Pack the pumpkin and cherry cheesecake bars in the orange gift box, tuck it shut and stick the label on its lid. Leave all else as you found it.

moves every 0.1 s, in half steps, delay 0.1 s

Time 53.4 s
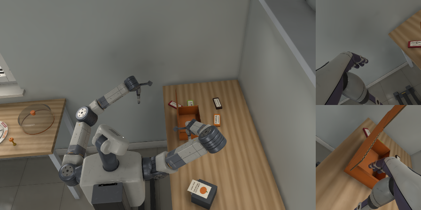C545 R522852533500600500495500600096t515488623i521606624m504606625r487607622l472604602e541753446 L446809583500600500505500400096t515512623i521394624m504394625r487393622l472396602e376791526

hold
L507502492
L517504477e500486497
L531510458e497470492
L544512437e505456488
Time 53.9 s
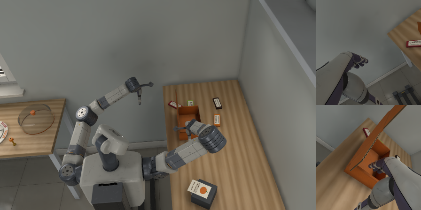C545 R522852533500600500495500600096t515488623i521606624m504606625r487607622l472604602e541753446 L448810580500600500505500400096t515512623i521394624m504394625r487393622l472396602e376790526

L554516425e510450482
L557516422e520442477
L557518422e526438473
L554516425e532452475
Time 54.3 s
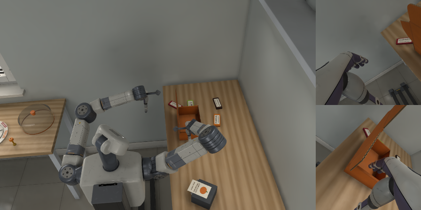C545 R522852533500600500495500600096t515488623i521606624m504606625r487607622l472604602e541753446 L458813565500600500505500400096t515512623i521394624m504394625r487393622l472396602e378780522

L546514434e533476483
L535512451e526494491
L521506473
L508502491
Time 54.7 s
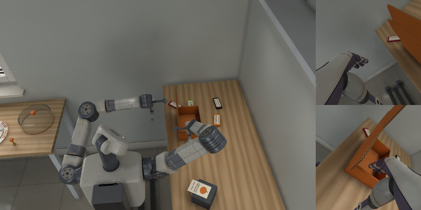C545 R522852533500600500495500600096t515488623i521606624m504606625r487607622l472604602e541753446 L466816553500600500505500400096t515512623i521394624m504394625r487393622l472396602e384774519

hold
hold
hold
R500494500 L500494500
R500486500e500486500 L500486500e500484500
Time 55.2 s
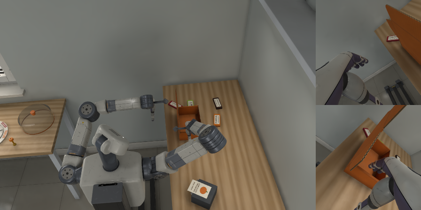C545 R522852533500600500495500600096t515488623i521606624m504606625r487607622l472604602e541753446 L467816552500600500505500400096t515512623i521394624m504394625r487393622l472396602e385774518

R500476500e503476500 L498476499e500472500
R500466500e504466501 L498466499e499464502
R500458500e500458500 L500458500e500460500
R500450500e494450498 L500450500e501454498
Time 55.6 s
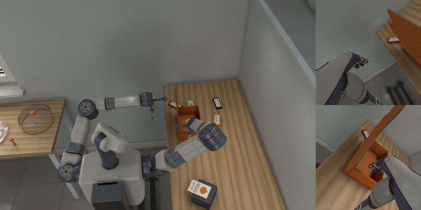C545 R522846533500600500495500600096t515488623i521606624m504606625r487607622l472604602e541748446 L467810552500600500505500400096t515512623i521394624m504394625r487393622l472396602e385769518

R500446500e490446496 L500448500e501454498
R500450500e494450498 L500450500e501454498
R500456500e500456500 L500456500e500456500
R500456500e500456500 L500456500e500456500
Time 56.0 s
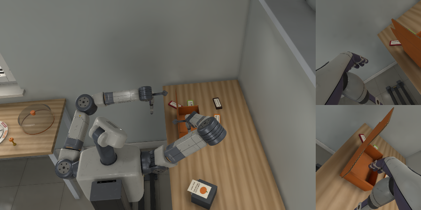C545 R522835533501600500495500600096t515488623i521606624m504606625r487607622l472604602e540738446 L467800552500600500505500400096t515512623i521394624m504394625r487393622l472396602e385760518

R502458501e500458500 L500458500e500458500
R500462500e502460501 L500462500e500460500
R500460500e500458500 L500460500e500458500
R500458500e500458500 L500458500e500458500
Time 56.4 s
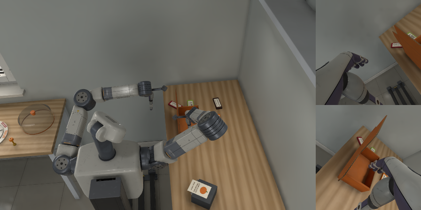C545 R522827533501600500495500600096t515488623i521606624m504606625r487607622l472604602e540729446 L467791552500600500505500400096t515512623i521394624m504394625r487393622l472396602e385751518

R500460500e501460498 L500458500e500458500
R500462500e503462500 L500462500e500460500
R500458500e498458499 L500458500e500460500
R500458500e498458499 L500458500e500460500
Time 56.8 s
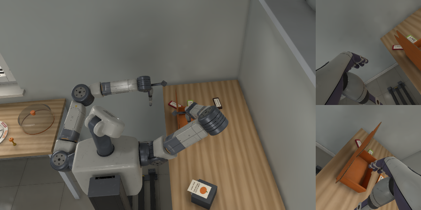C545 R522818533500600500495500600096t515488623i521606624m504606625r487607622l472604602e540721446 L467783552500600500505500400096t515512623i521394624m504394625r487393622l472396602e385742518

R500460500e500458500 L500460500e500460500
R500460500e500458500 L500460500e500460500
R500460500e500458500 L500460500e500460500
R500458500e500458500 L500458500e500458500
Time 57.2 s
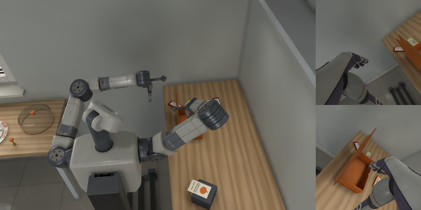C545 R522810533500600500495500600096t515488623i521606624m504606625r487607622l472604602e540712446 L467775552500600500505500400096t515512623i521394624m504394625r487393622l472396602e385734518

R500460500e503458500 L500460500e500458500
R500458500e500458500 L500458500e500458500
R500460500e502460501 L500460500e500460500
R500458500e500458500 L500458500e500458500
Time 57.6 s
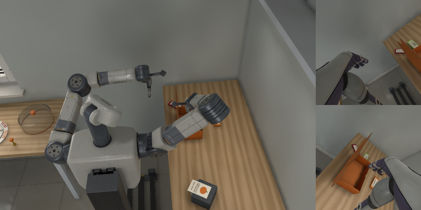C545 R522801533500600500495500600096t515488623i521606624m504606625r487607622l472604602e540703446 L467765552500600500505500400096t515512623i521394624m504394625r487393622l472396602e385725518

R500458500e500458500 L500458500e500458500
R500458500e500458500 L500460500e500458500
R500464500e504462501 L500464500e499460502
R500472500e511470502 L500472500e500464503
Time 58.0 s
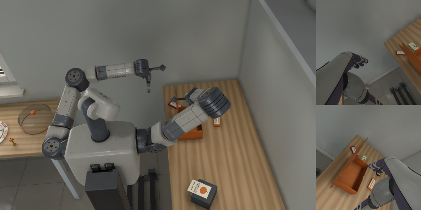C545 R522793533500600500495500600096t515488623i521606624m504606625r487607622l472604602e540694446 L467758552500600500505500400096t515512623i521394624m504394625r487393622l472396602e385716518

R501480498e509480502 L500480500e500474503
L502490501e502488501
R500498500
hold
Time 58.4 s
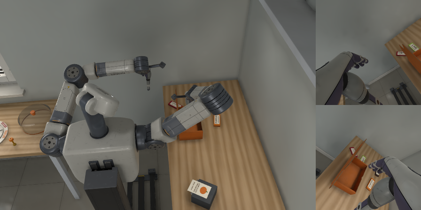C545 R522789533500600500495500600096t515488623i521606624m504606625r487607622l472604602e542690446 L467753552500600500505500400096t515512623i521394624m504394625r487393622l472396602e385711518

R499498502
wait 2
B503500499
B509500497
B517500493
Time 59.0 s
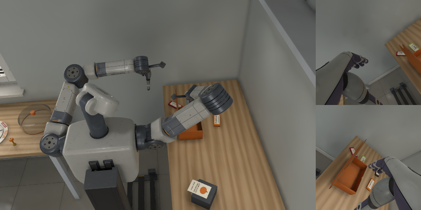C545 R522789533500600500495500600096t515488623i521606624m504606625r487607622l472604602e542690446 L467753552500600500505500400096t515512623i521394624m504394625r487393622l472396602e385711519

L499502507 B525500490
B533500487
B541501484
B547501481
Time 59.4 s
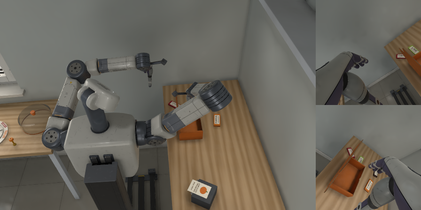C545 R524788538500600500497500600096t515488623i521606624m504606625r487607622l472604602e542690453 L470753558500600500503500400096t515512623i521394624m504394625r487393622l472396602e387711529

B553502479
B559503477
B564504475
B567506474
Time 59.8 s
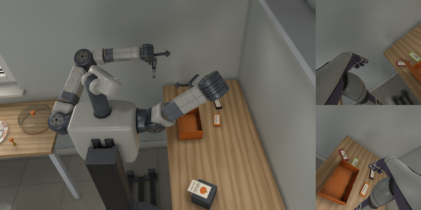C545 R530788555500600500504500600096t515488623i521606624m504606625r487607622l472604602e541690467 L477753579500600500496500400096t515512623i521394624m504394625r487393622l472396602e392711553

B570507472
B571508472
B572511471
B572513471
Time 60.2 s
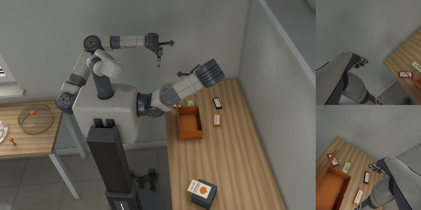C545 R535789573500600500511500599096t515488623i521606624m504606625r487607622l472604602e540690487 L484753601500600500489500401096t515512623i521394624m504394625r487393622l472396602e398711584

B572513471
B569514473
B566516474
B561516475
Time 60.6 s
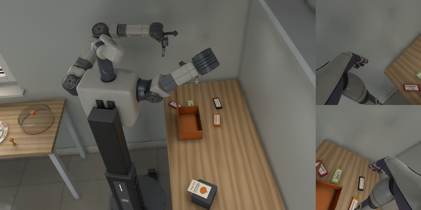C545 R540788594500600500519500598096t515488623i521606624m504606625r487607622l472604602e538690507 L492753625500600500481500402096t515512623i521394624m504394625r487393622l472396602e405711616

B557515476
B552515478
B545514481
B539513484
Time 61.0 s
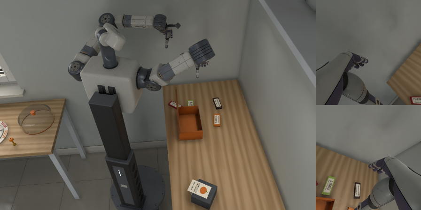C545 R545789613500600500527500596096t515488623i521606624m504606625r487607622l472604602e536690524 L499753649500600500473500404096t515512623i521394624m504394625r487393622l472396602e410711642

B532511487
B524509490
B516506493
B509503496
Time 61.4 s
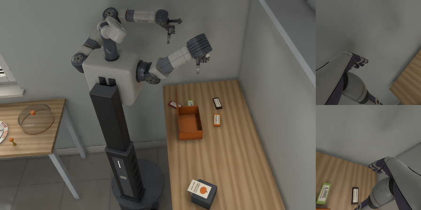C545 R547789623500600500531500595096t515488623i521606624m504606625r487607622l472604602e534690534 L502753660500600500469500405096t515512623i521394624m504394625r487393622l472396602e414711657

hold
hold
hold
hold
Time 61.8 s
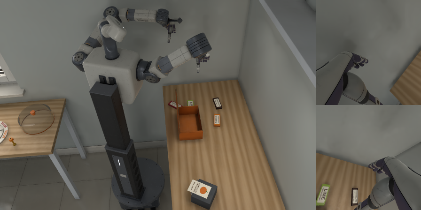C545 R547789624500600500531500595096t515488623i521606624m504606625r487607622l472604602e534690536 L503753661500600500468500405096t515512623i521394624m504394625r487393622l472396602e414711660

hold
hold
hold
hold
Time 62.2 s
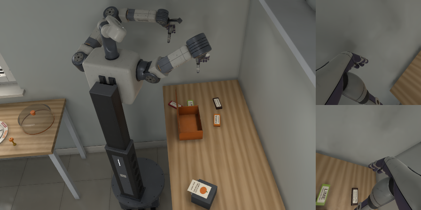C545 R547789624500600500531500595096t515488623i521606624m504606625r487607622l472604602e534690536 L503753661500600500468500405096t515512623i521394624m504394625r487393622l472396602e414711660

hold
R495508493500492500500t500510501i500490501m500489500r500489500l500492504e504506495
R494518489499484502500t500509502i500495501m500497500r500494500l500496502e511514491
R489530482496474502500t500506501i500497501m500497500e521534479
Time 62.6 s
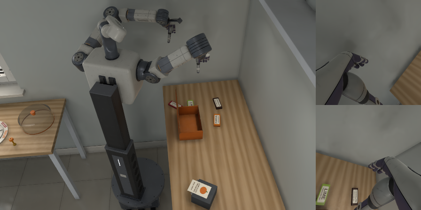C545 R547789624500600500531500595096t515488623i521605624m504606625r487606622l472604602e534690536 L503753661500600500468500405096t515512623i521394624m504394625r487393622l472396602e414711660

R487536478496466502500t500504501i500498500m500499500r500497500l500498501
R483540480496462502500t500519501i500488501m500493500
R480540483496460502500t500501500i500497500m500496500l500502499
R478540489496460502500t500505500i500498500m500497500l500499501
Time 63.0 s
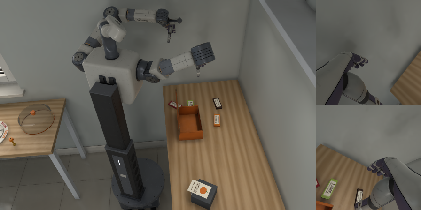C545 R544795620499600498511502599085t515499625i521597626m504600625r488598622l472599605e540700529 L503753662500600500468500405096t515512623i521394624m504394625r487393622l472396602e414711660

R476538495496460502500t500491498i500503499
R474538499496462502500
R475538502496462502500
R475536505496462502500t500498500i500501500
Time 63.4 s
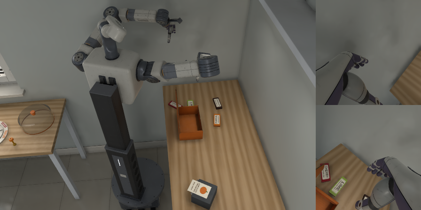C545 R539804618499600494480505598080t515500624i521594626m504595625r488596622l472597606e546715526 L503753661500600500468500405096t515512623i521394624m504394625r487393622l472396602e414711660

R475536505496460502500
R474536509496460502500
R472536511496462502500
R473536513496462502500
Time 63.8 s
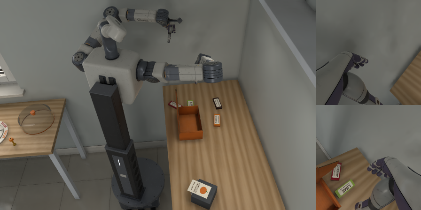C545 R534812619500600491453508588082t515498624i521595626m504595625r488596622l472597606e552727530 L503753661500600500468500405096t515512623i521394624m504394625r487393622l472396602e414711660

R471536515496462502500
R470536516496462502500
R471534515496462502500
R473534516496462502500
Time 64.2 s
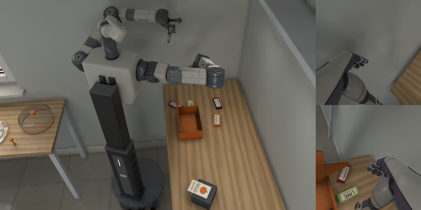C545 R528819622501599488431509572082t515498624i521595626m504595625r488596622l472597606e557742537 L503753661500600500468500405096t515512623i521394624m504394625r487393622l472396602e414711660

R472534518496462502500
R470534519496462502500
R472534518496462502500
R472534518496462502500
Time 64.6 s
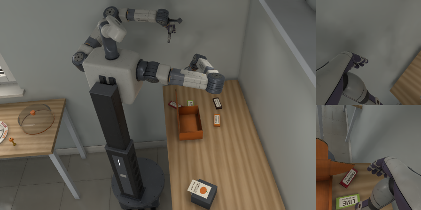C545 R522827626503599486414510550082t515498624i521595626m504595625r488596622l472597606e558760546 L503753661500600500468500405096t515512623i521394624m504394625r487393622l472396602e414711660

R472534518496462502500
R473532516496462502500
R474532515496462502500
R475532513496462502500
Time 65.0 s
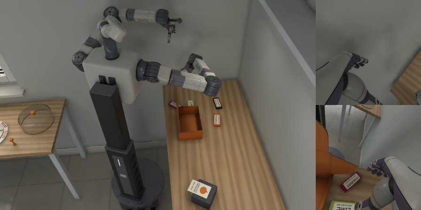C545 R517833629506599484404510527082t515498624i521595626m504595625r488596622l472597606e556774557 L503753661500600500468500405096t515512623i521394624m504394625r487393622l472396602e414711660

R475532513496462502500
R477532512496462502500
R478532510496462502500
R478532507496462502500
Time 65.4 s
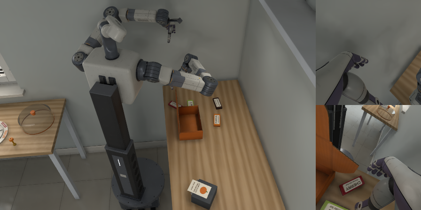C545 R512839632508598483400509500082t515498624i521595626m504595625r488596622l472597606e552783567 L503753661500600500468500405096t515512623i521394624m504394625r487393622l472396602e414711660

R479532506496462502500
R482532503496462502500
R483532501496462502500
R483532498496462502500
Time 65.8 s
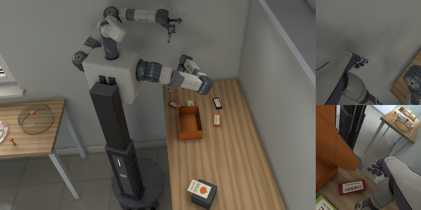C545 R508846633512598483404507472082t515498624i521595626m504595625r488596622l472597606e547789577 L503753661500600500468500405096t515512623i521394624m504394625r487393622l472396602e414711660

R485530495496462502500
R488530492496462502500
R489532488496462502500
R492532485496462502500
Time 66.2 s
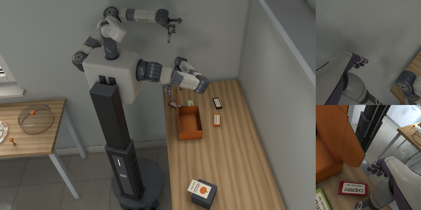C545 R505854633515598484417504444082t515498624i521595626m504595625r488596622l472597606e543793584 L503753661500600500468500405096t515512623i521394624m504394625r487393622l472396602e414711660

R493528483496462502500
R495522488497470503500e493502518
R498516490499480502500e498494514
R500508494499490502500
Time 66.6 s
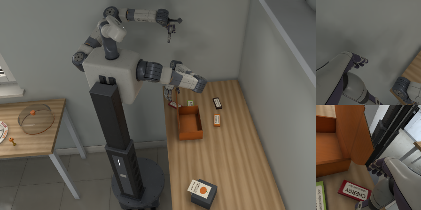C545 R503860630518597486435501424082t515498624i521595626m504595625r488596622l472597606e540795587 L503753661500600500468500405096t515512623i521394624m504394625r487393622l472396602e414711660

hold
hold
hold
R500512500t500505500i500496500m500495500r500495500l500498501
R500526500
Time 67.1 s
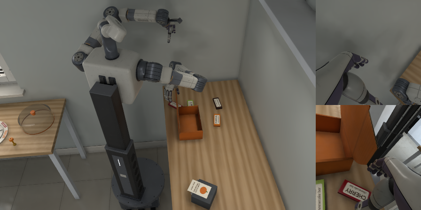C545 R503861629518597486438500421082t515498624i521595626m504595625r488596622l472597606e540794588 L503753661500600500468500405096t515512623i521394624m504394625r487393622l472396602e414711660

R500542500i500496500m500495500r500495500l500497501
R500554500t500504500i500496500m500495500r500495500l501496502
R501560498t500504500i500496500m500495500r500495500
R500558500t500504500i500496500m500495500r500495500l500491501
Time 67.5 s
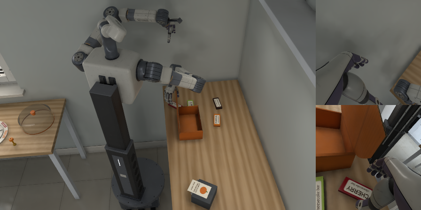C545 R503867629518597486438500422072t515503625i521591626m504590625r488591622l472594608e538797589 L503753661500600500468500405096t515512623i521394624m504394625r487393622l472396602e414711660

R500546500t500504500i500496500m500495500r500495500
R500534500501500498500t500504500i500495500m500495500r500495500l500494500
R500522500t500504500i500496500m500495500r500495500l500494500
R500516500t500504500i500495500m500495500r500495500l500494500
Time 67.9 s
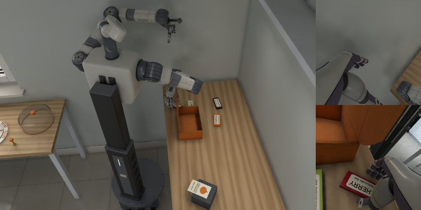C545 R503878629518597485438499422061t515508625i521585626m504583625r488584622l472584609e534801590 L503753661500600500468500405096t515512623i521394624m504394625r487393622l472396602e414711660

R500508500t500504500i500495500m500495500r500495500l500494500
R500504500t500504500i500495500m500495500r500495500l500494500
Rt500504500i500495500m500495500r500495500l500494500
Rt500504500i500495500m500495500r500495500l500494500
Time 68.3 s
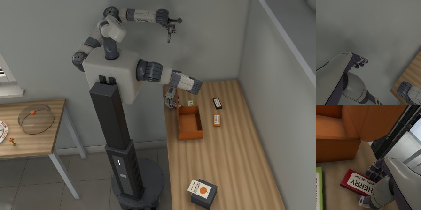C545 R503881629518597486438500422049t515514625i521578626m504576625r488577622l473576609e533801590 L503753661500600500468500405096t515512623i521394624m504394625r487393622l472396602e414711660

Rt500505500i500495500m500495500r500495500l500495500
Rt500500499i500495500m500500499r500495500l500495500
Ri500494500r500495500l500495500
Rt500504500i500499500m500498500r500499500l500499500
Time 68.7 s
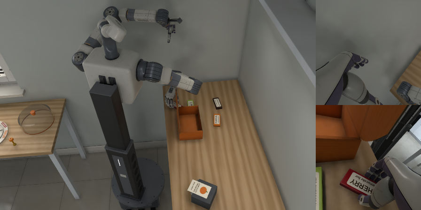C545 R503881629518597486438500422043t516515625i521573626m504572626r488571622l472569609e533801590 L503753661500600500468500405096t515512623i521394624m504394625r487393622l472396602e414711660

R500498500t500511499i500498499m500496500r500499500l500501500
R500490500t500516499i500497499r500499499
R500478500t500515498i500495499m500497499
R500454500t499513498m500496499l500499500
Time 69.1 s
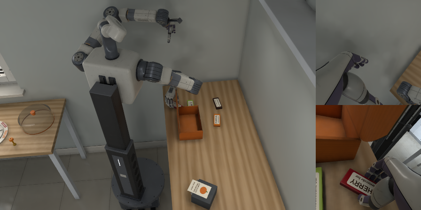C545 R503880629518597486438500422041t516516624i521572625m504571625r487570622l472569609e534801590 L503753661500600500468500405096t515512623i521394624m504394625r487393622l472396602e414711660

R506432505500502500500i500494499
R529432522500510500500r500499500
R554446539500518500500
R577464548499526502500
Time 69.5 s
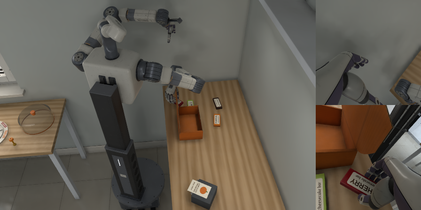C545 R504870630518597486437501422041t516516624i521572626m504572625r487571622l472568609e538797589 L503753661500600500468500405096t515512623i521394624m504394625r487393622l472396602e414711660

R590474543499530502500
R595472518500534500500
R590466485501536498500e541464464
R574462448500534497500
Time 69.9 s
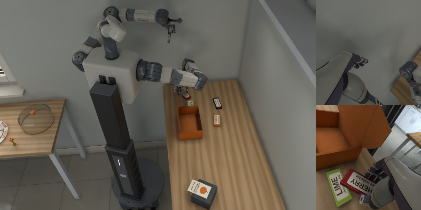C545 R523862638514597482421499438041t516516624i521572626m504572625r487571622l472568609e542792589 L503753662500600500468500405096t515512623i521394624m504394625r487393622l472396602e414711660

R554462422500532500500
R534466405500530500500
R521470399500528500500
R508474396500524500500
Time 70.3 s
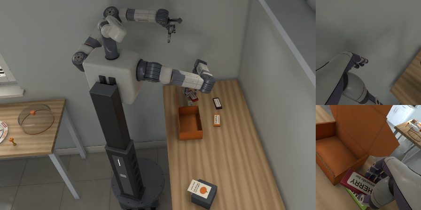C545 R534855626510597480410500456041t516516624i521572626m504572625r487571622l472568609e551783571 L503753661500600500468500405096t515512623i521394624m504394625r487393622l472396602e414711660

R499480394499524502500
R492486393499524502500
R484492393499524502500
R474502398500526500500
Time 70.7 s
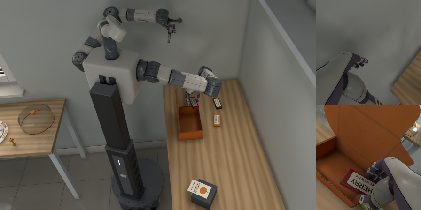C545 R535850601506597478403500475041t516516624i521572626m504572625r487571622l472568609e557769550 L503753661500600500468500405096t515512623i521394624m504394625r487393622l472396602e414711660

R469512404500526500500
R469518426500522500500
R474518451499518502500
R484512476
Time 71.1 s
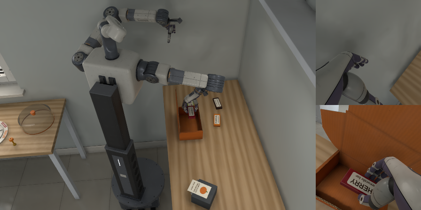C545 R528852582502597477400501493041t516516624i521572626m504572625r487571622l472568609e557752539 L503753661500600500468500405096t515512623i521394624m504394625r487393622l472396602e414711660

hold
Rt498512499r501498499l501500500
hold
R500502500
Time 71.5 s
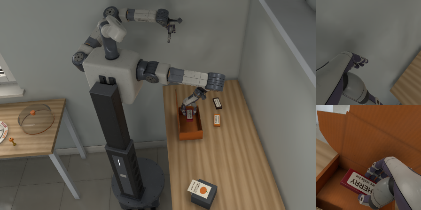C545 R526853579501597477400500497041t516516624i521572626m504572625r488571622l472568609e557750538 L503753661500600500468500405096t515512623i521394624m504394625r487393622l472396602e414711660

R500514500
R498532499
R500554500
R500570500
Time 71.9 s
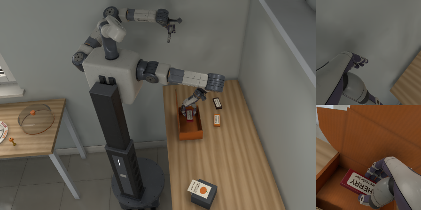C545 R526856579501597477400500497041t515516625i521572625m504572625r488571621l473569609e557753539 L503753661500600500468500405096t515512623i521394624m504394625r487393622l472396602e414711660

R500576500
R500572500
R500554500t500513498r500499500l499500500
R498536499
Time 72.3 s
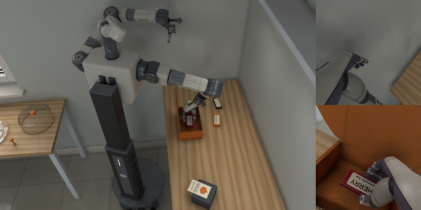C545 R526869579500597476400500497041t515516625i521572625m504572625r488571621l473569609e556765541 L503753661500600500468500405096t515512623i521394624m504394625r487393622l472396602e414711660

R500526500e498516509
R500524500e498514509
R500518503
R500514500
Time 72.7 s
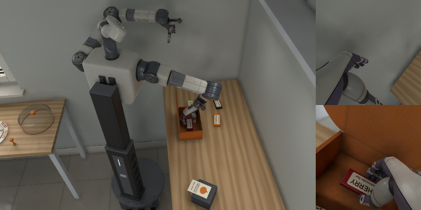C545 R526878579500597477400500497041t515516625i521572626m504572626r488571622l472569609e555770543 L503753661500600500468500405096t515512623i521394624m504394625r487393622l472396602e414711660

R500508500
hold
hold
R500498500t500509499i500496499m500496499l500499500
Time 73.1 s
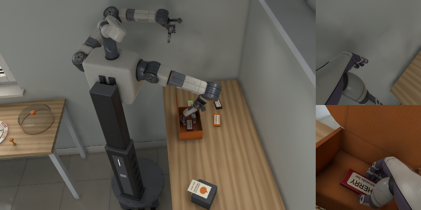C545 R526880579501597477400500497041t515516625i521572626m504572626r488571622l472569609e554772543 L503753661500600500468500405096t515512623i521394624m504394625r487393622l472396602e414711660

Rt500503500i500499500m500499500r500499500
R500496500t500499500i500501500m500501500r500501500l500501500
R500494500t500497500i500503500m500503500r500504500l500504500
R500488500t500495500i500505500m500505500r500506500l500506500
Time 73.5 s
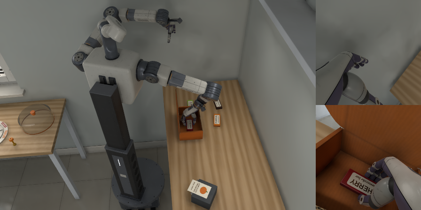C545 R526879579501597477400500497044t515515625i521573626m504573626r488572622l472569609e554772543 L503753661500600500468500405096t515512623i521394624m504394625r487393622l472396602e414711660

R500478500t500486499i500516500m500517500r500515500l499521499
R500456500t500484499i500520500m500519500r500517501l499523498
R500432500t500489499m500516499r500517500l501517497
R504414501
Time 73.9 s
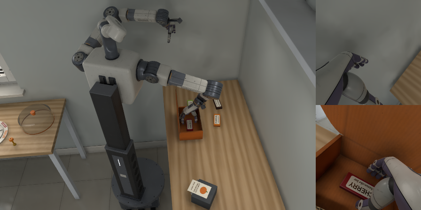C545 R526873579501597477400500497076t515500624i521592626m504591626r488589623l471593608e555768542 L503753661500600500468500405096t515512623i521394624m504394625r487393622l472396602e414711660

R513408500503500500500t500499500l501502499
R544426504506504500500
R577452508507506501500
R603474512510508501500
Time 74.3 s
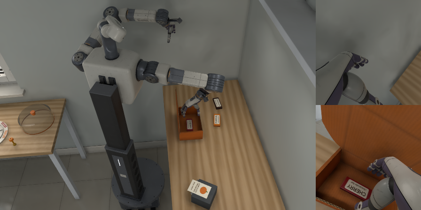C545 R532856579501598479400501498083t515498624i521595626m504596625r488596622l473595607e557753538 L503753661500600500468500405096t515512623i521394624m504394625r487393622l472396602e414711660

R610488513510508501500
R610500516511508499500
R609510517514510499500
R601526518517512499500
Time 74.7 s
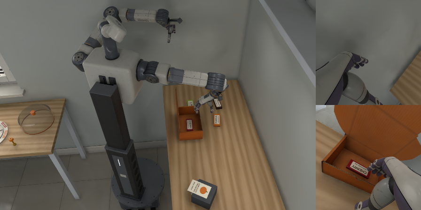C545 R554854582500599487400500504083t515498624i521595626m504596625r488596622l473595607e557750538 L503753661500600500468500405096t515512623i521394624m504394625r487393622l472396602e414711660

R593540517518514497500
R575538514514512499500
R557524510510508498500
R530510505
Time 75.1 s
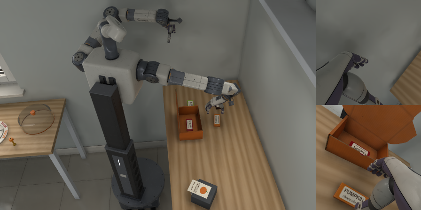C545 R572861585499600498401499513083t515498624i521595626m504596625r488596622l473595607e557760541 L503753661500600500468500405096t515512623i521394624m504394625r487393622l472396602e414711660

R510502501501500498500
hold
hold
R500512500t500506500i500496500m500495500r500496500l500495502
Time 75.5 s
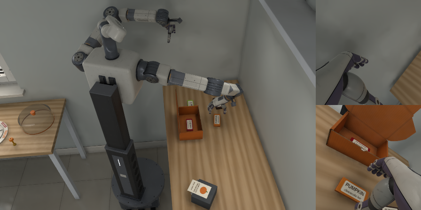C545 R575861586500600500401500514083t515498624i521595626m504596625r488596622l473595607e557763543 L503753661500600500468500405096t515512623i521394624m504394625r487393622l472396602e414711660

R501526498
R503544497t500506500i500496500m500495500r500496500l500495502
R503554497500502500500t500506500i500496500m500495500r500496500l500495501
R500560500t500506500i500496500m500495500r500496500
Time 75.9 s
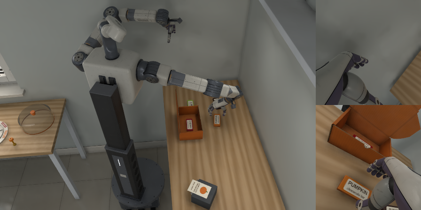C545 R575868585500600500401500514071t515504624i521591626m504590625r488592622l473590609e556767544 L503753661500600500468500405096t515512623i521394624m504394625r487393622l472396602e414711660

R500556500t500505500i500496500m500495500r500496500l499497500e491544526
R500546500t500505500i500496500m500495500r500496500l499496500
R502534501t500505500i500496500m500495500r500496500
R500526500t500504500i500496500m500495500r499496500l500496500
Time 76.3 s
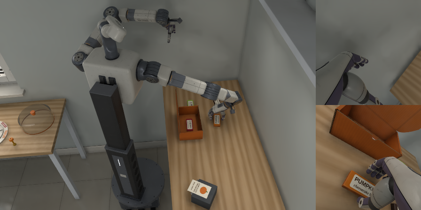C545 R575878585500600500401500515060t515510624i521586626m504584625r488587622l472584610e554776549 L503753661500600500468500405096t515512623i521394624m504394625r487393622l472396602e414711660

R500518500t500504500i500496500m500495500r499495500l500497500
Rt500504500i500495500m500495500r500495500l500497500
Rt500504500i500495500m500495500r500495500l500497500
Rt500504500i500495500m500495500r500495500l500497500
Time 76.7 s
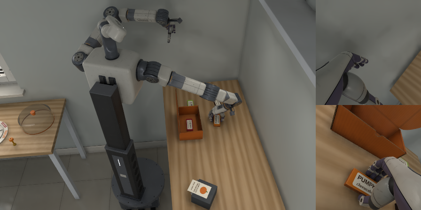C545 R575882585500600500401500515048t515516624i521580626m504577625r487581622l472579610e553780551 L503753661500600500468500405096t515512623i521394624m504394625r487393622l472396602e414711660

Rt500504500i500495500m500495500r500495500l500497500
Rt500499500i500495500m500501500r500495500l500497500
Ri500494500m500501500r500494500l500496500
Rt500502500i500499500m500499500r500494500l500495500
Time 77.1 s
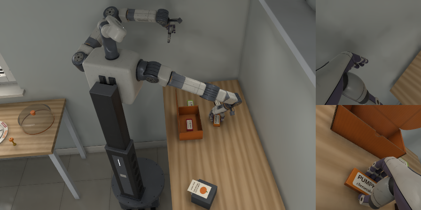C545 R575881585500600500401500515044t515516624i521574626m504575625r487574622l473576610e553780551 L503753661500600500468500405096t515512623i521394624m504394625r487393622l472396602e414711660

Rt500508499i500499499m500497499
Rt500514498i500497499m500496499r500498499
R500492500t500514498i500495499r500498499
R500480500i500494499m500497500l500499500
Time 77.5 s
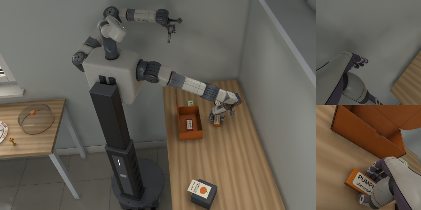C545 R575881585500600500401500515042t516517624i521574625m504574625r487572622l473571610e553779551 L503753661500600500468500405096t515512623i521394624m504394625r487393622l472396602e414711660

R502456501r501498499
R497436500
R483422496500498500500
R462420491
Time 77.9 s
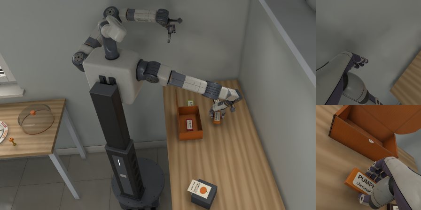C545 R575873585500600500401500515041t516518624i521574625m504573625r488573622l473571610e555772547 L503753661500600500468500405096t515512623i521394624m504394625r487393622l472396602e414711660

R440428487500496500500
R421438485500494500500r500499500
R409450483500492503500
R405460482500492503500
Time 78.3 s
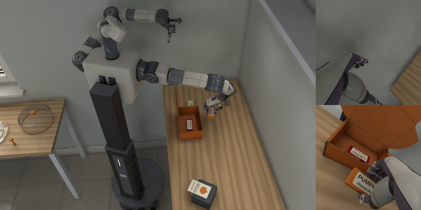C545 R562857583501600500401501511041t516518624i521574625m504574625r488573622l473571610e557753539 L503753661500600500468500405096t515512623i521394624m504394625r487393622l472396602e414711660

R402472482500490503500
R399482479500488500500
R398496478500488500500
R403504477502488501500
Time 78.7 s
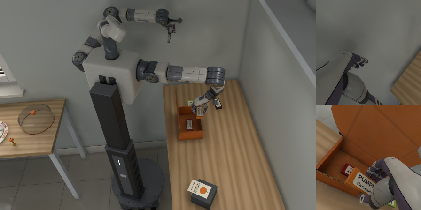C545 R541852579501600500400501503041t516518624i521574625m504574625r488573622l473571610e556740536 L503753661500600500468500405096t515512623i521394624m504394625r487393622l472396602e414711660

R422508480500490503500
R448506487500492503500
R474504493
R491502498500500500500
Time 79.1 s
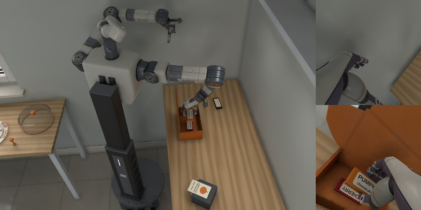C545 R526853576500600500400500497041t516518624i521574625m504574625r488573622l473571610e556738536 L503753661500600500468500405096t515512623i521394624m504394625r487393622l472396602e414711660

hold
hold
R500518500
R500538500
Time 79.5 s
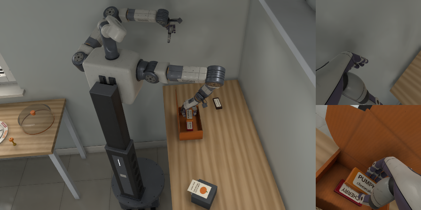C545 R526854576500600500400500497041t516518624i521574625m504574625r488573622l473571610e556738536 L503753661500600500468500405096t515512623i521394624m504394625r487393622l472396602e414711660

R500562500
R501572498
R500568500m500496498
R500552500
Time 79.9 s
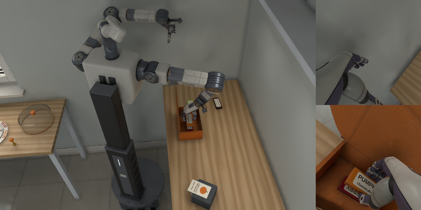C545 R526867576500600500400500497041t516518624i521574625m504574625r488573622l473571610e557749537 L503753661500600500468500405096t515512623i521394624m504394625r487393622l472396602e414711660

R500538500
R500528500
R499522502
R500516500
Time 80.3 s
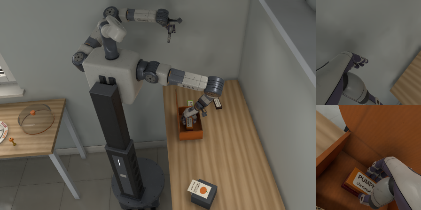C545 R526874576500600500400500497041t516518624i521574625m504573625r488573622l473571610e556758538 L503753661500600500468500405096t515512623i521394624m504394625r487393622l472396602e414711660

hold
R500502500
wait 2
R500498500t500506500i500497500m500498500r500499500
Rt500499500i500499500m500499500r500499500
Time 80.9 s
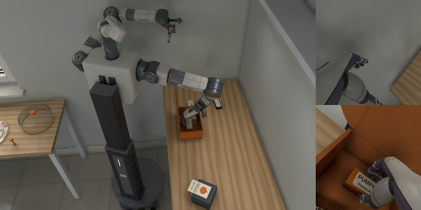C545 R526876576500600500400500497041t516518624i521574625m504574625r488573622l473571610e556760538 L503753661500600500468500405096t515512623i521394624m504394625r487393622l472396602e414711660

R500496500t500498500i500502500m500502500r500502500l500502500
R500494500t500496500i500504500m500504500r500505500l500505500
R500490500t500492500i500510500m500510500r500512500l500515500
R500482500t500493500l500512500
R500464500t500496500
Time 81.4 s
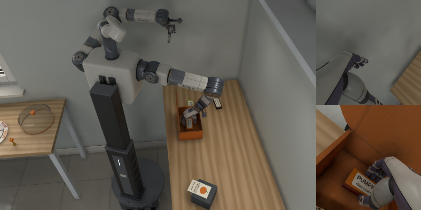C545 R526875576500600500400500497051t516513625i521579626m504579625r488579622l473578610e556759538 L503753661500600500468500405096t515512623i521394624m504394625r487393622l472396602e414711660

R500444500l500503499
R503426503
R503414508
R511412520
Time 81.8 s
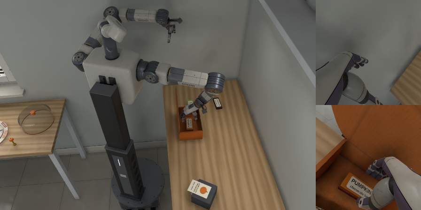C545 R526864576500600500400500497061t516509625i521584625m504584625r488585622l473586609e557749537 L503753661500600500468500405096t515512623i521394624m504394625r487393622l472396602e414711660

R518418534
R520436535
R516456527
R507480514
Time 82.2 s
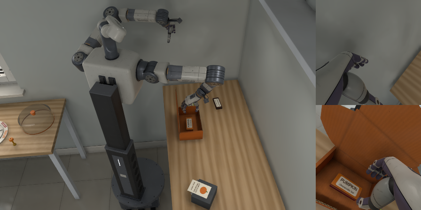C545 R529848582500600500400500497061t516509625i521584625m504584625r488585622l473587609e556737536 L503753661500600500468500405096t515512623i521394624m504394625r487393622l472396602e414711660

R503494505
R500500500
hold
hold
B496499494
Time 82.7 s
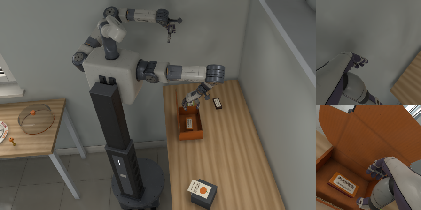C545 R530845583500600500400500497061t516509625i521584625m504584625r488585622l473587609e556736536 L503753661500600500468500405096t515512623i521394624m504394625r487393622l472396602e414711660

B490496484
B483493471
B476490460
B470487449
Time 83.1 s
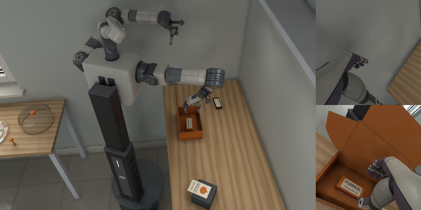C545 R531845573500600499400500503061t516509625i521584625m504584625r488585622l473587609e555736526 L508753653500600499463499407096t515512623i521394624m504394625r487393622l472396602e418711656

B464483440
B460480432
B458476426
B457471423
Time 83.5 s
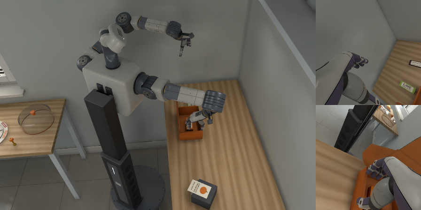C545 R533845534500600500402500521061t516509625i521584625m504584625r488585622l473587609e548735487 L525753616500600500447500415096t515512623i521394624m504394625r487393622l472396602e436711638

B457468420
B458466420
B462464421
B466463425
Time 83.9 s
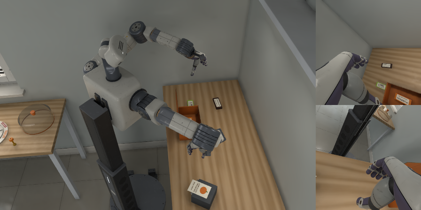C545 R529845484500600500410500543061t516509625i521584625m504584625r488585622l473587609e532735436 L541753565500600500428500430096t515512623i521394624m504394625r487393622l472396602e458711609

B470465430
B475467436
B480470444
B485476455
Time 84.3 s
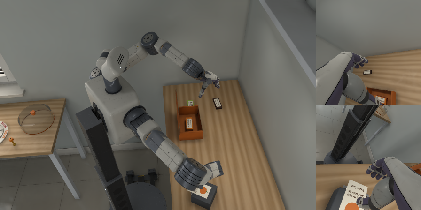C545 R522845447500600500419500559061t516509625i521584625m504584625r488585622l473587609e513735394 L548753525500600500417500444096t515512623i521394624m504394625r487393622l472396602e477711579

B489481465
B494487477
B497494490
hold
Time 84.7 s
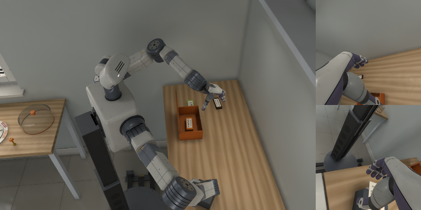C545 R516845425500600501426500567061t516509625i521584625m504584625r488585622l473587609e502735375 L550753500500600501411500454096t515512623i521394624m504394625r487393622l472396602e485711562

hold
hold
hold
hold
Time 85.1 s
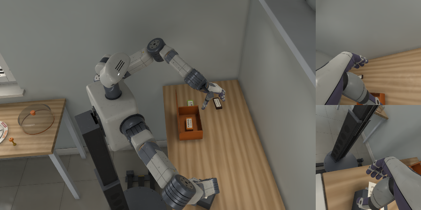C545 R516845427500600500426500567061t516509625i521584625m504584625r488585622l473587609e501736375 L550753502500600500411500454096t515512623i521394624m504394625r487393622l472396602e485711562

hold
hold
hold
hold
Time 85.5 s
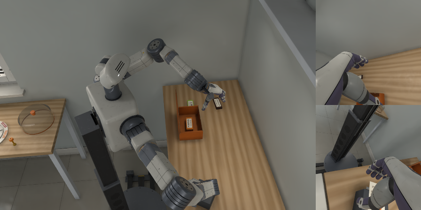C545 R516845426500600500426500567061t516509625i521584625m504584625r488585622l473587609e501736374 L550753501500600500411500454096t515512623i521394624m504394625r487393622l472396602e485711562

hold
R501496520500502500500t499509500i500491500m500491501r500491500l500489500 L495506515t500491501i500509501m500509500r500510500l500507504
R502490544500506500500t499512500i500488500m500488501r500488500l500487500 L490514536500502500500t500489501i500512501m500512500r500512500l500509505
R503482576500512503500t500512500i500488500m500489500r500488500l500489500 L482524567499506502500t500486501i500513500m500512500r500512500l501509504
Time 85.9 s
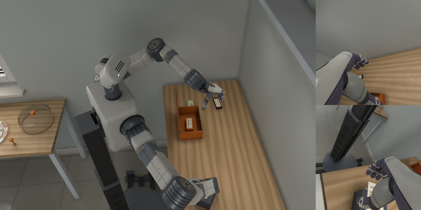C545 R516845428500600500426500568057t515510625i521582625m504582625r488583622l473583609e501736374 L550753502500600500411500454096t515510624i521397625m504396625r488396622l472397603e485711563

R503476598500516503500t500504500i500495500r500495500l500496500 L476528593499508502500t500488500i500511500m500512500r500512500l501510504
R505476605500522503500t500503500i500497500r500497500 L473528608499510502500t500488500i500512500m500512500r500512500l500508502e464516606
R507478599500528503500i500498500m500499500 L474526610497510503500t500488500i500512500m500512500r500512500l500516501e455516604
R510480590500532506500t500506498i500495499m500497499 L474526607497510503500t500488500i500512500m500512500r500512500e449522602
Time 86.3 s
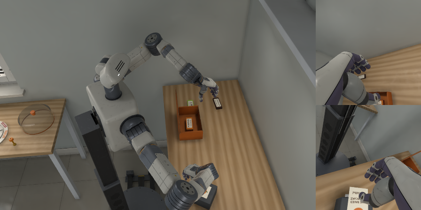C545 R517841445498600500434499575036t515521625i521571625m504571625r488572622l473573609e503744375 L546759519499600500409499458064t515493624i521414625m504413625r488413622l473411609e481714581

R509484582500534506500t500502500i500500499m500499500 L475524603499510502500t500490500i500511500m500512500r500512500l500511500e445526595
R509486579502536507500i500501500 L475524603500510503500t500491500i500505500m500505500r500505500e439526590
R507486577502538507500 L475526605499510504500t500498500i500504500m500505500r500504500
R508486576500538506500m500501500 L474528604497512503500t500497500
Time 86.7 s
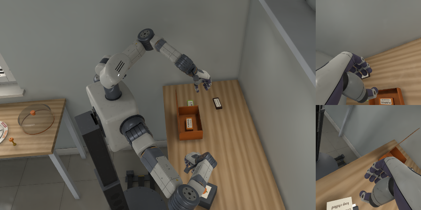C545 R519837465494600502457496590031t515524625i521570625m504570625r488571622l473573609e505755376 L540765544497600498406497466036t515479625i521428625m504427625r488427622l472426609e470719602

R507486572500538506500 L475528600499512502500t500494498i500505499m500503499
R503488566500540506500 L476528593499510502500t500499500i500501500m500501500r500501500
R503490561500540506500 L477530585500510503500t500501500i500499500e433524550
R502490559500540506500 L475532581499510502500t500502501
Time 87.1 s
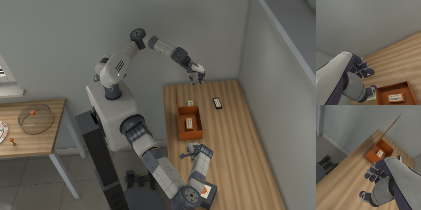C545 R521834480491599504484495599032t515523625i521570625m504570625r488571622l473573609e508764380 L535771565496600497404495474030t515476624i521431625m504430625r488429622l472427609e456727617

R501490557502540507500 L476532577499510502500
R500492555502540507500 L476534574497510503500
R498492554500540506500 L477536570497510503500
R497492553500540506500 L477538567499510502500
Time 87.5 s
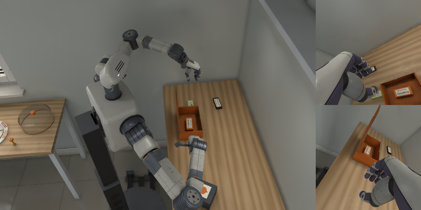C545 R521832492488599508513494599032t515523625i521570625m504570625r488571622l473573609e510773384 L530778580494600496402493481032t515477625i521430625m504430625r488429622l472427609e443732625

R497492550500538506500 L476538561500508503500
R495492549500538506500 L477540557500508503500e452516516
R495492549500540506500 L477542554499510502500
R494492547500540506500 L477544551499510502500
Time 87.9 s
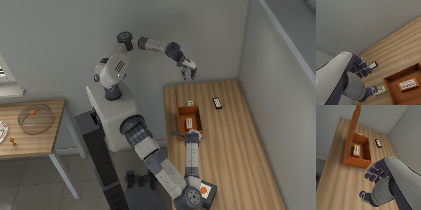C545 R520830503486598512539494592032t515523625i521570625m504571625r488571622l473573609e510785391 L526786593492600496401492488032t515477625i521430625m504430625r488429622l472427609e433738630

R492494546500540506500 L475546547499508502500
R489494546500540506500 L476548543499508502500
R488494545500540506500 L476550540499508502500
R486494544500538506500 L476550537499510502500
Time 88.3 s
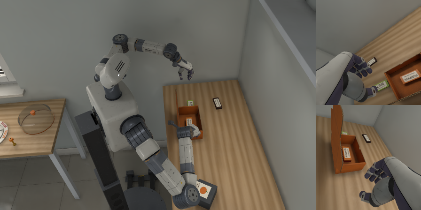C545 R519829511486598516561496579032t515523625i521570625m504571625r488571622l473573609e509799402 L522794602491599496401491494032t515477625i521430625m504430625r488429622l472427609e424743632

R486494544500538506500 L476552534499510502500
R485492542500538506500 L477554530499508502500
R483494541500538506500 L476556527499508502500
R483494541500538506500 L476558524499508502500
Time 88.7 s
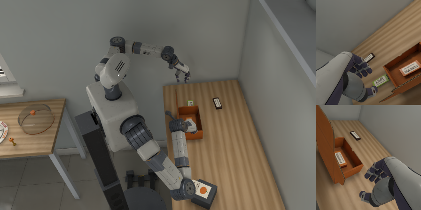C545 R516827522487597521583499556032t515523625i521570625m504571625r488571622l473573609e506812418 L516807610489599496401489501032t515477625i521430625m504430625r488429622l472427609e418747633

R482494542500538506500 L476558522499508502500e483510501
R480494541499540504500e474532591 L476560519499508502500e484512500
R480494538499538504500 L478556516499508502500
R484494531499530504500 L481548513499508502500
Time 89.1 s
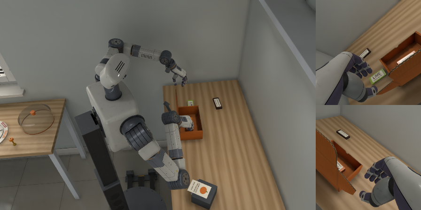C545 R513826530490596525595502530032t515523625i521570625m504571625r488571622l473573609e501821437 L511819614488599495401488507032t515477625i521430625m504430625r488429622l472427609e414751633

R489498522499522504500 L487536510
R495498512 L493518505
hold
R501500498500500500500
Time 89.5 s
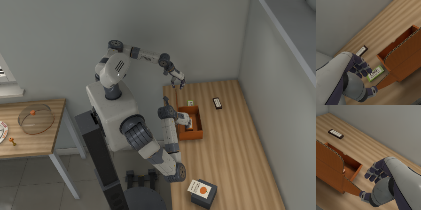C545 R511825535491596526598505517032t515523625i521570625m504571625r488571622l473573609e497823448 L509825616487599495401488510032t515477625i521430625m504430625r488429622l472427609e413753633

hold
R500502500t500506500i500495500m500495500r500494500l500495500 L500502500t500494500i500504500m500505500r500505500l500505500
R497508503 L500508500
R496518505t500506500i500495500m500495500r500494500l500495500 L498518499500502500500t500494500i500504500m500505500r500505500l500505500
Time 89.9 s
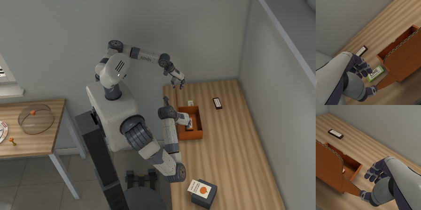C545 R511826534491596526598505517026t515526625i521567625m504568625r488568622l473570609e497823448 L509825616487599495401487510027t515474625i521432625m504432625r488432622l472429609e413753633

R496528507t500505500i500495500m500495500r500494500l500495500 L497528497t500495500i500504500m500505500r500505500l500505500
R498536509t500505500i500495500m500495500r500494500l500495500 L497536497t500495500i500504500m500505500r500505500l500505500
R496540510t500505500i500495500m500495500r500494500l500495500 L496540499t500495500i500505500m500505500r500505500l500506500
R496538510t500505500i500495500m500495500r500494500l500495500 L496540499t500495500i500505500m500505500r500505500l500506500
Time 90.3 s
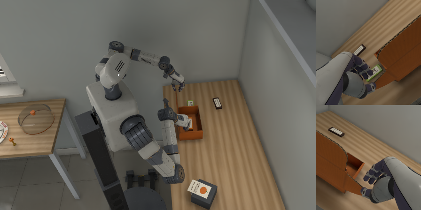C545 R510832536491596526598505517014t515533625i521561625m504562625r488560622l473564609e495824446 L508832616487599496401487511015t515468625i521437625m504439625r488438622l472436609e413755633

R498530509t500505500i500495500m500495500r500494500l500495500 L496532499t500501500i500505500m500505500r500505500l500506500
R498520506t500506500i500495500m500495500r500494499l500495500 L497520500i500505500m500506500r500505500l500506500
R499510502t500506500i500495500m500495500l500495500 L498510499i500505500m500506500r500506500l500506500
Rt500500499i500494500m500495500l500495500 Li500505500m500505500r500506500
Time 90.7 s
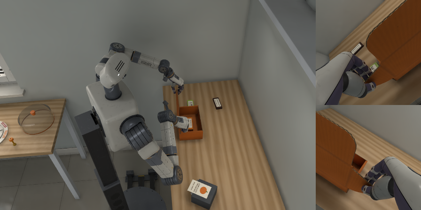C545 R510837538491596526598505517003t515538625i521556626m504556625r488553622l473559609e493825445 L507837616487599495401487511008t515467625i521442625m504444626r488443622l472443610e414758633

Rt500506498i500497499m500500499r500497500l500494500 Li500505500
Rt501514495i499494497m500499499l500496500 Lt500495499i500501499m500501499
R504500501500494500500t502521492i499492495m501498498 L504500501500506500500t500489497i500504498m500503498
R509500502500484500500t502522491m501497498r500498499e523490486 L508500499500516500500t501483495i499506497m500504498
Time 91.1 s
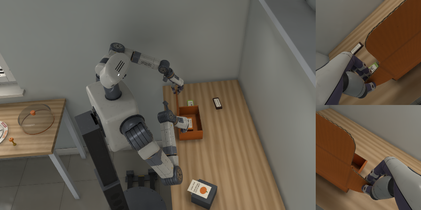C545 R510838538491596526598505517000t515539625i521553626m504553625r487550622l473552609e493825445 L507838615487599496401487511004t515467625i521448625m504449625r488449622l472447610e414758633

R513500503502474501500t502522492i500489495m500496498r501497499l500498500e532484478 L513500498500526500500t502482494i499509497m500505498r500504500l501504500
R517500504502466501500t501520493i499487495e538480475 L517500496500534500500i499509496
R519500506502462501500t501519493m500495499 L518500494500538500500i500510496m501505497e531500498
R519498509500462500500 L518500492500540500500e532504496
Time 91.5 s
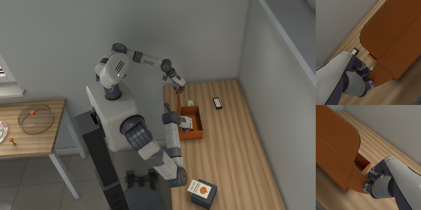C545 R512838538485596523593505537000t516542625i521555626m504553624r488549622l473550609e499822441 L510838615486599498405487530000t515462624i520448625m504450625r488453622l473450610e417759632

R516500512501462498500 L516498490500540500500
R515500513501462498500 L515500489500538500500i499510496m500504499
R514500515502460501500 L515500486500538500500
R514500515502460501500 L513500485499540502500
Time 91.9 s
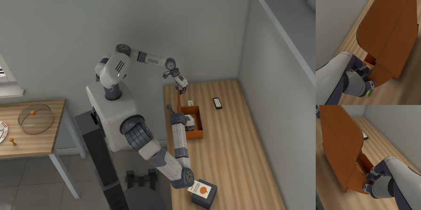C545 R515838539480596518580505560000t515541625i520555626m504552625r488549621l473550609e506817436 L513838614487599503417487555000t515463624i521448625m504451625r488453622l473451610e423760631

R514500515502462501500 L514500483499540502500
R514500515500462500500 L513500485499538502500
R513500516500462500500 L512500484500538500500
R511500518502462501500 L512500484500540500500
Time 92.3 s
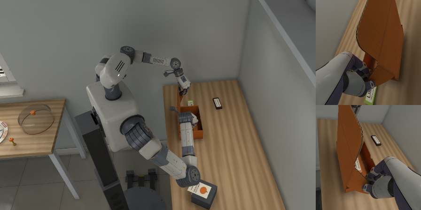C545 R518838542476596512560505580000t515540625i520554626m504552625r488549622l473550609e513812435 L516838612487599506435487575000t515463624i521449625m504451625r488453622l473451610e430763629

R508500518502462501500 L510500482500540500500e539500489
R507500519500462500500 L509500481499538502500
R506500521500462500500 L509500481499538502500
R506500524502462501500 L509500481500538500500
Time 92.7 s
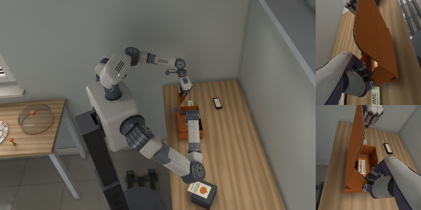C545 R520838544473596505536505593000t515540625i520554626m504552625r488549622l473550609e519807438 L518838609490599509459488590000t515463624i521449624m504451625r488453622l473451610e438764627

R504500522502460501500 L507500480500540500500t502482493i499507497r501503498
R504500522500462500500 L506500481502538501500
R500500524500462500500 L504500477502538501500
R499500526500462500500 L501500477500538500500
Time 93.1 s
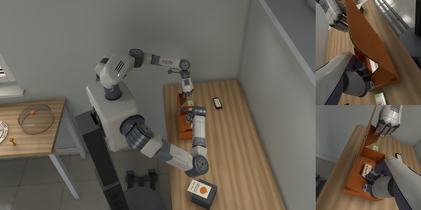C545 R521838548472596497509505599000t515540625i520553626m504552625r488550622l473550609e524803444 L519838606493599512485487598000t515464624i520450624m504451625r488453622l473451610e445765623

R496500526500462500500 L500500476499538502500
R495500524500462500500i500490496 L500500476499538502500t502481493i500505498m500504497r500502499e529496485
R495500522502470501500 L500500479502530501500
R497500516502478501500 L500500484502522501500
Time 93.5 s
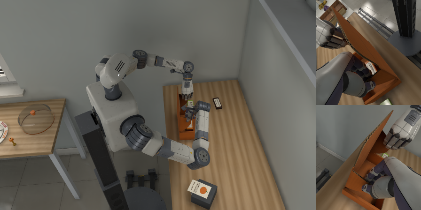C545 R521838553474596490482505598000t515539625i521552625m504552625r488551622l473550609e527800453 L519838601496599513512488599000t515464624i520451624m504451625r487452622l473451610e450766620

R498500509500488500500i500492497r500496498
R496500505 L500500494500504500500
hold
Li500503499r501504498
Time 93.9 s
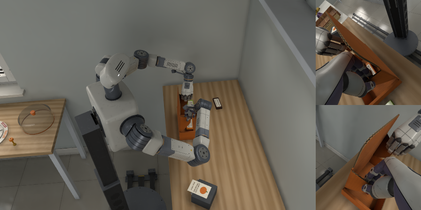C545 R521838554475596489475505597000t515539625i522552625m504553625r487551622l473550609e527799457 L519838600497599513520488597000t515464624i521451624m504451625r487452622l473451610e452765619

Rt501517494i499494498m500497498 Lt501485495i500502499m501503499r501503499
R499500502t500506498i500498499m500499499r500499500 L501498498t500495499i500501500m500501500r500501500
R499498502500502500500t500499500i500501500m500501500r500501500l500501500 L500498500500496500500t500501500i500499500m500499500r500499500l500499500
R500496497500508500500t500497500i500503500m500503500r500503500l500504500e504496490 L502496504500490500500t500503500i500497500m499497500r500496500l500496500
R504492490500516500500t500496500i500505500m500505500r500503499l499505500 L501492508502482501500t500504500i500495500m500495500r500495500l499495500
R506488481500526500500t500486498i500515500m500515500r500518501l499520500 L503486515502474501500t500514499i500484501m500482501r499476501l500479501
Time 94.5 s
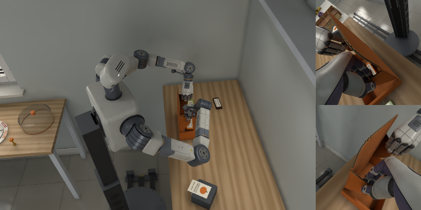C545 R521838554474596490477504597003t515536626i522553625m504554625r487552622l473551609e527799456 L519838600497599513517488598003t515468625i521450624m504449625r487450622l473449609e452765620

R507480477500534500500t500484497i500515500r500515500 L501478520500466500500t500514498i500483501m500485500r500481500l500482500
R511464475499536502500t500486497i499511500m500510500r501510499 L500460518500466500500t500511498i500486501m500487500l501489499
R514446478500532500500r501506499l501506500 L500444516500468500500r501497499l500494499
R518432482501524498500t500499500m500502500 L501440514498468499500t500501500e472466521
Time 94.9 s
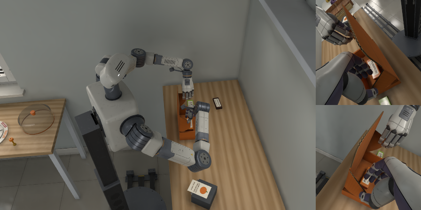C545 R523833550472596495499504600034t515520623i522569625m504568625r487567622l472570609e528799448 L520833603493599512496488599035t515483624i521432625m504432625r487430622l473431610e448763622

R522426487503514497500t500504501 L499448510498468499500t500494501e470468519
R529420494507500492500t500506501 L496464507497466497500t500493501e463480518
R534416500510486488500t500505501 L496476505495466496500e460494516
R535420499516478485500 L495484506495470496500e465498512
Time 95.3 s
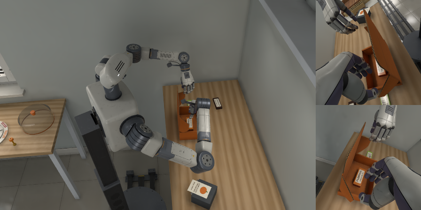C545 R526820547474597500511503599036t515520624i521570625m504570625r488571622l473573609e531794444 L520823605492599510476488596036t515481624i521430625m504430625r487429622l472427609e441757627

R534426497520474483500 L496486505497476497500e472492511
R528440492518472482500 L497486503498480499500e478496507
R523450488518472482500 L499486502498484499500e482498506
R519460487521472481500 L500488503497486497500e485492505
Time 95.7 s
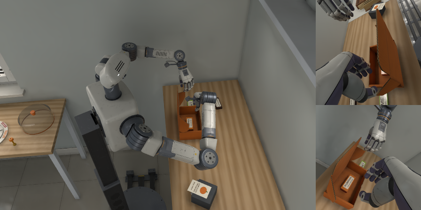C545 R534803547487599510491489599032t515523624i521570625m504570625r488571622l473573609e535788443 L519819606492600505455492589032t515477624i521430625m504430625r487429622l472427609e435757629

R513470488521472481500 L499490504498488499500e483496504
R509478489520472480500 L499488504498488499500e486496504
R505482488518472482500 L498490506498490499500
R500488487518472482500 L498490506498490499500
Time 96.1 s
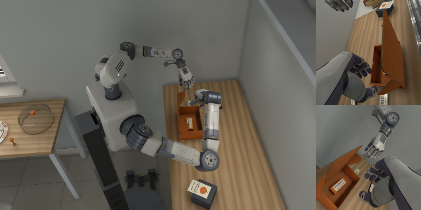C545 R538795545498597522470478593032t515523624i521570625m504570625r488571622l473573609e535786439 L519816607493600503447493584032t515477624i521430625m504430625r487429622l472427609e432756630

R499490489521472481500 L500488506498490499500
R496496489521472481500 L502488504498490499500
R494498489520472480500 L500490506498492499500
R488502490518472482500 L499490504498492499500
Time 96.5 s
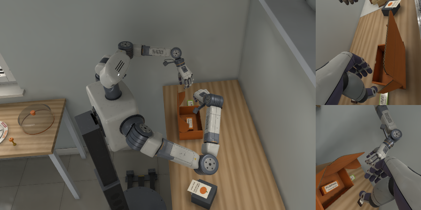C545 R538793543505593536448471581032t515523624i521570625m504570625r488571622l473573609e534788436 L519814608494600502440495580032t515477624i521430625m504430625r487429622l472427609e429755631

R485506493518472482500 L498490506500492500500
R482510493520472480500 L499490504500492500500
R480512493520472480500 L500490506498494499500
R477514493521472481500 L500490506498494499500
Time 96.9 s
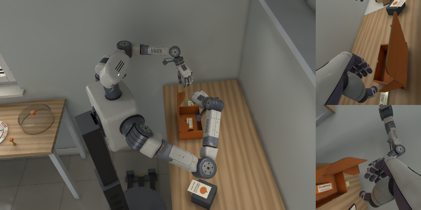C545 R535794541509586550429470564032t515523624i521570625m504570625r488571622l473573609e531792433 L518812609494600501436496577032t515477624i521430625m504430625r487429622l472427609e428754631

R474514496520472483500 L499490507498494499500
R470518498518472482500 L499490507500494500500
R466520500520472480500 L499488507500492500500
R462522501520472480500 L499488507500494500500
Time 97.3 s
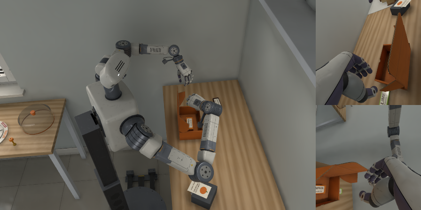C545 R530796541509577564414474544032t515523624i521570625m504570625r488571622l473573609e528796431 L518810610495600500433497574032t515477624i521430625m504430625r487429622l472427609e426753632

R461524503520472480500 L499488507498494499500
R459524504520472483500 L498488506498494499500
R455526506520470483500 L498488506498494499500
R451528508520470480500 L499488507500494500500
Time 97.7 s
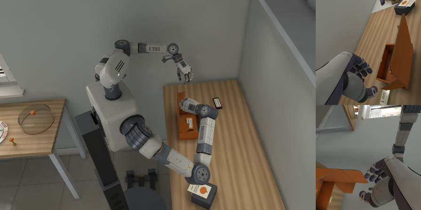C545 R523800542506567574405481525032t515523624i521570625m504570625r488571622l473573609e524801431 L518808611495600499429497571032t515477624i521430625m504430625r487429622l472427609e425752632

R451528508520474480500 L499488507499494502500
R459524507516478485500 L499490507
R471518506511484491500 L499494504498498499500
R486510504505492494500
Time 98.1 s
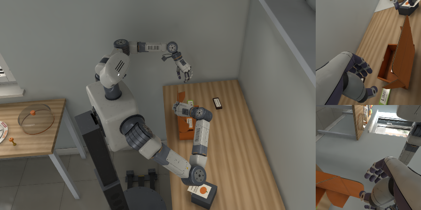C545 R512806544498554584400493502032t515523624i521570625m504570625r488571622l473573609e520806432 L518805613495600498427498568032t515477624i521430625m504430625r487429622l472427609e424752632

R494504500 L500500500
hold
hold
R501504508t500504500i500495500m500495500r500495500l500496500
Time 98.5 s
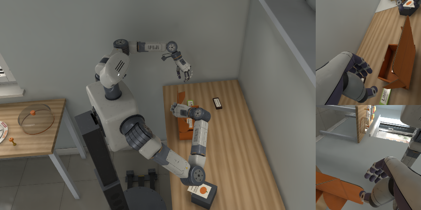C545 R510807545497553585400496498032t515523624i521570625m504570625r488571622l473573609e519806433 L518805613496600498426499568032t515477624i521430625m504430625r487429622l472427609e423752632

R500510518
R498518530t500504500i500494500m500495500r500495500l500495500
R498522536t499504500i500494500m500495500r500495500l500495500
R499522538t499504500i500494500m500495500r500495500l500495500
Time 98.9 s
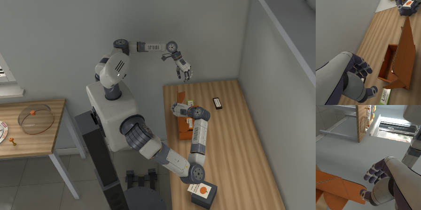C545 R509809548496553585400496498023t516527624i521565626m504566625r488566622l473569610e519807436 L518805613496600498426498568032t515477624i521430625m504430625r487429622l472427609e423752632

R498522536t500504500i500494500m500495500r500495500l500494500
R498518527t500504500i500494500m500495500r500495500l500494500
R497512519t500504500i500494500m500495500r500495500l500494500
R498506509t500504500i500494500m500495500r500495500l500494500
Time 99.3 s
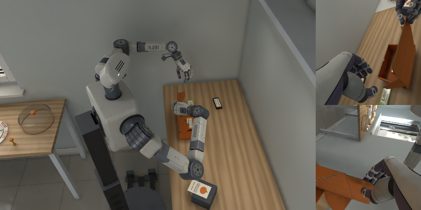C545 R509814556496553585400496498010t515533624i521556626m504558625r488559622l473560610e518809442 L518805613496600498426498568032t515477624i521430625m504430625r487429622l472427609e423752632

R500502503t500504500i500495500m500495500r500495500l500494500
Rt500505500m500495500r500495500l500495500
R502500501500500503500t500505500m500496500r500496500
R504500501501500508500t500503499i500495498m500499499r500493500l500495499
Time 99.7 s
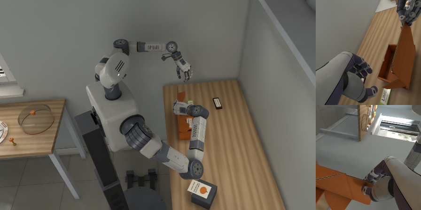C545 R509814556496553585400496498001t515537625i521552626m504553626r488553622l473553610e518809443 L518805613496600498426499568032t515477624i521430625m504430625r487429622l472427609e423752632

R507502501500500516500t501510496i499491497m500498498
R514502502498500527500t502517493i499489496m501496497r500497498l500497500
R518504500498500536500t502520492i499490496r501496498
R520504501497500540500t502520492
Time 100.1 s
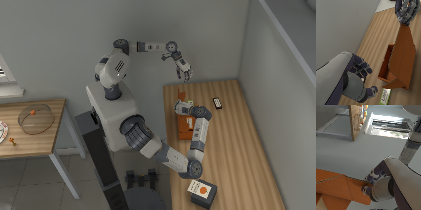C545 R510814557491552585401485498000t515536624i521549625m504551624r487551623l473549609e517810444 L518805613496600498426499568032t515477624i521430625m504430625r487429622l472427609e423752632

R520506501497500540500m500496499r501495498
R520508501497500540500t503519493r501493497
R520510501499500541500
R520512501497500540500e491508516
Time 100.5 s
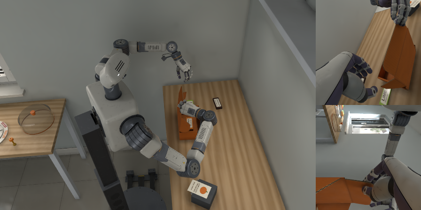C545 R514815557476548585409458498000t514536624i521548625m504551625r486553623l473549609e514812448 L518805613496600498426499568032t515477624i521430625m504430625r487429622l472427609e423752632

R520516501497500540500e493508518
R519518503496500541500t505520493i499493498r503490496
R519520503496500541500
R516524503494500540500
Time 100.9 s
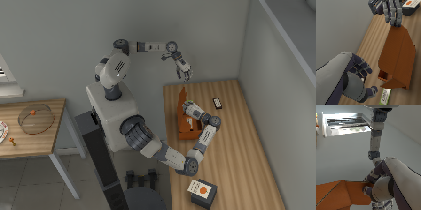C545 R519816556462537585427432497000t513536624i521548625m504552626r486555624l473549609e513814452 L518805613496600498426498568032t515477624i521430625m504430625r487429622l472427609e423752632

R516526503494500540500
R513528503496500541500
R511526502496500541500t506519493m500495497r501490495
R509526502496500541500
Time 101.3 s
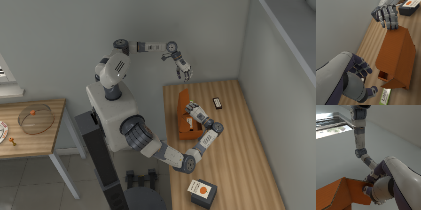C545 R522819557453525585450414498000t514537624i521549625m504551625r487553623l473549609e510816457 L518805613496600498426498568032t515477624i521430625m504430625r487429622l472427609e423752632

R510526504496500541500
R509528502496500541500
R506530502497500540500
R506532502497500540500
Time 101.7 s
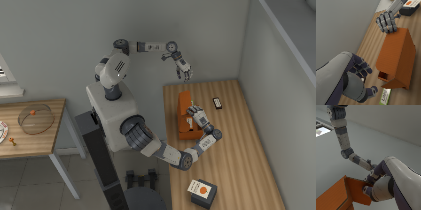C545 R524824557447512584477403499000t514537624i521549625m504551625r486551622l473549609e506817463 L518805613496600498426498568032t515477624i521430625m504430625r487429622l472427609e423752632

R504534501497500540500t506520492m501497498
R502536501496498539500
R497538500496498539500
R494534500497500531500t504519493i498489496r502496498
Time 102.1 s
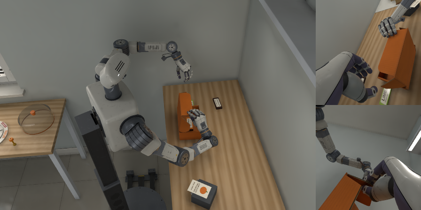C545 R525829557446499584501400499000t516537624i522550626m504551624r487549621l473549609e503817470 L518805613496600498426498568032t515477624i521430625m504430625r487429622l472427609e423752632

R494526500498500524500
R497516500
Ri499487495m500497499r500499500
hold
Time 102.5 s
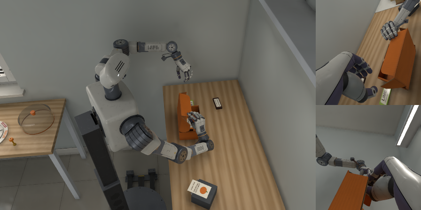C545 R524833557446489584519402500000t516538624i521552626m505550624r488547620l473549609e501817474 L518805613496600498426499568032t515477624i521430625m504430625r487429622l472427609e423752632

hold
Rt501509497i499493498m500498499r500500499 L500498500t500509500i500491500m500491500r500491500l500491500
R497500500t499500500i499500500m500500499
R500494500498500493500t500498500i500502500m500502500r500502500l500502500 Lt500507500i500493500
R503486497499500486500t500496500i500504500m500504500r500504500l500505500
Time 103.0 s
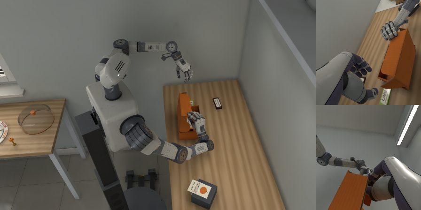C545 R524833557446489584519402500000t516538624i521553626m504551625r488548621l473549609e501817474 L518804613496600498426499568045t515483624i521423625m504423625r487422622l472420610e423752632

R507476492500500476500t500490500i500515500m500512501r500515502l500511500
R507470485501500469500t499479500i500526497m500523500r500527501l498524500
R514466475502500467500t499481500i500526497m500519500r501528499l499523501 L500502500
R520466464502500470500i500514498m500513500r501517498
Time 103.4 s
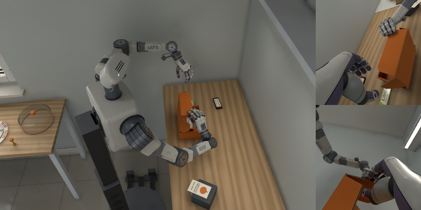C545 R525829556446496584507400500015t516531624i520562627m504560625r487560622l473557610e502818468 L518804613496600498426499568050t515486624i521421625m504421625r487420622l472418609e423752632

R526468451501500474500i500503500m500509500r500507499l501510499 L500502500500498500500
R527474444500500476500m500504500r499500500 L499504502500496503500
R523484443495500475500 L492512506499486504500e490492502
R513492448489500472500 L485518511498474506500
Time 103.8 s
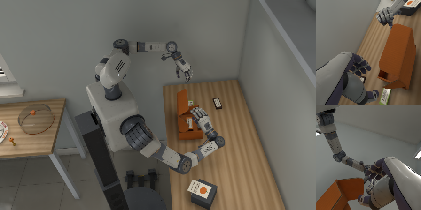C545 R530823546447509584484401500051t515514624i521580625m504580625r488581621l472581609e505818458 L518805613495600498425498567050t515486624i521421625m504421625r487420622l472418609e423752632

R498500456485500471500r500499501 L481520513496466507500
R485504466484502473500 L480522511495464509500
R475506473485502474500 L481522510494462510500
R471506478484502476500e497494442 L484520510494462510500
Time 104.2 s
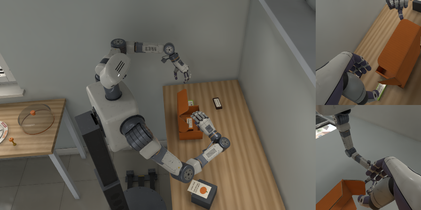C545 R530823536451528582465407510051t515514624i521580625m504580625r487580622l473582609e507818445 L514809616491599494413495549050t515486624i521421625m504421625r487420622l472418609e418751633

R468506483484500476500 L485520508495462509500
R465508486484500476500 L486520507495462509500
R461508490485502474500 L488522505495462509500
R460508494485502474500 L489520506495462509500
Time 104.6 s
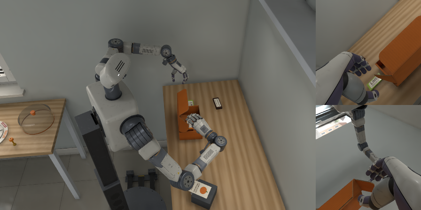C545 R524825533458546578449417521051t515514624i521580625m504580625r487580622l473582609e506817433 L511813617487598486403490524050t515486624i521421625m504421625r487420622l472418609e414751633

R460508497486500477500 L489520504495462509500
R462508501486500477500 L490522502495462509500
R464506506486502477500 L493522502495462509500
R465506507487502475500 L494524500495462509500
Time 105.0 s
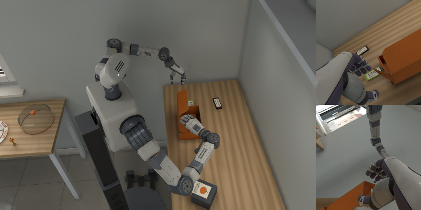C545 R517827532467559574437428529051t515514624i521580625m504580625r487580622l473582609e504816426 L509817618485597480401485500050t515486624i521421625m504421625r487420622l472418609e411751633

R467506511487500475500 L493524499494462510500e504492501
R469508515484500476500e517486493 L494526498494462510500e507496501
R473506519486502477500 L498524499495464509500
R479504521486502477500 L498528496495462509500
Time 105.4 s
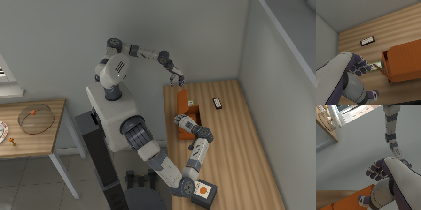C545 R509829534480573566425446538051t515514624i521580625m504580625r487580622l473582609e506814423 L507822617485595471407477471050t515486624i521421625m504421625r487420622l472418609e412750633

R481506526486502477500 L498530496496462510500
R486504528486500477500 L500530494496464510500
R489502525490500481500 L501524496496470507500
R494502519493500486500 L501518496496478505500
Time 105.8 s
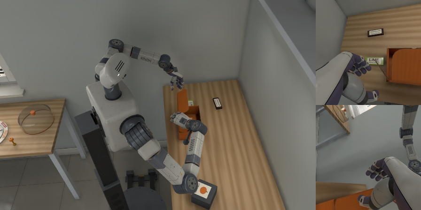C545 R506831539494582557418464544051t515514624i521580625m504580625r487580622l473582609e510812427 L507828616487593464420469449050t515486624i521421625m504421625r487420622l472418609e414752633

R498500509495500493500 L500510497497488503500
R499500502
hold
hold
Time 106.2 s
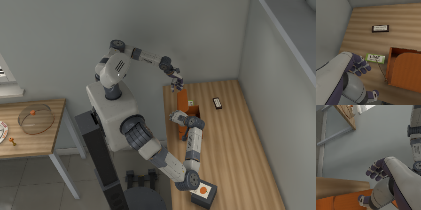C545 R506831541499584554416471545051t515514624i521580625m504580625r487580622l473582609e512811430 L507831616489592461426466441050t515486624i521421625m504421625r487420622l472418609e416753633

R502504507500502500500 L505504494
R505510515 L513510488500502500500
R513516525 L521516479
R519520530 L525520471
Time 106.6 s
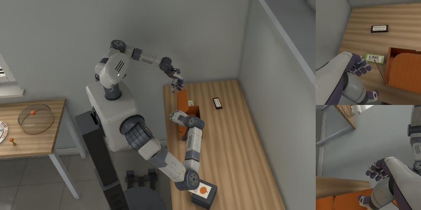C545 R506832543500584554416471546051t515514624i521580625m504580625r487580622l473582609e512812431 L508832614489592462426466442050t515486624i521421625m504421625r487420622l472418609e417753633

R519516533 L524516466e532502496
R515508531 L519510463500502500500
R511504530 L514502462
R506502529t499500500 L510502461
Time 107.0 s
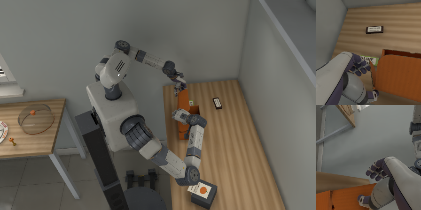C545 R510835548500584554416471545051t516514624i521580625m504580625r487580622l473582609e513813437 L512834609488592462426466442050t515486624i521421625m504421625r487420622l472418609e423754632

R506502524 L506502468
R504500517t498501500 L504502477
R502500510 L502502489t500499500
Rt497501500 L500502494500502500500i500502500
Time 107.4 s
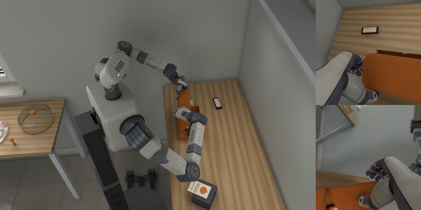C545 R511835553500584554416471546051t517513624i521580625m504580625r487580622l473582609e514813442 L514835602488592462425467443051t515486624i521419625m504421625r487420622l472418609e426755631

hold
Rt496502500 Li501503500
hold
hold
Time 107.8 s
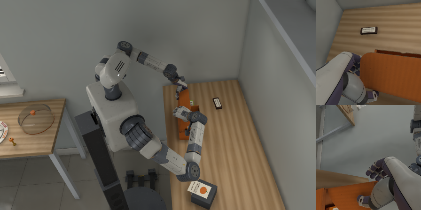C545 R511835554500584554416471546052t517513625i521580625m504580625r487580622l473582609e514813442 L514835600488592462425467443050t515486624i521420625m504421625r487420622l472418609e427755631

hold
Rt496502499
R502502501t496503499 L503502500499500502500
R509506502500500503500 L510506501499500507500i500503500
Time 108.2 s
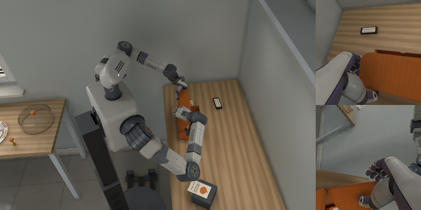C545 R511835554500584554416471546051t516514624i521580625m504580625r487580622l473582609e514813442 L514835601488592462425467443050t515486624i521420625m504421625r487420622l472418609e427755631

R521510503500500506500t496502500 L521510500500500513500
R534514503499500510500 L534516500500500518500
R541520504500500513500 L541520501500500524500
R544524504501500514500 L544524501501500527500t501500500i500501500
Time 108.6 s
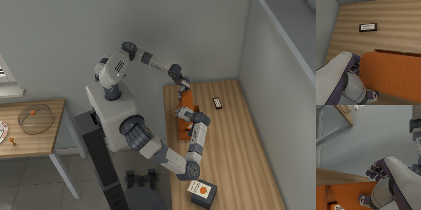C545 R515837554497584554417468546050t514515624i521580625m504580625r487580622l472582609e514813444 L517837601481590462428461443050t515486624i521422625m504421625r487420622l472418609e434756629

R541528504501500514500 L541528501499500528500
R540532503501500514500 L541532501499500528500t501499500
R537536500500500516500t499500500 L539536504499500528500t501498500i500500499
R533538499500500516500 L537540506499500531500
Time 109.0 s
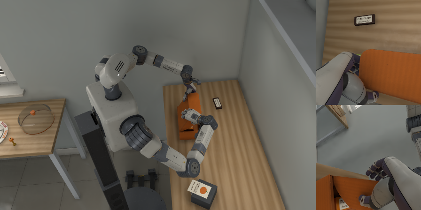C545 R523842554488583554421459546050t513515624i521580625m504580625r487580622l473582609e515812448 L525842601463585462437447443051t514487624i521422625m504421625r487420622l472418609e450759622

R530538499498500511500 L533540505499498526500t501497500i500499500
R528534501497504503500t500500501 L527536505501496511500
R527526502500506494500 L520530507502492494500t501496500e517510483
R522516505500508487500t500499500 L515520507505486478500e483498514
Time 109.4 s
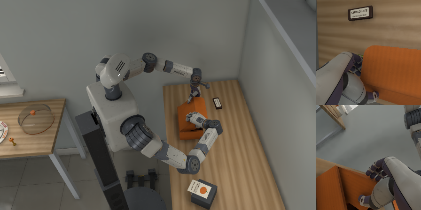C545 R530851554483583554425454547050t514514625i521580625m504580625r487580622l473582609e515812453 L532850602451577460448437442052t515487624i521420625m504421625r487420622l472418609e465765610

R516506509500510482500t500500499 L512510508506484468500
R515504507499510480500 L509508505504484464500t502495500
R516506506499510480500 L509510505504484464500
R516510506499512480500t499502500 L510516504506484466500t502494500
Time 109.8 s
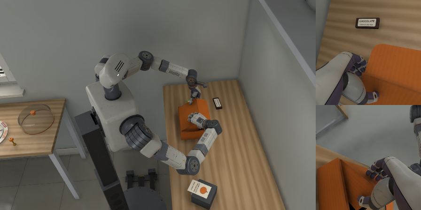C545 R534852555495584554423462552052t516513624i521580625m504580625r487580622l473582609e515812451 L535852603469586459443449435053t515488624i521420625m504421625r487420622l472418609e459765615

R513512503499512480500t498503500 L509520502506484466500i500502500
R510516501499510480500 L507522501509484465500t501494500
R508518499499508480500 L507520501509486468500t501494500
R506514502499508483500t497504499 L506518500507490474500e479508509
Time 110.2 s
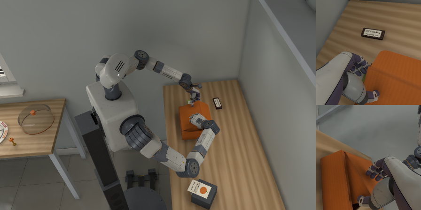C545 R537856555513584552423475559052t516513624i521580625m504580625r487580622l473582609e514813448 L538856603499592461441468426051t515486624i521420625m504421625r487420622l472418609e451766620

R503504503499506489500 L502510501504492483500t501495500
R496490499 L496490502502496491500
R488472495t498504500e510492482 L486470504t501496500
R478454489 L478448507
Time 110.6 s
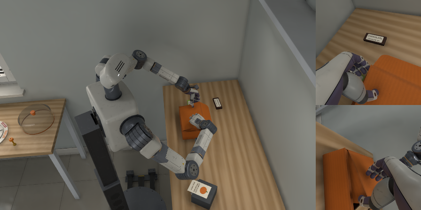C545 R538855555521583551424481562051t514514624i521580625m504580625r487580622l473582609e513814446 L538855604510592463441476423047t516483625i521421625m504421625r487420622l472418609e448767621

R467444480 L469434515t500499500
R455444464 L461428524t499503500i500499500
R453450457t501498500 L460434531t499504500e449458525
R460460460 L467448527
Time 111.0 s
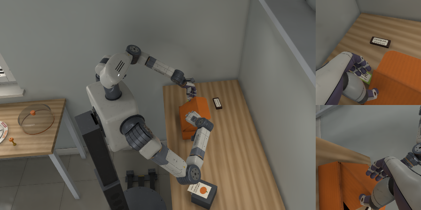C545 R531845551521583551424481562048t514517624i521580625m504580625r487580622l473582609e514812438 L533844607510593464441476423046t516482625i521421625m504421625r487420622l472418609e439760627

R475474473 L479468519
R489490488 L492486509
hold
hold
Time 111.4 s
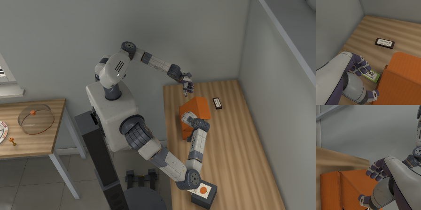C545 R525839545521583551424481562050t514515624i521580625m504580625r487580622l473582609e513811431 L527836611510593464441476423049t515485625i521421625m504421625r487420622l472418609e433755630

R500500500
R497500500499500502500 L500496497500502500500t500503500i500498500m500497500r500497500l500497500
R493504502499504502500 L504490493502508504500
R486508507496506502500 L509480487503516508500i500498500
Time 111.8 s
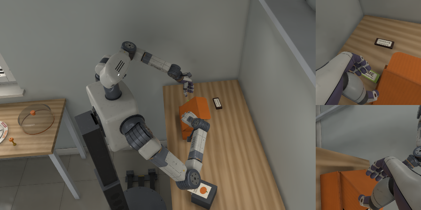C545 R525839545520584551424481562050t514515624i521580625m504580625r487580622l473582609e513811431 L528836611510593463440476423052t515487625i521420625m504419625r487419622l472416609e433755630

R475512510493510505500 L517470477502524513500
R467516514492512506500 L520464470504530517500
R459522517492512506500 L525462461506532518500
R455526519492512503500 L526468451507532517500
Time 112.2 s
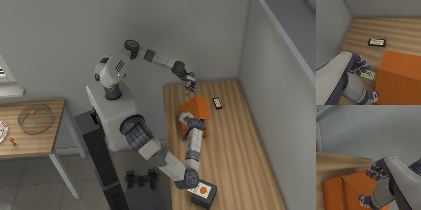C545 R520842547521587545430481569050t514515624i521580625m504580625r487580622l473582609e511813432 L530830606494594466430472435055t515488625i521418625m504418625r487417622l472415609e438752628

R449530522492510503500 L530476444505532515500e558480476
R447534525495510503500 L532486438504534517500e567482468
R448536529495510503500 L535496432506532518500
R452540535493510505500 L537504426506532518500
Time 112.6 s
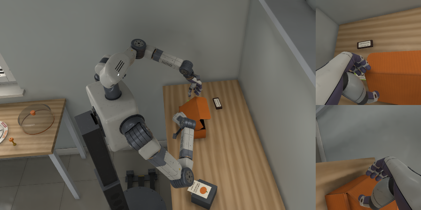C545 R509849552522589539436483575050t514515624i521580625m504580625r487580622l473582609e506817437 L536825594475593473420465451055t515488625i521418625m504418625r487417622l472415609e450748623

R458542540493510505500 L538514422505532515500
R465544547495510503500 L541518419505532515500
R474546554495510503500 L545520414507534517500
R487542558495508503500 L542518420505530515500e574510424
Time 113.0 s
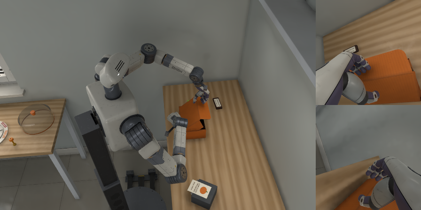C545 R501858561521592533442485580050t514515624i521580625m504580625r487580622l473582609e499822446 L543828578460590485415457469055t515488625i521418625m504418625r487417622l472415609e466750612

R499532550496506502500 L534514437504522511500
R504520535499504502500 L522508459502514507500
R501510517 L510502482500508503500
L501500496
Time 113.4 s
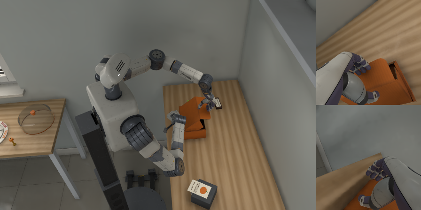C545 R501864570521593530445486583050t514515624i521580625m504580625r487580622l473582609e496823456 L549830566451587494415451480055t515488625i521418625m504418625r487417622l472415609e478752598

hold
hold
R510504498 L499510502
R518510500 L497520500500498500500
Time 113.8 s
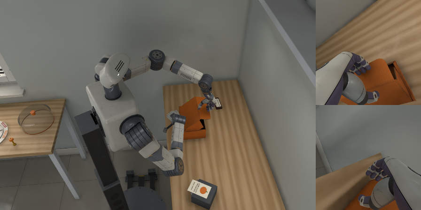C545 R501864570521593530445486582050t514515624i521580625m504580625r487580622l473582609e496823457 L549830566451587494415451481055t515488625i521418625m504418625r487417622l472415609e478752597

R524514500 L494534500
R523514501 L492542501
R516510500 L492548501
L492548501
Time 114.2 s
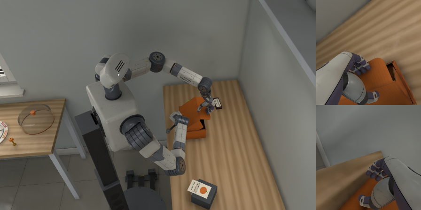C545 R505867570521593530445486583050t514515624i521580625m504580625r487580622l473582609e497822457 L548836566451587494415451480055t515488625i521418625m504418625r487417622l472415609e478756597

Rt500499500 L486546498
R502500501 L480544499e493516505
L476546498e492514506
L476546498500500500500m501502500
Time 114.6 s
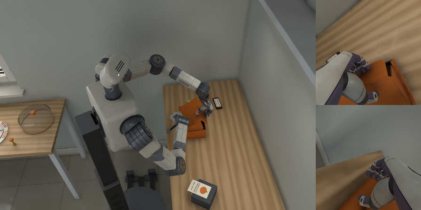C545 R506867570521593530445486583050t515515624i521580625m504580625r487580622l473582609e498822457 L545847566452587494415452480055t515488625i521418625m504417625r487417622l472415609e477760597

R500500500 L483544498501500498500
Rt499498501 L494538500501500496500
L502530501m500503500
L503522500500500497500m500504500r500501500
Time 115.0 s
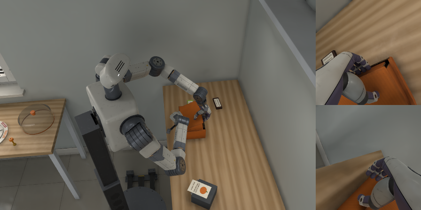C545 R505867570521593530446486583050t516515624i521580625m504580625r487580622l473582609e498823457 L543854566453588495414453480056t515488625i521418625m504416625r488417622l472415609e476764598

Rt498497500 Lr500502499
hold
hold
Rt497497500 L500504500500498494500
R499500502 L503508500500500487500m499504500r500502500
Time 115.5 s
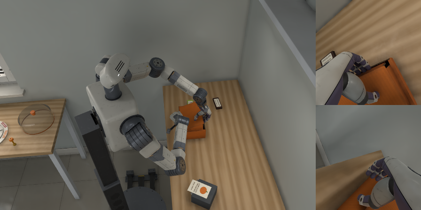C545 R505867570521593530446486583050t516515625i521580625m504580625r487580622l473582609e498823457 L543856566455589495413455481056t515489625i521418625m504417625r488417621l472415609e476766597

R492498501 L504512501502500476500
R484492500t497497499 L507518501502500470500t501497500r500501501
R479484500 L506520500501500472500m500499500r500499501
R479478500t501501500 L503520500501500477500r500499500e487506512
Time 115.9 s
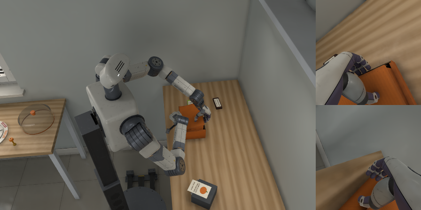C545 R504867570521593530446486583052t514513625i521580625m504580625r487580622l473582609e497823457 L545859566468595496407468480055t515490624i521418625m504421625r488419621l472415609e473766601

R482476500 L503518500500500484500t501497500m500497500
R486476498 L504518501501500490500t501497500
R489480498t501501500 L504516501501500493500
R493486499 L503510500t501496500
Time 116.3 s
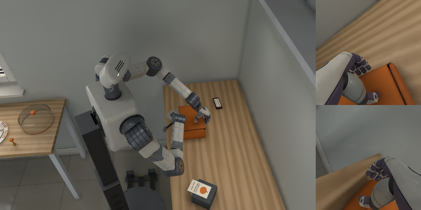C545 R500862570521593530445486583051t514513625i521580625m504580625r487580622l473582609e496823457 L545862566479598496404479480056t515490624i521418625m504418625r488418621l472415609e471768602

R497492500 L503506500500500497500
hold
Lt501495500
hold
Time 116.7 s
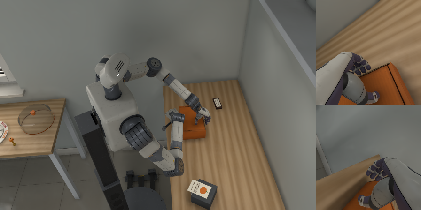C545 R499860570521593530445486583051t515514624i521580625m504580625r487580622l473582609e496823457 L546864566481598496404480481056t515489624i521418625m504418625r488418621l472415609e471769602

hold
Lt502496500
R500494500 L503492503t501487500i500512500m500512500r500512500l500511500
R497484500 L503474503
R495466493499504502500e494504498 L502448501500500497500t500493500i500507500m500508500r500507500l500506500
R496450483499506502500 L499424502500502494500t500492498i500503499m501501499l500505500
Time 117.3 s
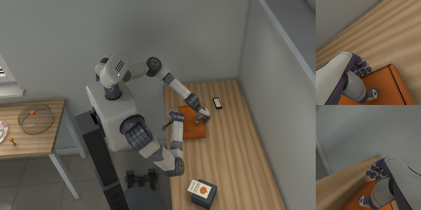C545 R499858570521593530445486583051t515514624i521580625m504580625r487580622l473582609e496823457 L546862566481598496404481481037t516479625i521428625m504427626r487426622l472424610e471768603

R507450458500512503500 L496422505500506487500t501478494i500511497m501505498r500503499e483452532
R529468430499518504500 L495444506500512482500t499499500i500502500m500503500r500503500
R546486407498524509500 L492470503500516476500t500496499i500503500m500503500
R554492401498526509500 L490486496498516475500t499509503i500495502m500498501
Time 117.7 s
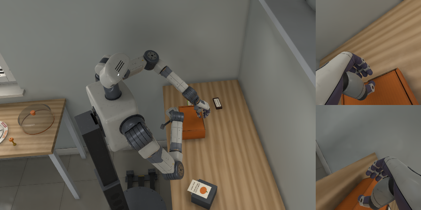C545 R500849562522594528453485587051t515514624i521580625m504580625r487580622l473582609e495824450 L546848567489599496402489485016t516464622i521436624m504432624r488430621l472429610e467760609

R554494404498528509500 L487492491498516475500t500506502i500498501m500500501
R554494404498528509500e486490412 L483494483498516475500
R554492407498526509500 L481496473498516475500m500501500
R556490408499526507500 L477502462500516476500
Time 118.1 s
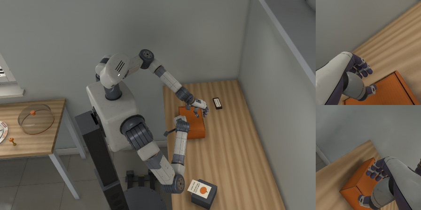C545 R510848544521595524469483594051t515514624i521580625m504580625r487580622l473582609e494823430 L544846566505600496400505495026t515473624i521432625m504431625r488431621l472429610e459763616

R560490409499528507500 L475504452500514476500
R561492408498530509500 L472508441498514475500
R561490410498530509500 L470510434498516475500
R563488412498530509500e490468436 L466514423498516475500e473564485
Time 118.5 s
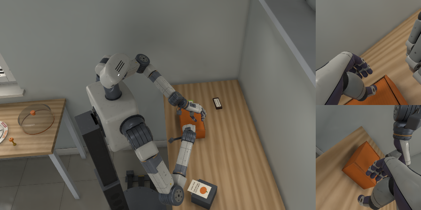C545 R523846521519596519492483598051t515514624i521580625m504580625r487580622l473582609e492817413 L539846556524597493403525507027t515474625i521432625m504432625r488431621l472429610e451774617

R563486412498530509500 L464516413498516475500
R563486414498530509500 L463518405498516475500
R565486416498530509500 L464522401500516476500
R564488420498528509500 L466522399500514476500e484574452
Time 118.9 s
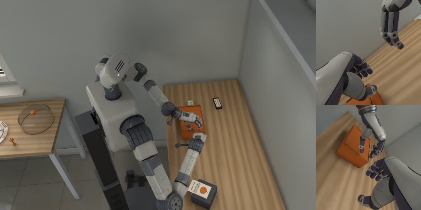C545 R535843503516598514515484598051t515514624i521580625m504580625r487580622l473582609e490809400 L532849538540591488411542517027t515474625i521432625m504432625r488431621l472429610e445788613

R561488426498526509500 L465522396498514477500e488570447
R561486429498526509500 L464524398498514477500e487566444
R559486429498526509500 L467524398500514479500e488564440
R557486431499526507500 L468522399500512479500e491558434
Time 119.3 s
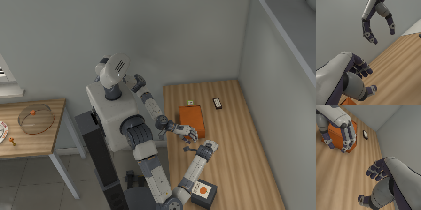C545 R548840486512599510535486593051t515514624i521580625m504580625r487580622l473582609e490802391 L525853517553583482421556526027t515474625i521432625m504432625r488431621l472429610e442803602

R556488432499526507500e496480480 L468522396499512480500e493554431
R559486432499526507500 L469522394499514480500e496548428
R559486432498526509500 L473522397499512480500e500542426
R560486430496524507500 L474522396499512480500e503538423
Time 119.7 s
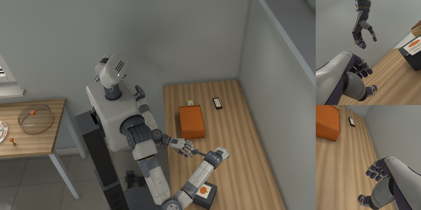C545 R559837471508599508552489585051t515514624i521580625m504580625r487580622l473582609e489797386 L518857495562574476433567532027t515474625i521432625m504432625r488431621l472429610e440815588

R560488430498524506500 L474522396499512480500e508532420
R563486427499526507500 L477520395500514479500
R555486434499524507500 L477516407500512482500
R543488447499518504500 L483512427499510486500
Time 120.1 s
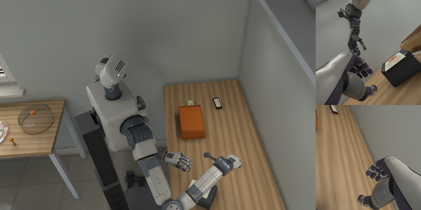C545 R572834456504600506567493574051t515514624i521580625m504580625r487580622l473582609e491792384 L513861473570564470446576537027t515474625i521432625m504432625r488431621l472429610e441821571

R527494468497510503500 L491508455499506492500
R513498488499504502500 L497504482
hold
hold
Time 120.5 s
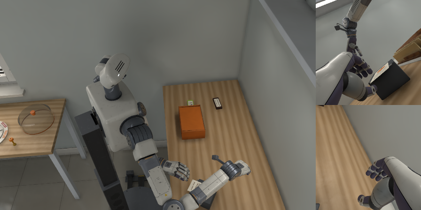C545 R578833448501600506573495568051t515514624i521580625m504580625r487580622l473582609e493790383 L510863462573559466454580539027t515474625i521432625m504432625r488431621l472429610e442823562

hold
R498500499
Lt500494500i500505500m500505500r500505500l501506500
L508502497
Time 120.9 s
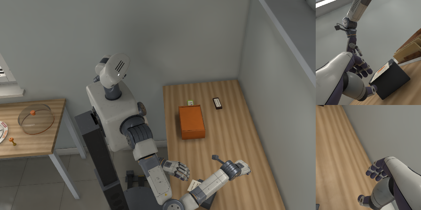C545 R578833449501600505573495568051t515514624i521580625m504580625r487580622l473582609e493790383 L510863462573559466454580539027t515474625i521432625m504432625r488431621l472429610e442823562

L518502494500502500500t500494500i500506500m500505500r500505500l500506500
L529502488t500495500i500506500m500505500r500505500l500506500
L534504485t500495500i500506500m500505500r500505500l500506500
L537504482t500495500i500506500m500505500r500505500l500506500e505502470
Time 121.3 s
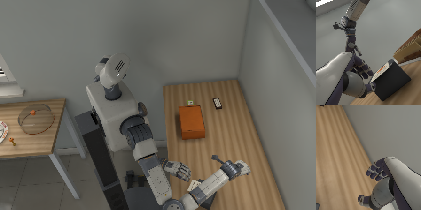C545 R578833448501600505573495568051t515514624i521580625m504580625r487580622l473582609e493790383 L513863461573559465454580539014t515467625i521439626m504438625r488437622l472437610e444823560

L534504485t500494500i500506500m500505500r500505500l500506500e495506469
L526504488t500494500i500506500m500505500r500505500l500506500e492506475
L518502492t500499500i500505500m500505500r500505500e497502482
L512502495t500496499i500502499m500501500r500507500l500504499e499500489
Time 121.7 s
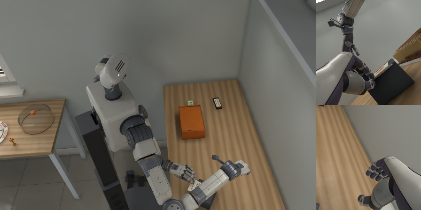C545 R578833448501600505573495568051t515514624i521580625m504580625r487580622l473582609e493790383 L520864458573559465454580539002t515463625i521446626m504445626r487444622l472445610e444823555

Lt501490497i500505498m500501499r500506500l500504499e501500496
Lt501484495i499506497
Lt502480493i499506497m500503498
L496496502t502481493i499506497e492504503
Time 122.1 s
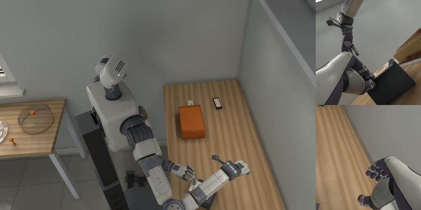C545 R578833448501600505573495568051t515514624i521580625m504580625r487580622l473582609e493790383 L522864457573559465454580539000t514462625i521449626m504445625r487451622l472450609e445823553

L495490503t502483494i500506497m500504498e482508506
L490482505500502500500i500507497e469512508
L486472507r500501500e458514512
L485462508i500507496e454516510
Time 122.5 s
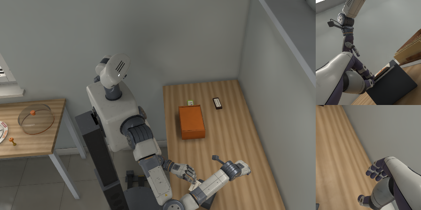C545 R578833448501600505573495568051t515514624i521580625m504580625r487580622l473582609e493790383 L521862457573559465454580539000t515459625i521449626m504446625r487451622l472450609e441825554

L486452507
L490440505
L493430505t502491496
L495426503t502493498i498507498
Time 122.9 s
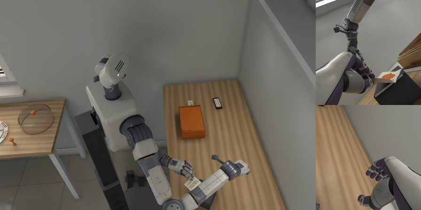C545 R577832449501600505573495568051t515514624i521580625m504580625r487580622l473582609e493790383 L518855459573559465454580539000t514457624i522447626m504446625r487452622l472450609e433827557

L492428503
L493440502t502493498
L497460503m500502499
L500480503
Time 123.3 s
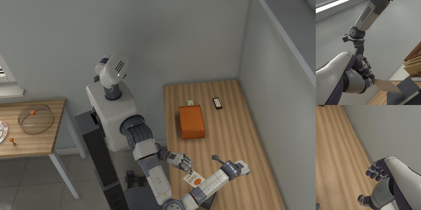C545 R578833448501600505573495568051t515514624i521580625m504580625r487580622l473582609e493790383 L517838459572559464454580539000t514458624i521447626m504446625r487452622l472450609e430828559

hold
hold
hold
L507490517
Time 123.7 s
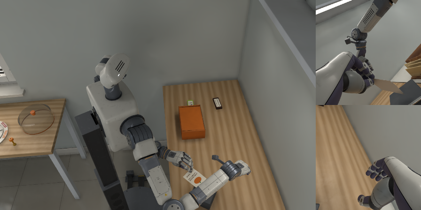C545 R578833448501600505573495568051t515514624i521580625m504580625r487580622l473582609e493790383 L517836460573559465454580539000t514458624i521447626m504446625r487452622l472450609e431828559

L521478537e518488534
L536466563e530480557
L544456580e534472571
L548452589500498500500e536466578
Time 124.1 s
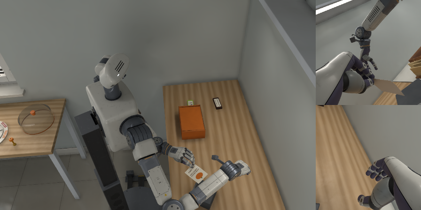C545 R578832448502600505573495568051t515514624i521580625m504580625r487580622l473582609e493790383 L519833464573559464454580539000t514458624i521447626m504446625r487452622l472450609e434826566

L548448589e536458578
L546452587e531454577
L546452590e525452575
L545456592e520450572
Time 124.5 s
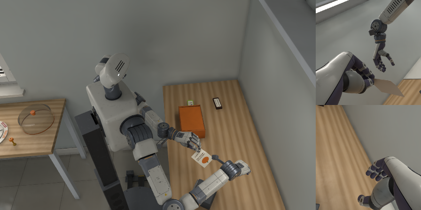C545 R578833448501600505573495568051t515514624i521580625m504580625r487580622l473582609e492790383 L530823482573559465454580539000t514458624i521447626m504446625r487452622l472450609e441817582

L545456592e515448568
L545460594500498500500e508448565
L542462595e503450561
L541464599500498500500e496452557
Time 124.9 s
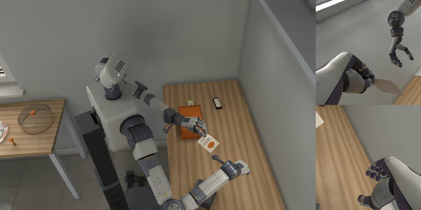C545 R578833448501600505573495568051t515514624i521580625m504580625r487580622l473582609e492790383 L541813504573559465454580539000t514458624i521447626m504446625r487452622l472450609e445807596

L539468599500498500500e491454550
L537472601500496500500
L535476604500496500500t503493498i500507497r500501499
L532482604500496500500
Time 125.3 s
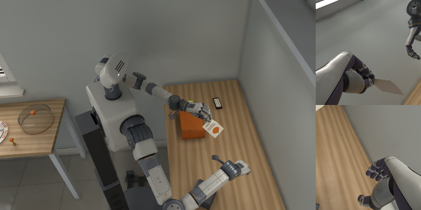C545 R578833448501600505573495568051t515514624i521580625m504580625r487580622l473582609e492790383 L549806524574559467453580538000t514458624i521447626m504446625r487452622l472450609e443797607

L529486607500494500500
L524496607500492500500
L517504609500492500500
L505518607500490500500
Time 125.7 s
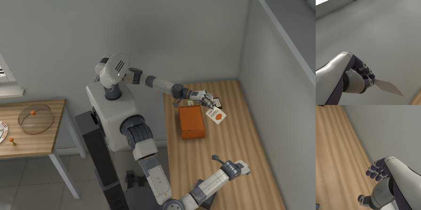C545 R578833448501600505573495568051t515514624i521580625m504580625r487580622l473582609e492790383 L556803546575559470452580536000t514458624i522448625m504446625r487453621l472450609e439793613

L495528604500488500500
L483544596500486500500
L470556587500482500500
L454566571500480500500
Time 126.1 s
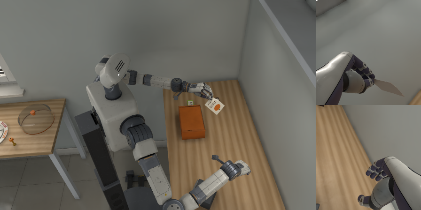C545 R578833448501600505573495568051t515514624i521580625m504580625r487580622l473582609e492790383 L556808569577559475449580532000t514458624i522448625m504446625r487453621l472450609e429797614

L443572557501478498500
L433574538501474498500
L424574521500472500500
L415570506500470500500t503491497i498508497m501503499
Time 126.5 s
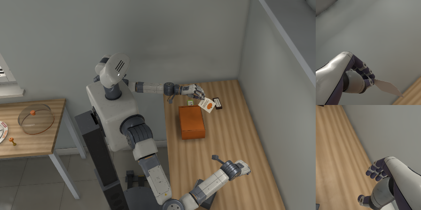C545 R578833448501600506573495568051t515514624i521580625m504580625r487580622l473582609e492790383 L547821581580559486445580525000t514458624i522448625m504446625r487453621l472450609e413809605

L413564496500470500500t504489496i498509496m501504498
L427550493500474500500
L447534491500482500500
L472518492500490500500m500503499
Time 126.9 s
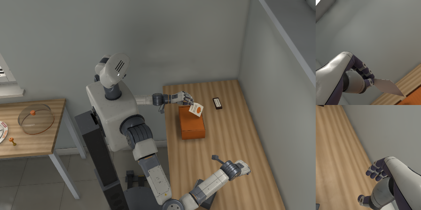C545 R578833448501600506573495568051t515514624i521580625m504580625r487580622l473582609e492790383 L528835583581559504441580512000t514457624i520447625m504447625r487453621l472450609e394821585

Lt503493497i500507497m500502499
hold
L502500501t503493498
L503498503
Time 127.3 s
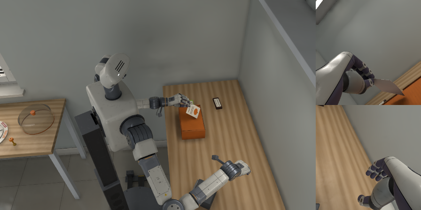C545 R578833448501600505573495568051t515514624i521580625m504580625r487580622l473582609e492790383 L524838583581559508441580509000t515458624i521448625m504446625r487453621l472450609e390823578

L512490513
L528482529
L546472550
L562462566
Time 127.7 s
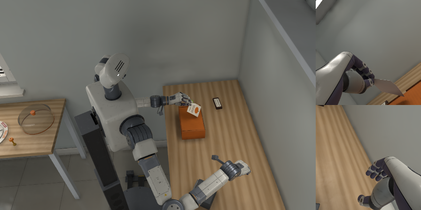C545 R578833448501600505573495568051t515514624i521580625m504580625r487580622l473582609e492790383 L527836585581559508441580510000t515458624i521448625m504446625r487453621l472450609e393822582

L560458581
L546460585
L508470583
L470482572
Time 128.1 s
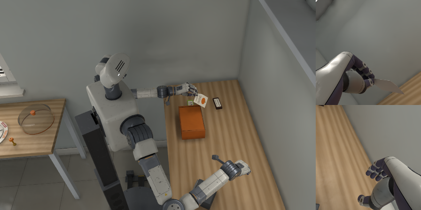C545 R578833448501600505573495568051t515514624i521580625m504580625r487580622l473582609e492790383 L539828601580559508441580510000t515458624i521447625m504446625r487453621l472450609e404815597

L436506535
L420526486
L426538444e430532434
L447540420t503491497i499508497m500503499e446538422
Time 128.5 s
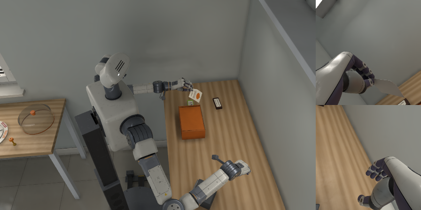C545 R578833449501600505573495568051t515514624i521580625m504580625r487580622l473582609e492790383 L528828609580559508441580510000t515458624i521447625m504446625r487453621l472450609e395813599

L479536405t504490496i499509497e475538425
L503532402t503493498i499507498m500502499e496536431
L514522420e509528447
L516516442i500507497e512518465
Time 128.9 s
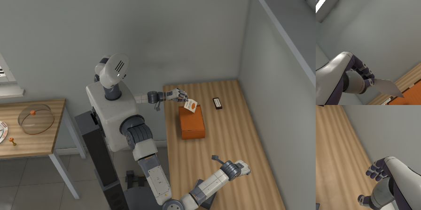C545 R578833448501600506573495568051t515514624i521580625m504580625r487580622l473582609e492790383 L521835593581559508441580510000t515458624i521448625m504447625r487453621l472450609e388821584

L509508471e509510484
L504502490e504504495
Le502500501
hold
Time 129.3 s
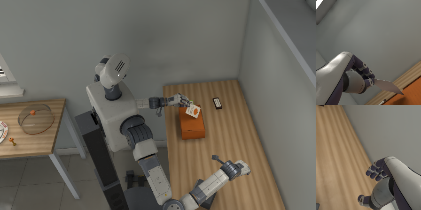C545 R578833448501600505573495568051t515514624i521580625m504580625r487580622l473582609e493790383 L524838583580559508441580510000t515458624i521448625m504446625r487453621l472450609e389823579

L503500500
L507500492
L513500485
L522500474
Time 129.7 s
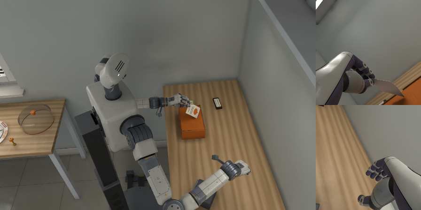C545 R578833448501600505573495568051t515514624i521580625m504580625r487580622l473582609e493790383 L524838583581559508441580510000t515458624i521448625m504446625r487453621l472450609e390823579

L525504468
L505518478
L482532500
L467540511e477506462
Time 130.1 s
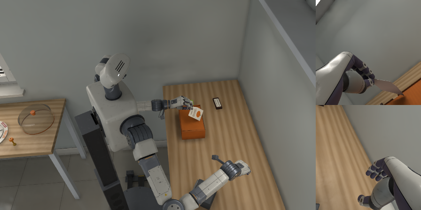C545 R578833448501600505573495568051t515514624i521580625m504580625r487580622l473582609e493790383 L528838577581559508441580510000t515458624i522448625m504446625r487453621l472450609e393825575

L467540511e481506460
L472544511e487506463
L477544512e491504468
L482542508500500503500e497504476
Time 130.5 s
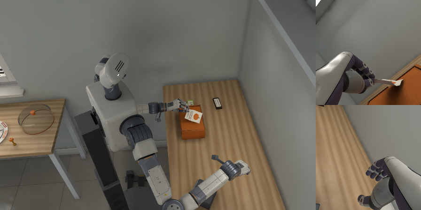C545 R578832448502600505573495568051t515514624i521580625m504580625r487580622l473582609e493790383 L521847579581559508441580510000t515458624i522448625m504446625r487453621l472450609e389827568

L486542507500500506500e499504483
L492536506500500506500
L493528505500500506500
L497520503
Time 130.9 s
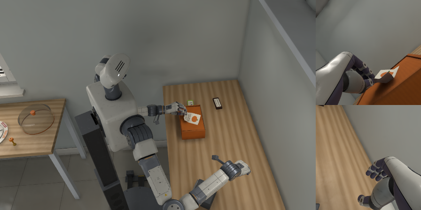C545 R578833448501600505573495568051t515514624i521580625m504580625r487580622l473582609e493790383 L518855581579561508439579510000t515458624i522448625m504446625r487453621l472450609e388827564

L499514502502500504500
hold
hold
hold
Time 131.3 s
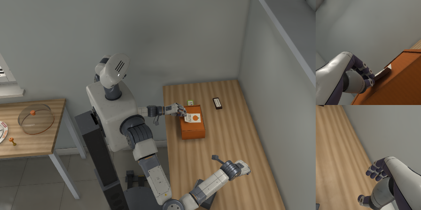C545 R578833448501600505573495568051t515514624i521580625m504580625r487580622l473582609e493790383 L517859582577563508437577510000t515458625i522447625m504446625r487453621l472450609e388827564

L504500501499502507500t501496499i499504499m500501500
L508498499498504517500t500499500i500499500m500501500
L516494500499506528500t500502500i500498500m500498500r500498500l500498500
L520492499497506534500t500504500i500496500m500495500r500496500l500495500
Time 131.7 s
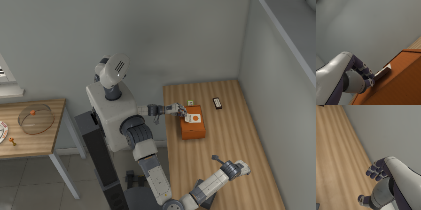C545 R578833448501600505573495568051t515514624i521580625m504580625r487580622l473582609e493790383 L518859581574567507433573511000t515459625i521447626m504446625r487453621l472450609e388826571

L517494502497506537500t500512499i500488500m500489500r499485500l499487500
L514498502499506538500t500523499i500484500m500486500r500472500l499481501
L513500500499504541500t500523498i500485500m500487500r500480500
L513502500499504541500t500518498l500489500
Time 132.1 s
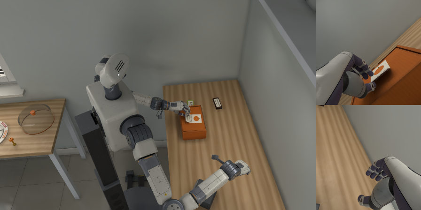C545 R578833449501600505573495568051t515514624i521580625m504580625r487580622l473582609e493790383 L521858581555583504417554514020t516471624i521436626m504436625r487437621l471437609e399808607

L511504499497504540500t500512499i500497500l501493500
L513506500496504541500
L513508500496504541500t499504500m500499500l501498500
L514508502496504541500t499502501
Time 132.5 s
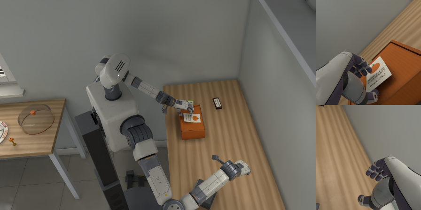C545 R578833448501600505573495568051t515514624i521580625m504580625r487580622l473582609e493790383 L523859581530596502405529515043t516485622i521427626m504428625r487427621l472425610e418790621

L514508502497502540500t498499501
L514506502499502538500t498498501
L511504496501502533500t498495501
L508502497500500524500t499494501
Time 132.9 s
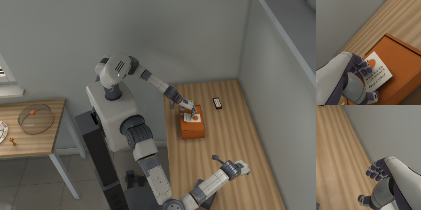C545 R578833448501600505573495568051t515514624i521580625m504580625r487580622l473582609e493790383 L525861582501600501401501516045t515487624i521427626m504427625r487427621l472425609e435778623

L504502495501500514500t500494501
Lt501493500i500503500m500502500
Lt502485497i500507498m500504499
Lt502483496i500508498m500505499
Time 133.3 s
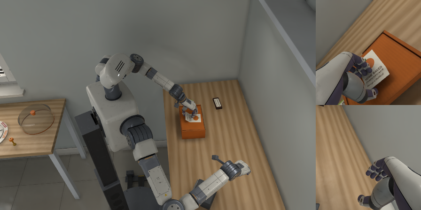C545 R578833448501600505573495568051t515514624i521580625m504580625r487580622l473582609e493790383 L525861582490599502402489517037t515480625i521428625m504427625r487427621l472425609e442774622

Lt501490498i500504499m500502500
L498500499t500502501i500497501m500497501r501497501l500498500
L497500500t499516503i500488502m500490501r501493501l500493500
L497500500498500499500t499523502i500482501m500485501r500490500l500489500
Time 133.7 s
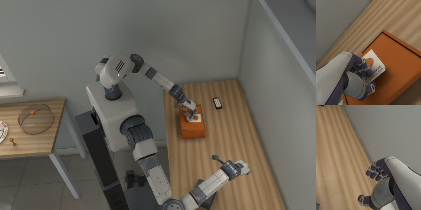C545 R578833448501600505573495568051t515514624i521580625m504580625r487580622l473582609e493790383 L525861582490599502402489517019t516467622i521434624m504431624r487426621l472424609e442774622

L496502502t499519501i500483501m500487501r500492500
L494504500498500499500i500486500m500490500
L494504500500500497500i500490500m500493500r500498500
L494504500i500492500
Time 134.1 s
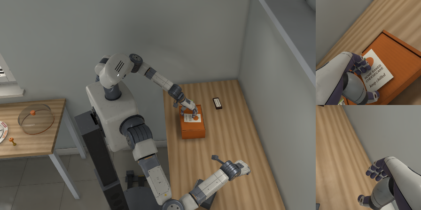C545 R577832448501600505573495568051t515514624i521580625m504580625r487580622l473582609e493790383 L524861582491600501402491517057t515489624i521418625m504417625r488416622l472413609e440774623

L494504500m500497500
L494504500500500500500
L494504500i500498500
L496504502498500499500i499500500m500501501
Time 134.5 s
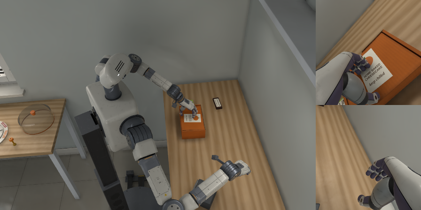C545 R578833448501600505573495568051t515514624i521580625m504580625r487580622l473582609e493790383 L523861582492600501402492517064t515491624i521412625m504412625r488415622l472413609e438775623

L497504500i500502500m500502501
L501500496501494496500i500503500m499503501
L504494490501488493500i500504500m499504500
L508490488498486490500i500503500
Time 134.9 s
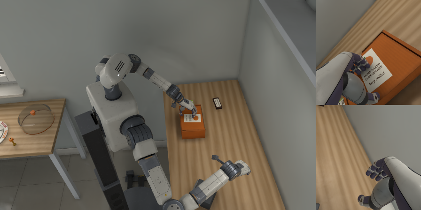C545 R578833448501600505573495568051t515514624i521580625m504580625r487580622l473582609e493790383 L523861582494600501402494516064t515491624i521412625m504412626r488415622l472413609e437776623

L510486488499486489500m500502500
L507490492499490492500
Lm501500500
hold
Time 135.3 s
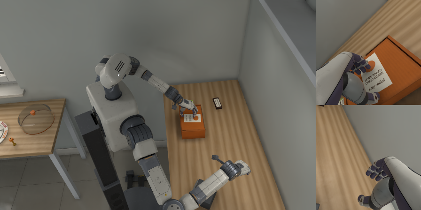C545 R578833448501600505573495568051t515514624i521580625m504580625r487580622l473582609e493790383 L524859579501600500400501506060t515491624i521415625m503416626r488415622l472413609e435779623

hold
L511502496
L519502493
L525506490
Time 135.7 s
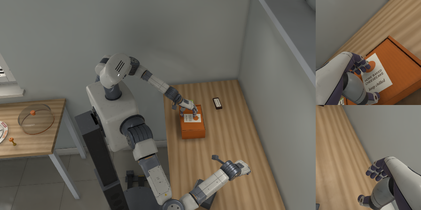C545 R578833448501600505573495568051t515514624i521580625m504580625r487580622l473582609e493790383 L525859580501600500400501506060t515491624i521415625m504416626r488415622l472413609e435780622

L523514488
L515516492
L507514498
L504504501
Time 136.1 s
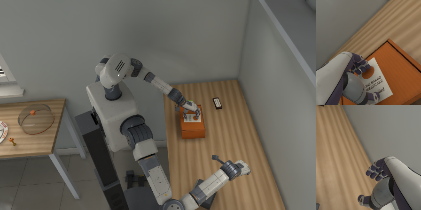C545 R578833448501600505573495568051t515514624i521580625m504580625r487580622l473582609e493790383 L530861577501600500400501506060t515491624i521415625m504416625r488415622l472413609e439782620

L506498502
L517492502
L526488501
L524496500
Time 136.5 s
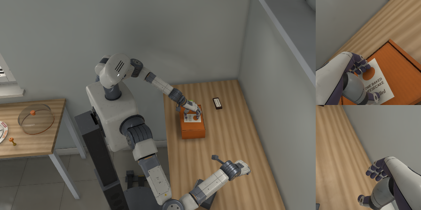C545 R578833448501600505573495568051t515514624i521580625m504580625r487580622l473582609e493790383 L531861577501600500400501506061t515491624i521415625m504416625r488415622l472413609e441781619

L517508502
L507512501
L502510501
hold
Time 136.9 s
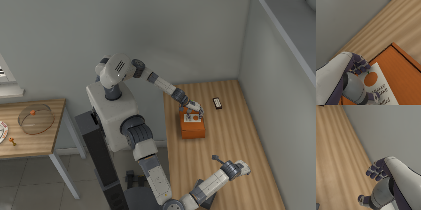C545 R578833448501600505573495568051t515514624i521580625m504580625r487580622l473582609e493790383 L535861577501600500400501506060t515491624i521415625m504416625r488415622l472413609e444782618

hold
L500506500
hold
L499504502
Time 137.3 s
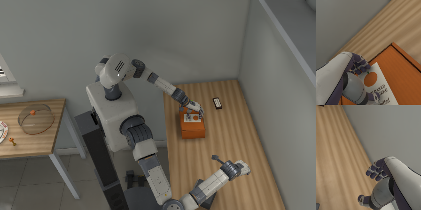C545 R578833448501600505573495568051t515514624i521580625m504580625r487580622l473582609e493790383 L535861577501600500400501506061t515492624i521415625m504416625r488415622l472413609e444782618

L499492502
L499476502t500499500e498482509
L499450502e497468516
L497432500
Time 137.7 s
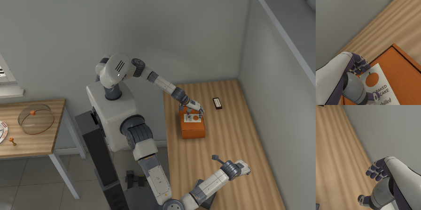C545 R578833448501600505573495568051t515514624i521580625m504580625r487580622l473582609e493790383 L535859577501600500400501506060t515491624i521415625m504416625r488415622l472413609e444780618

L496424499
L496422499
L496424499
L497426500
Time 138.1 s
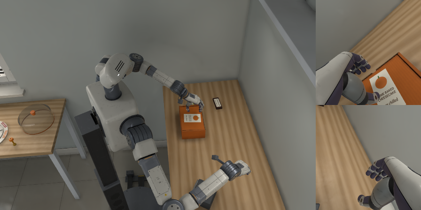C545 R578833448501600505573495568051t515514624i521580625m504580625r487580622l473582609e492790383 L534842577502600500400502506060t515491624i521415625m504416625r488415622l472413609e442773622

L497440500
L499460502e501470508
L500480500e502482504
hold
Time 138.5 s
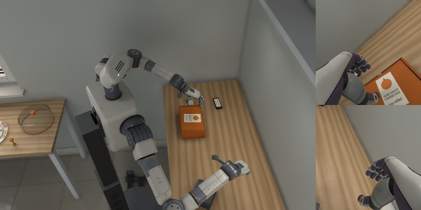C545 R578833448501600505573495568051t515514624i521580625m504580625r487580622l473582609e493790383 L534831578501600500400501506060t515491624i521415625m504416625r488415622l472413609e441767625

hold
hold
hold
hold
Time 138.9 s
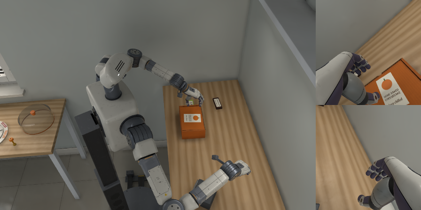C545 R578833448501600505573495568051t515514624i521580625m504580625r487580622l473582609e492790383 L534831577501600500400501506060t515491624i521415625m504416625r488415622l472413609e441766625

hold
hold
hold
hold
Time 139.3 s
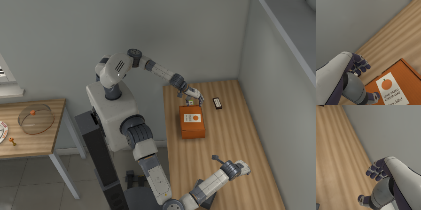C545 R578833448501600505573495568051t515514624i521580625m504580625r487580622l473582609e492790383 L534831577501600500400501506060t515491624i521415625m504416625r488415622l472413609e441766625

done
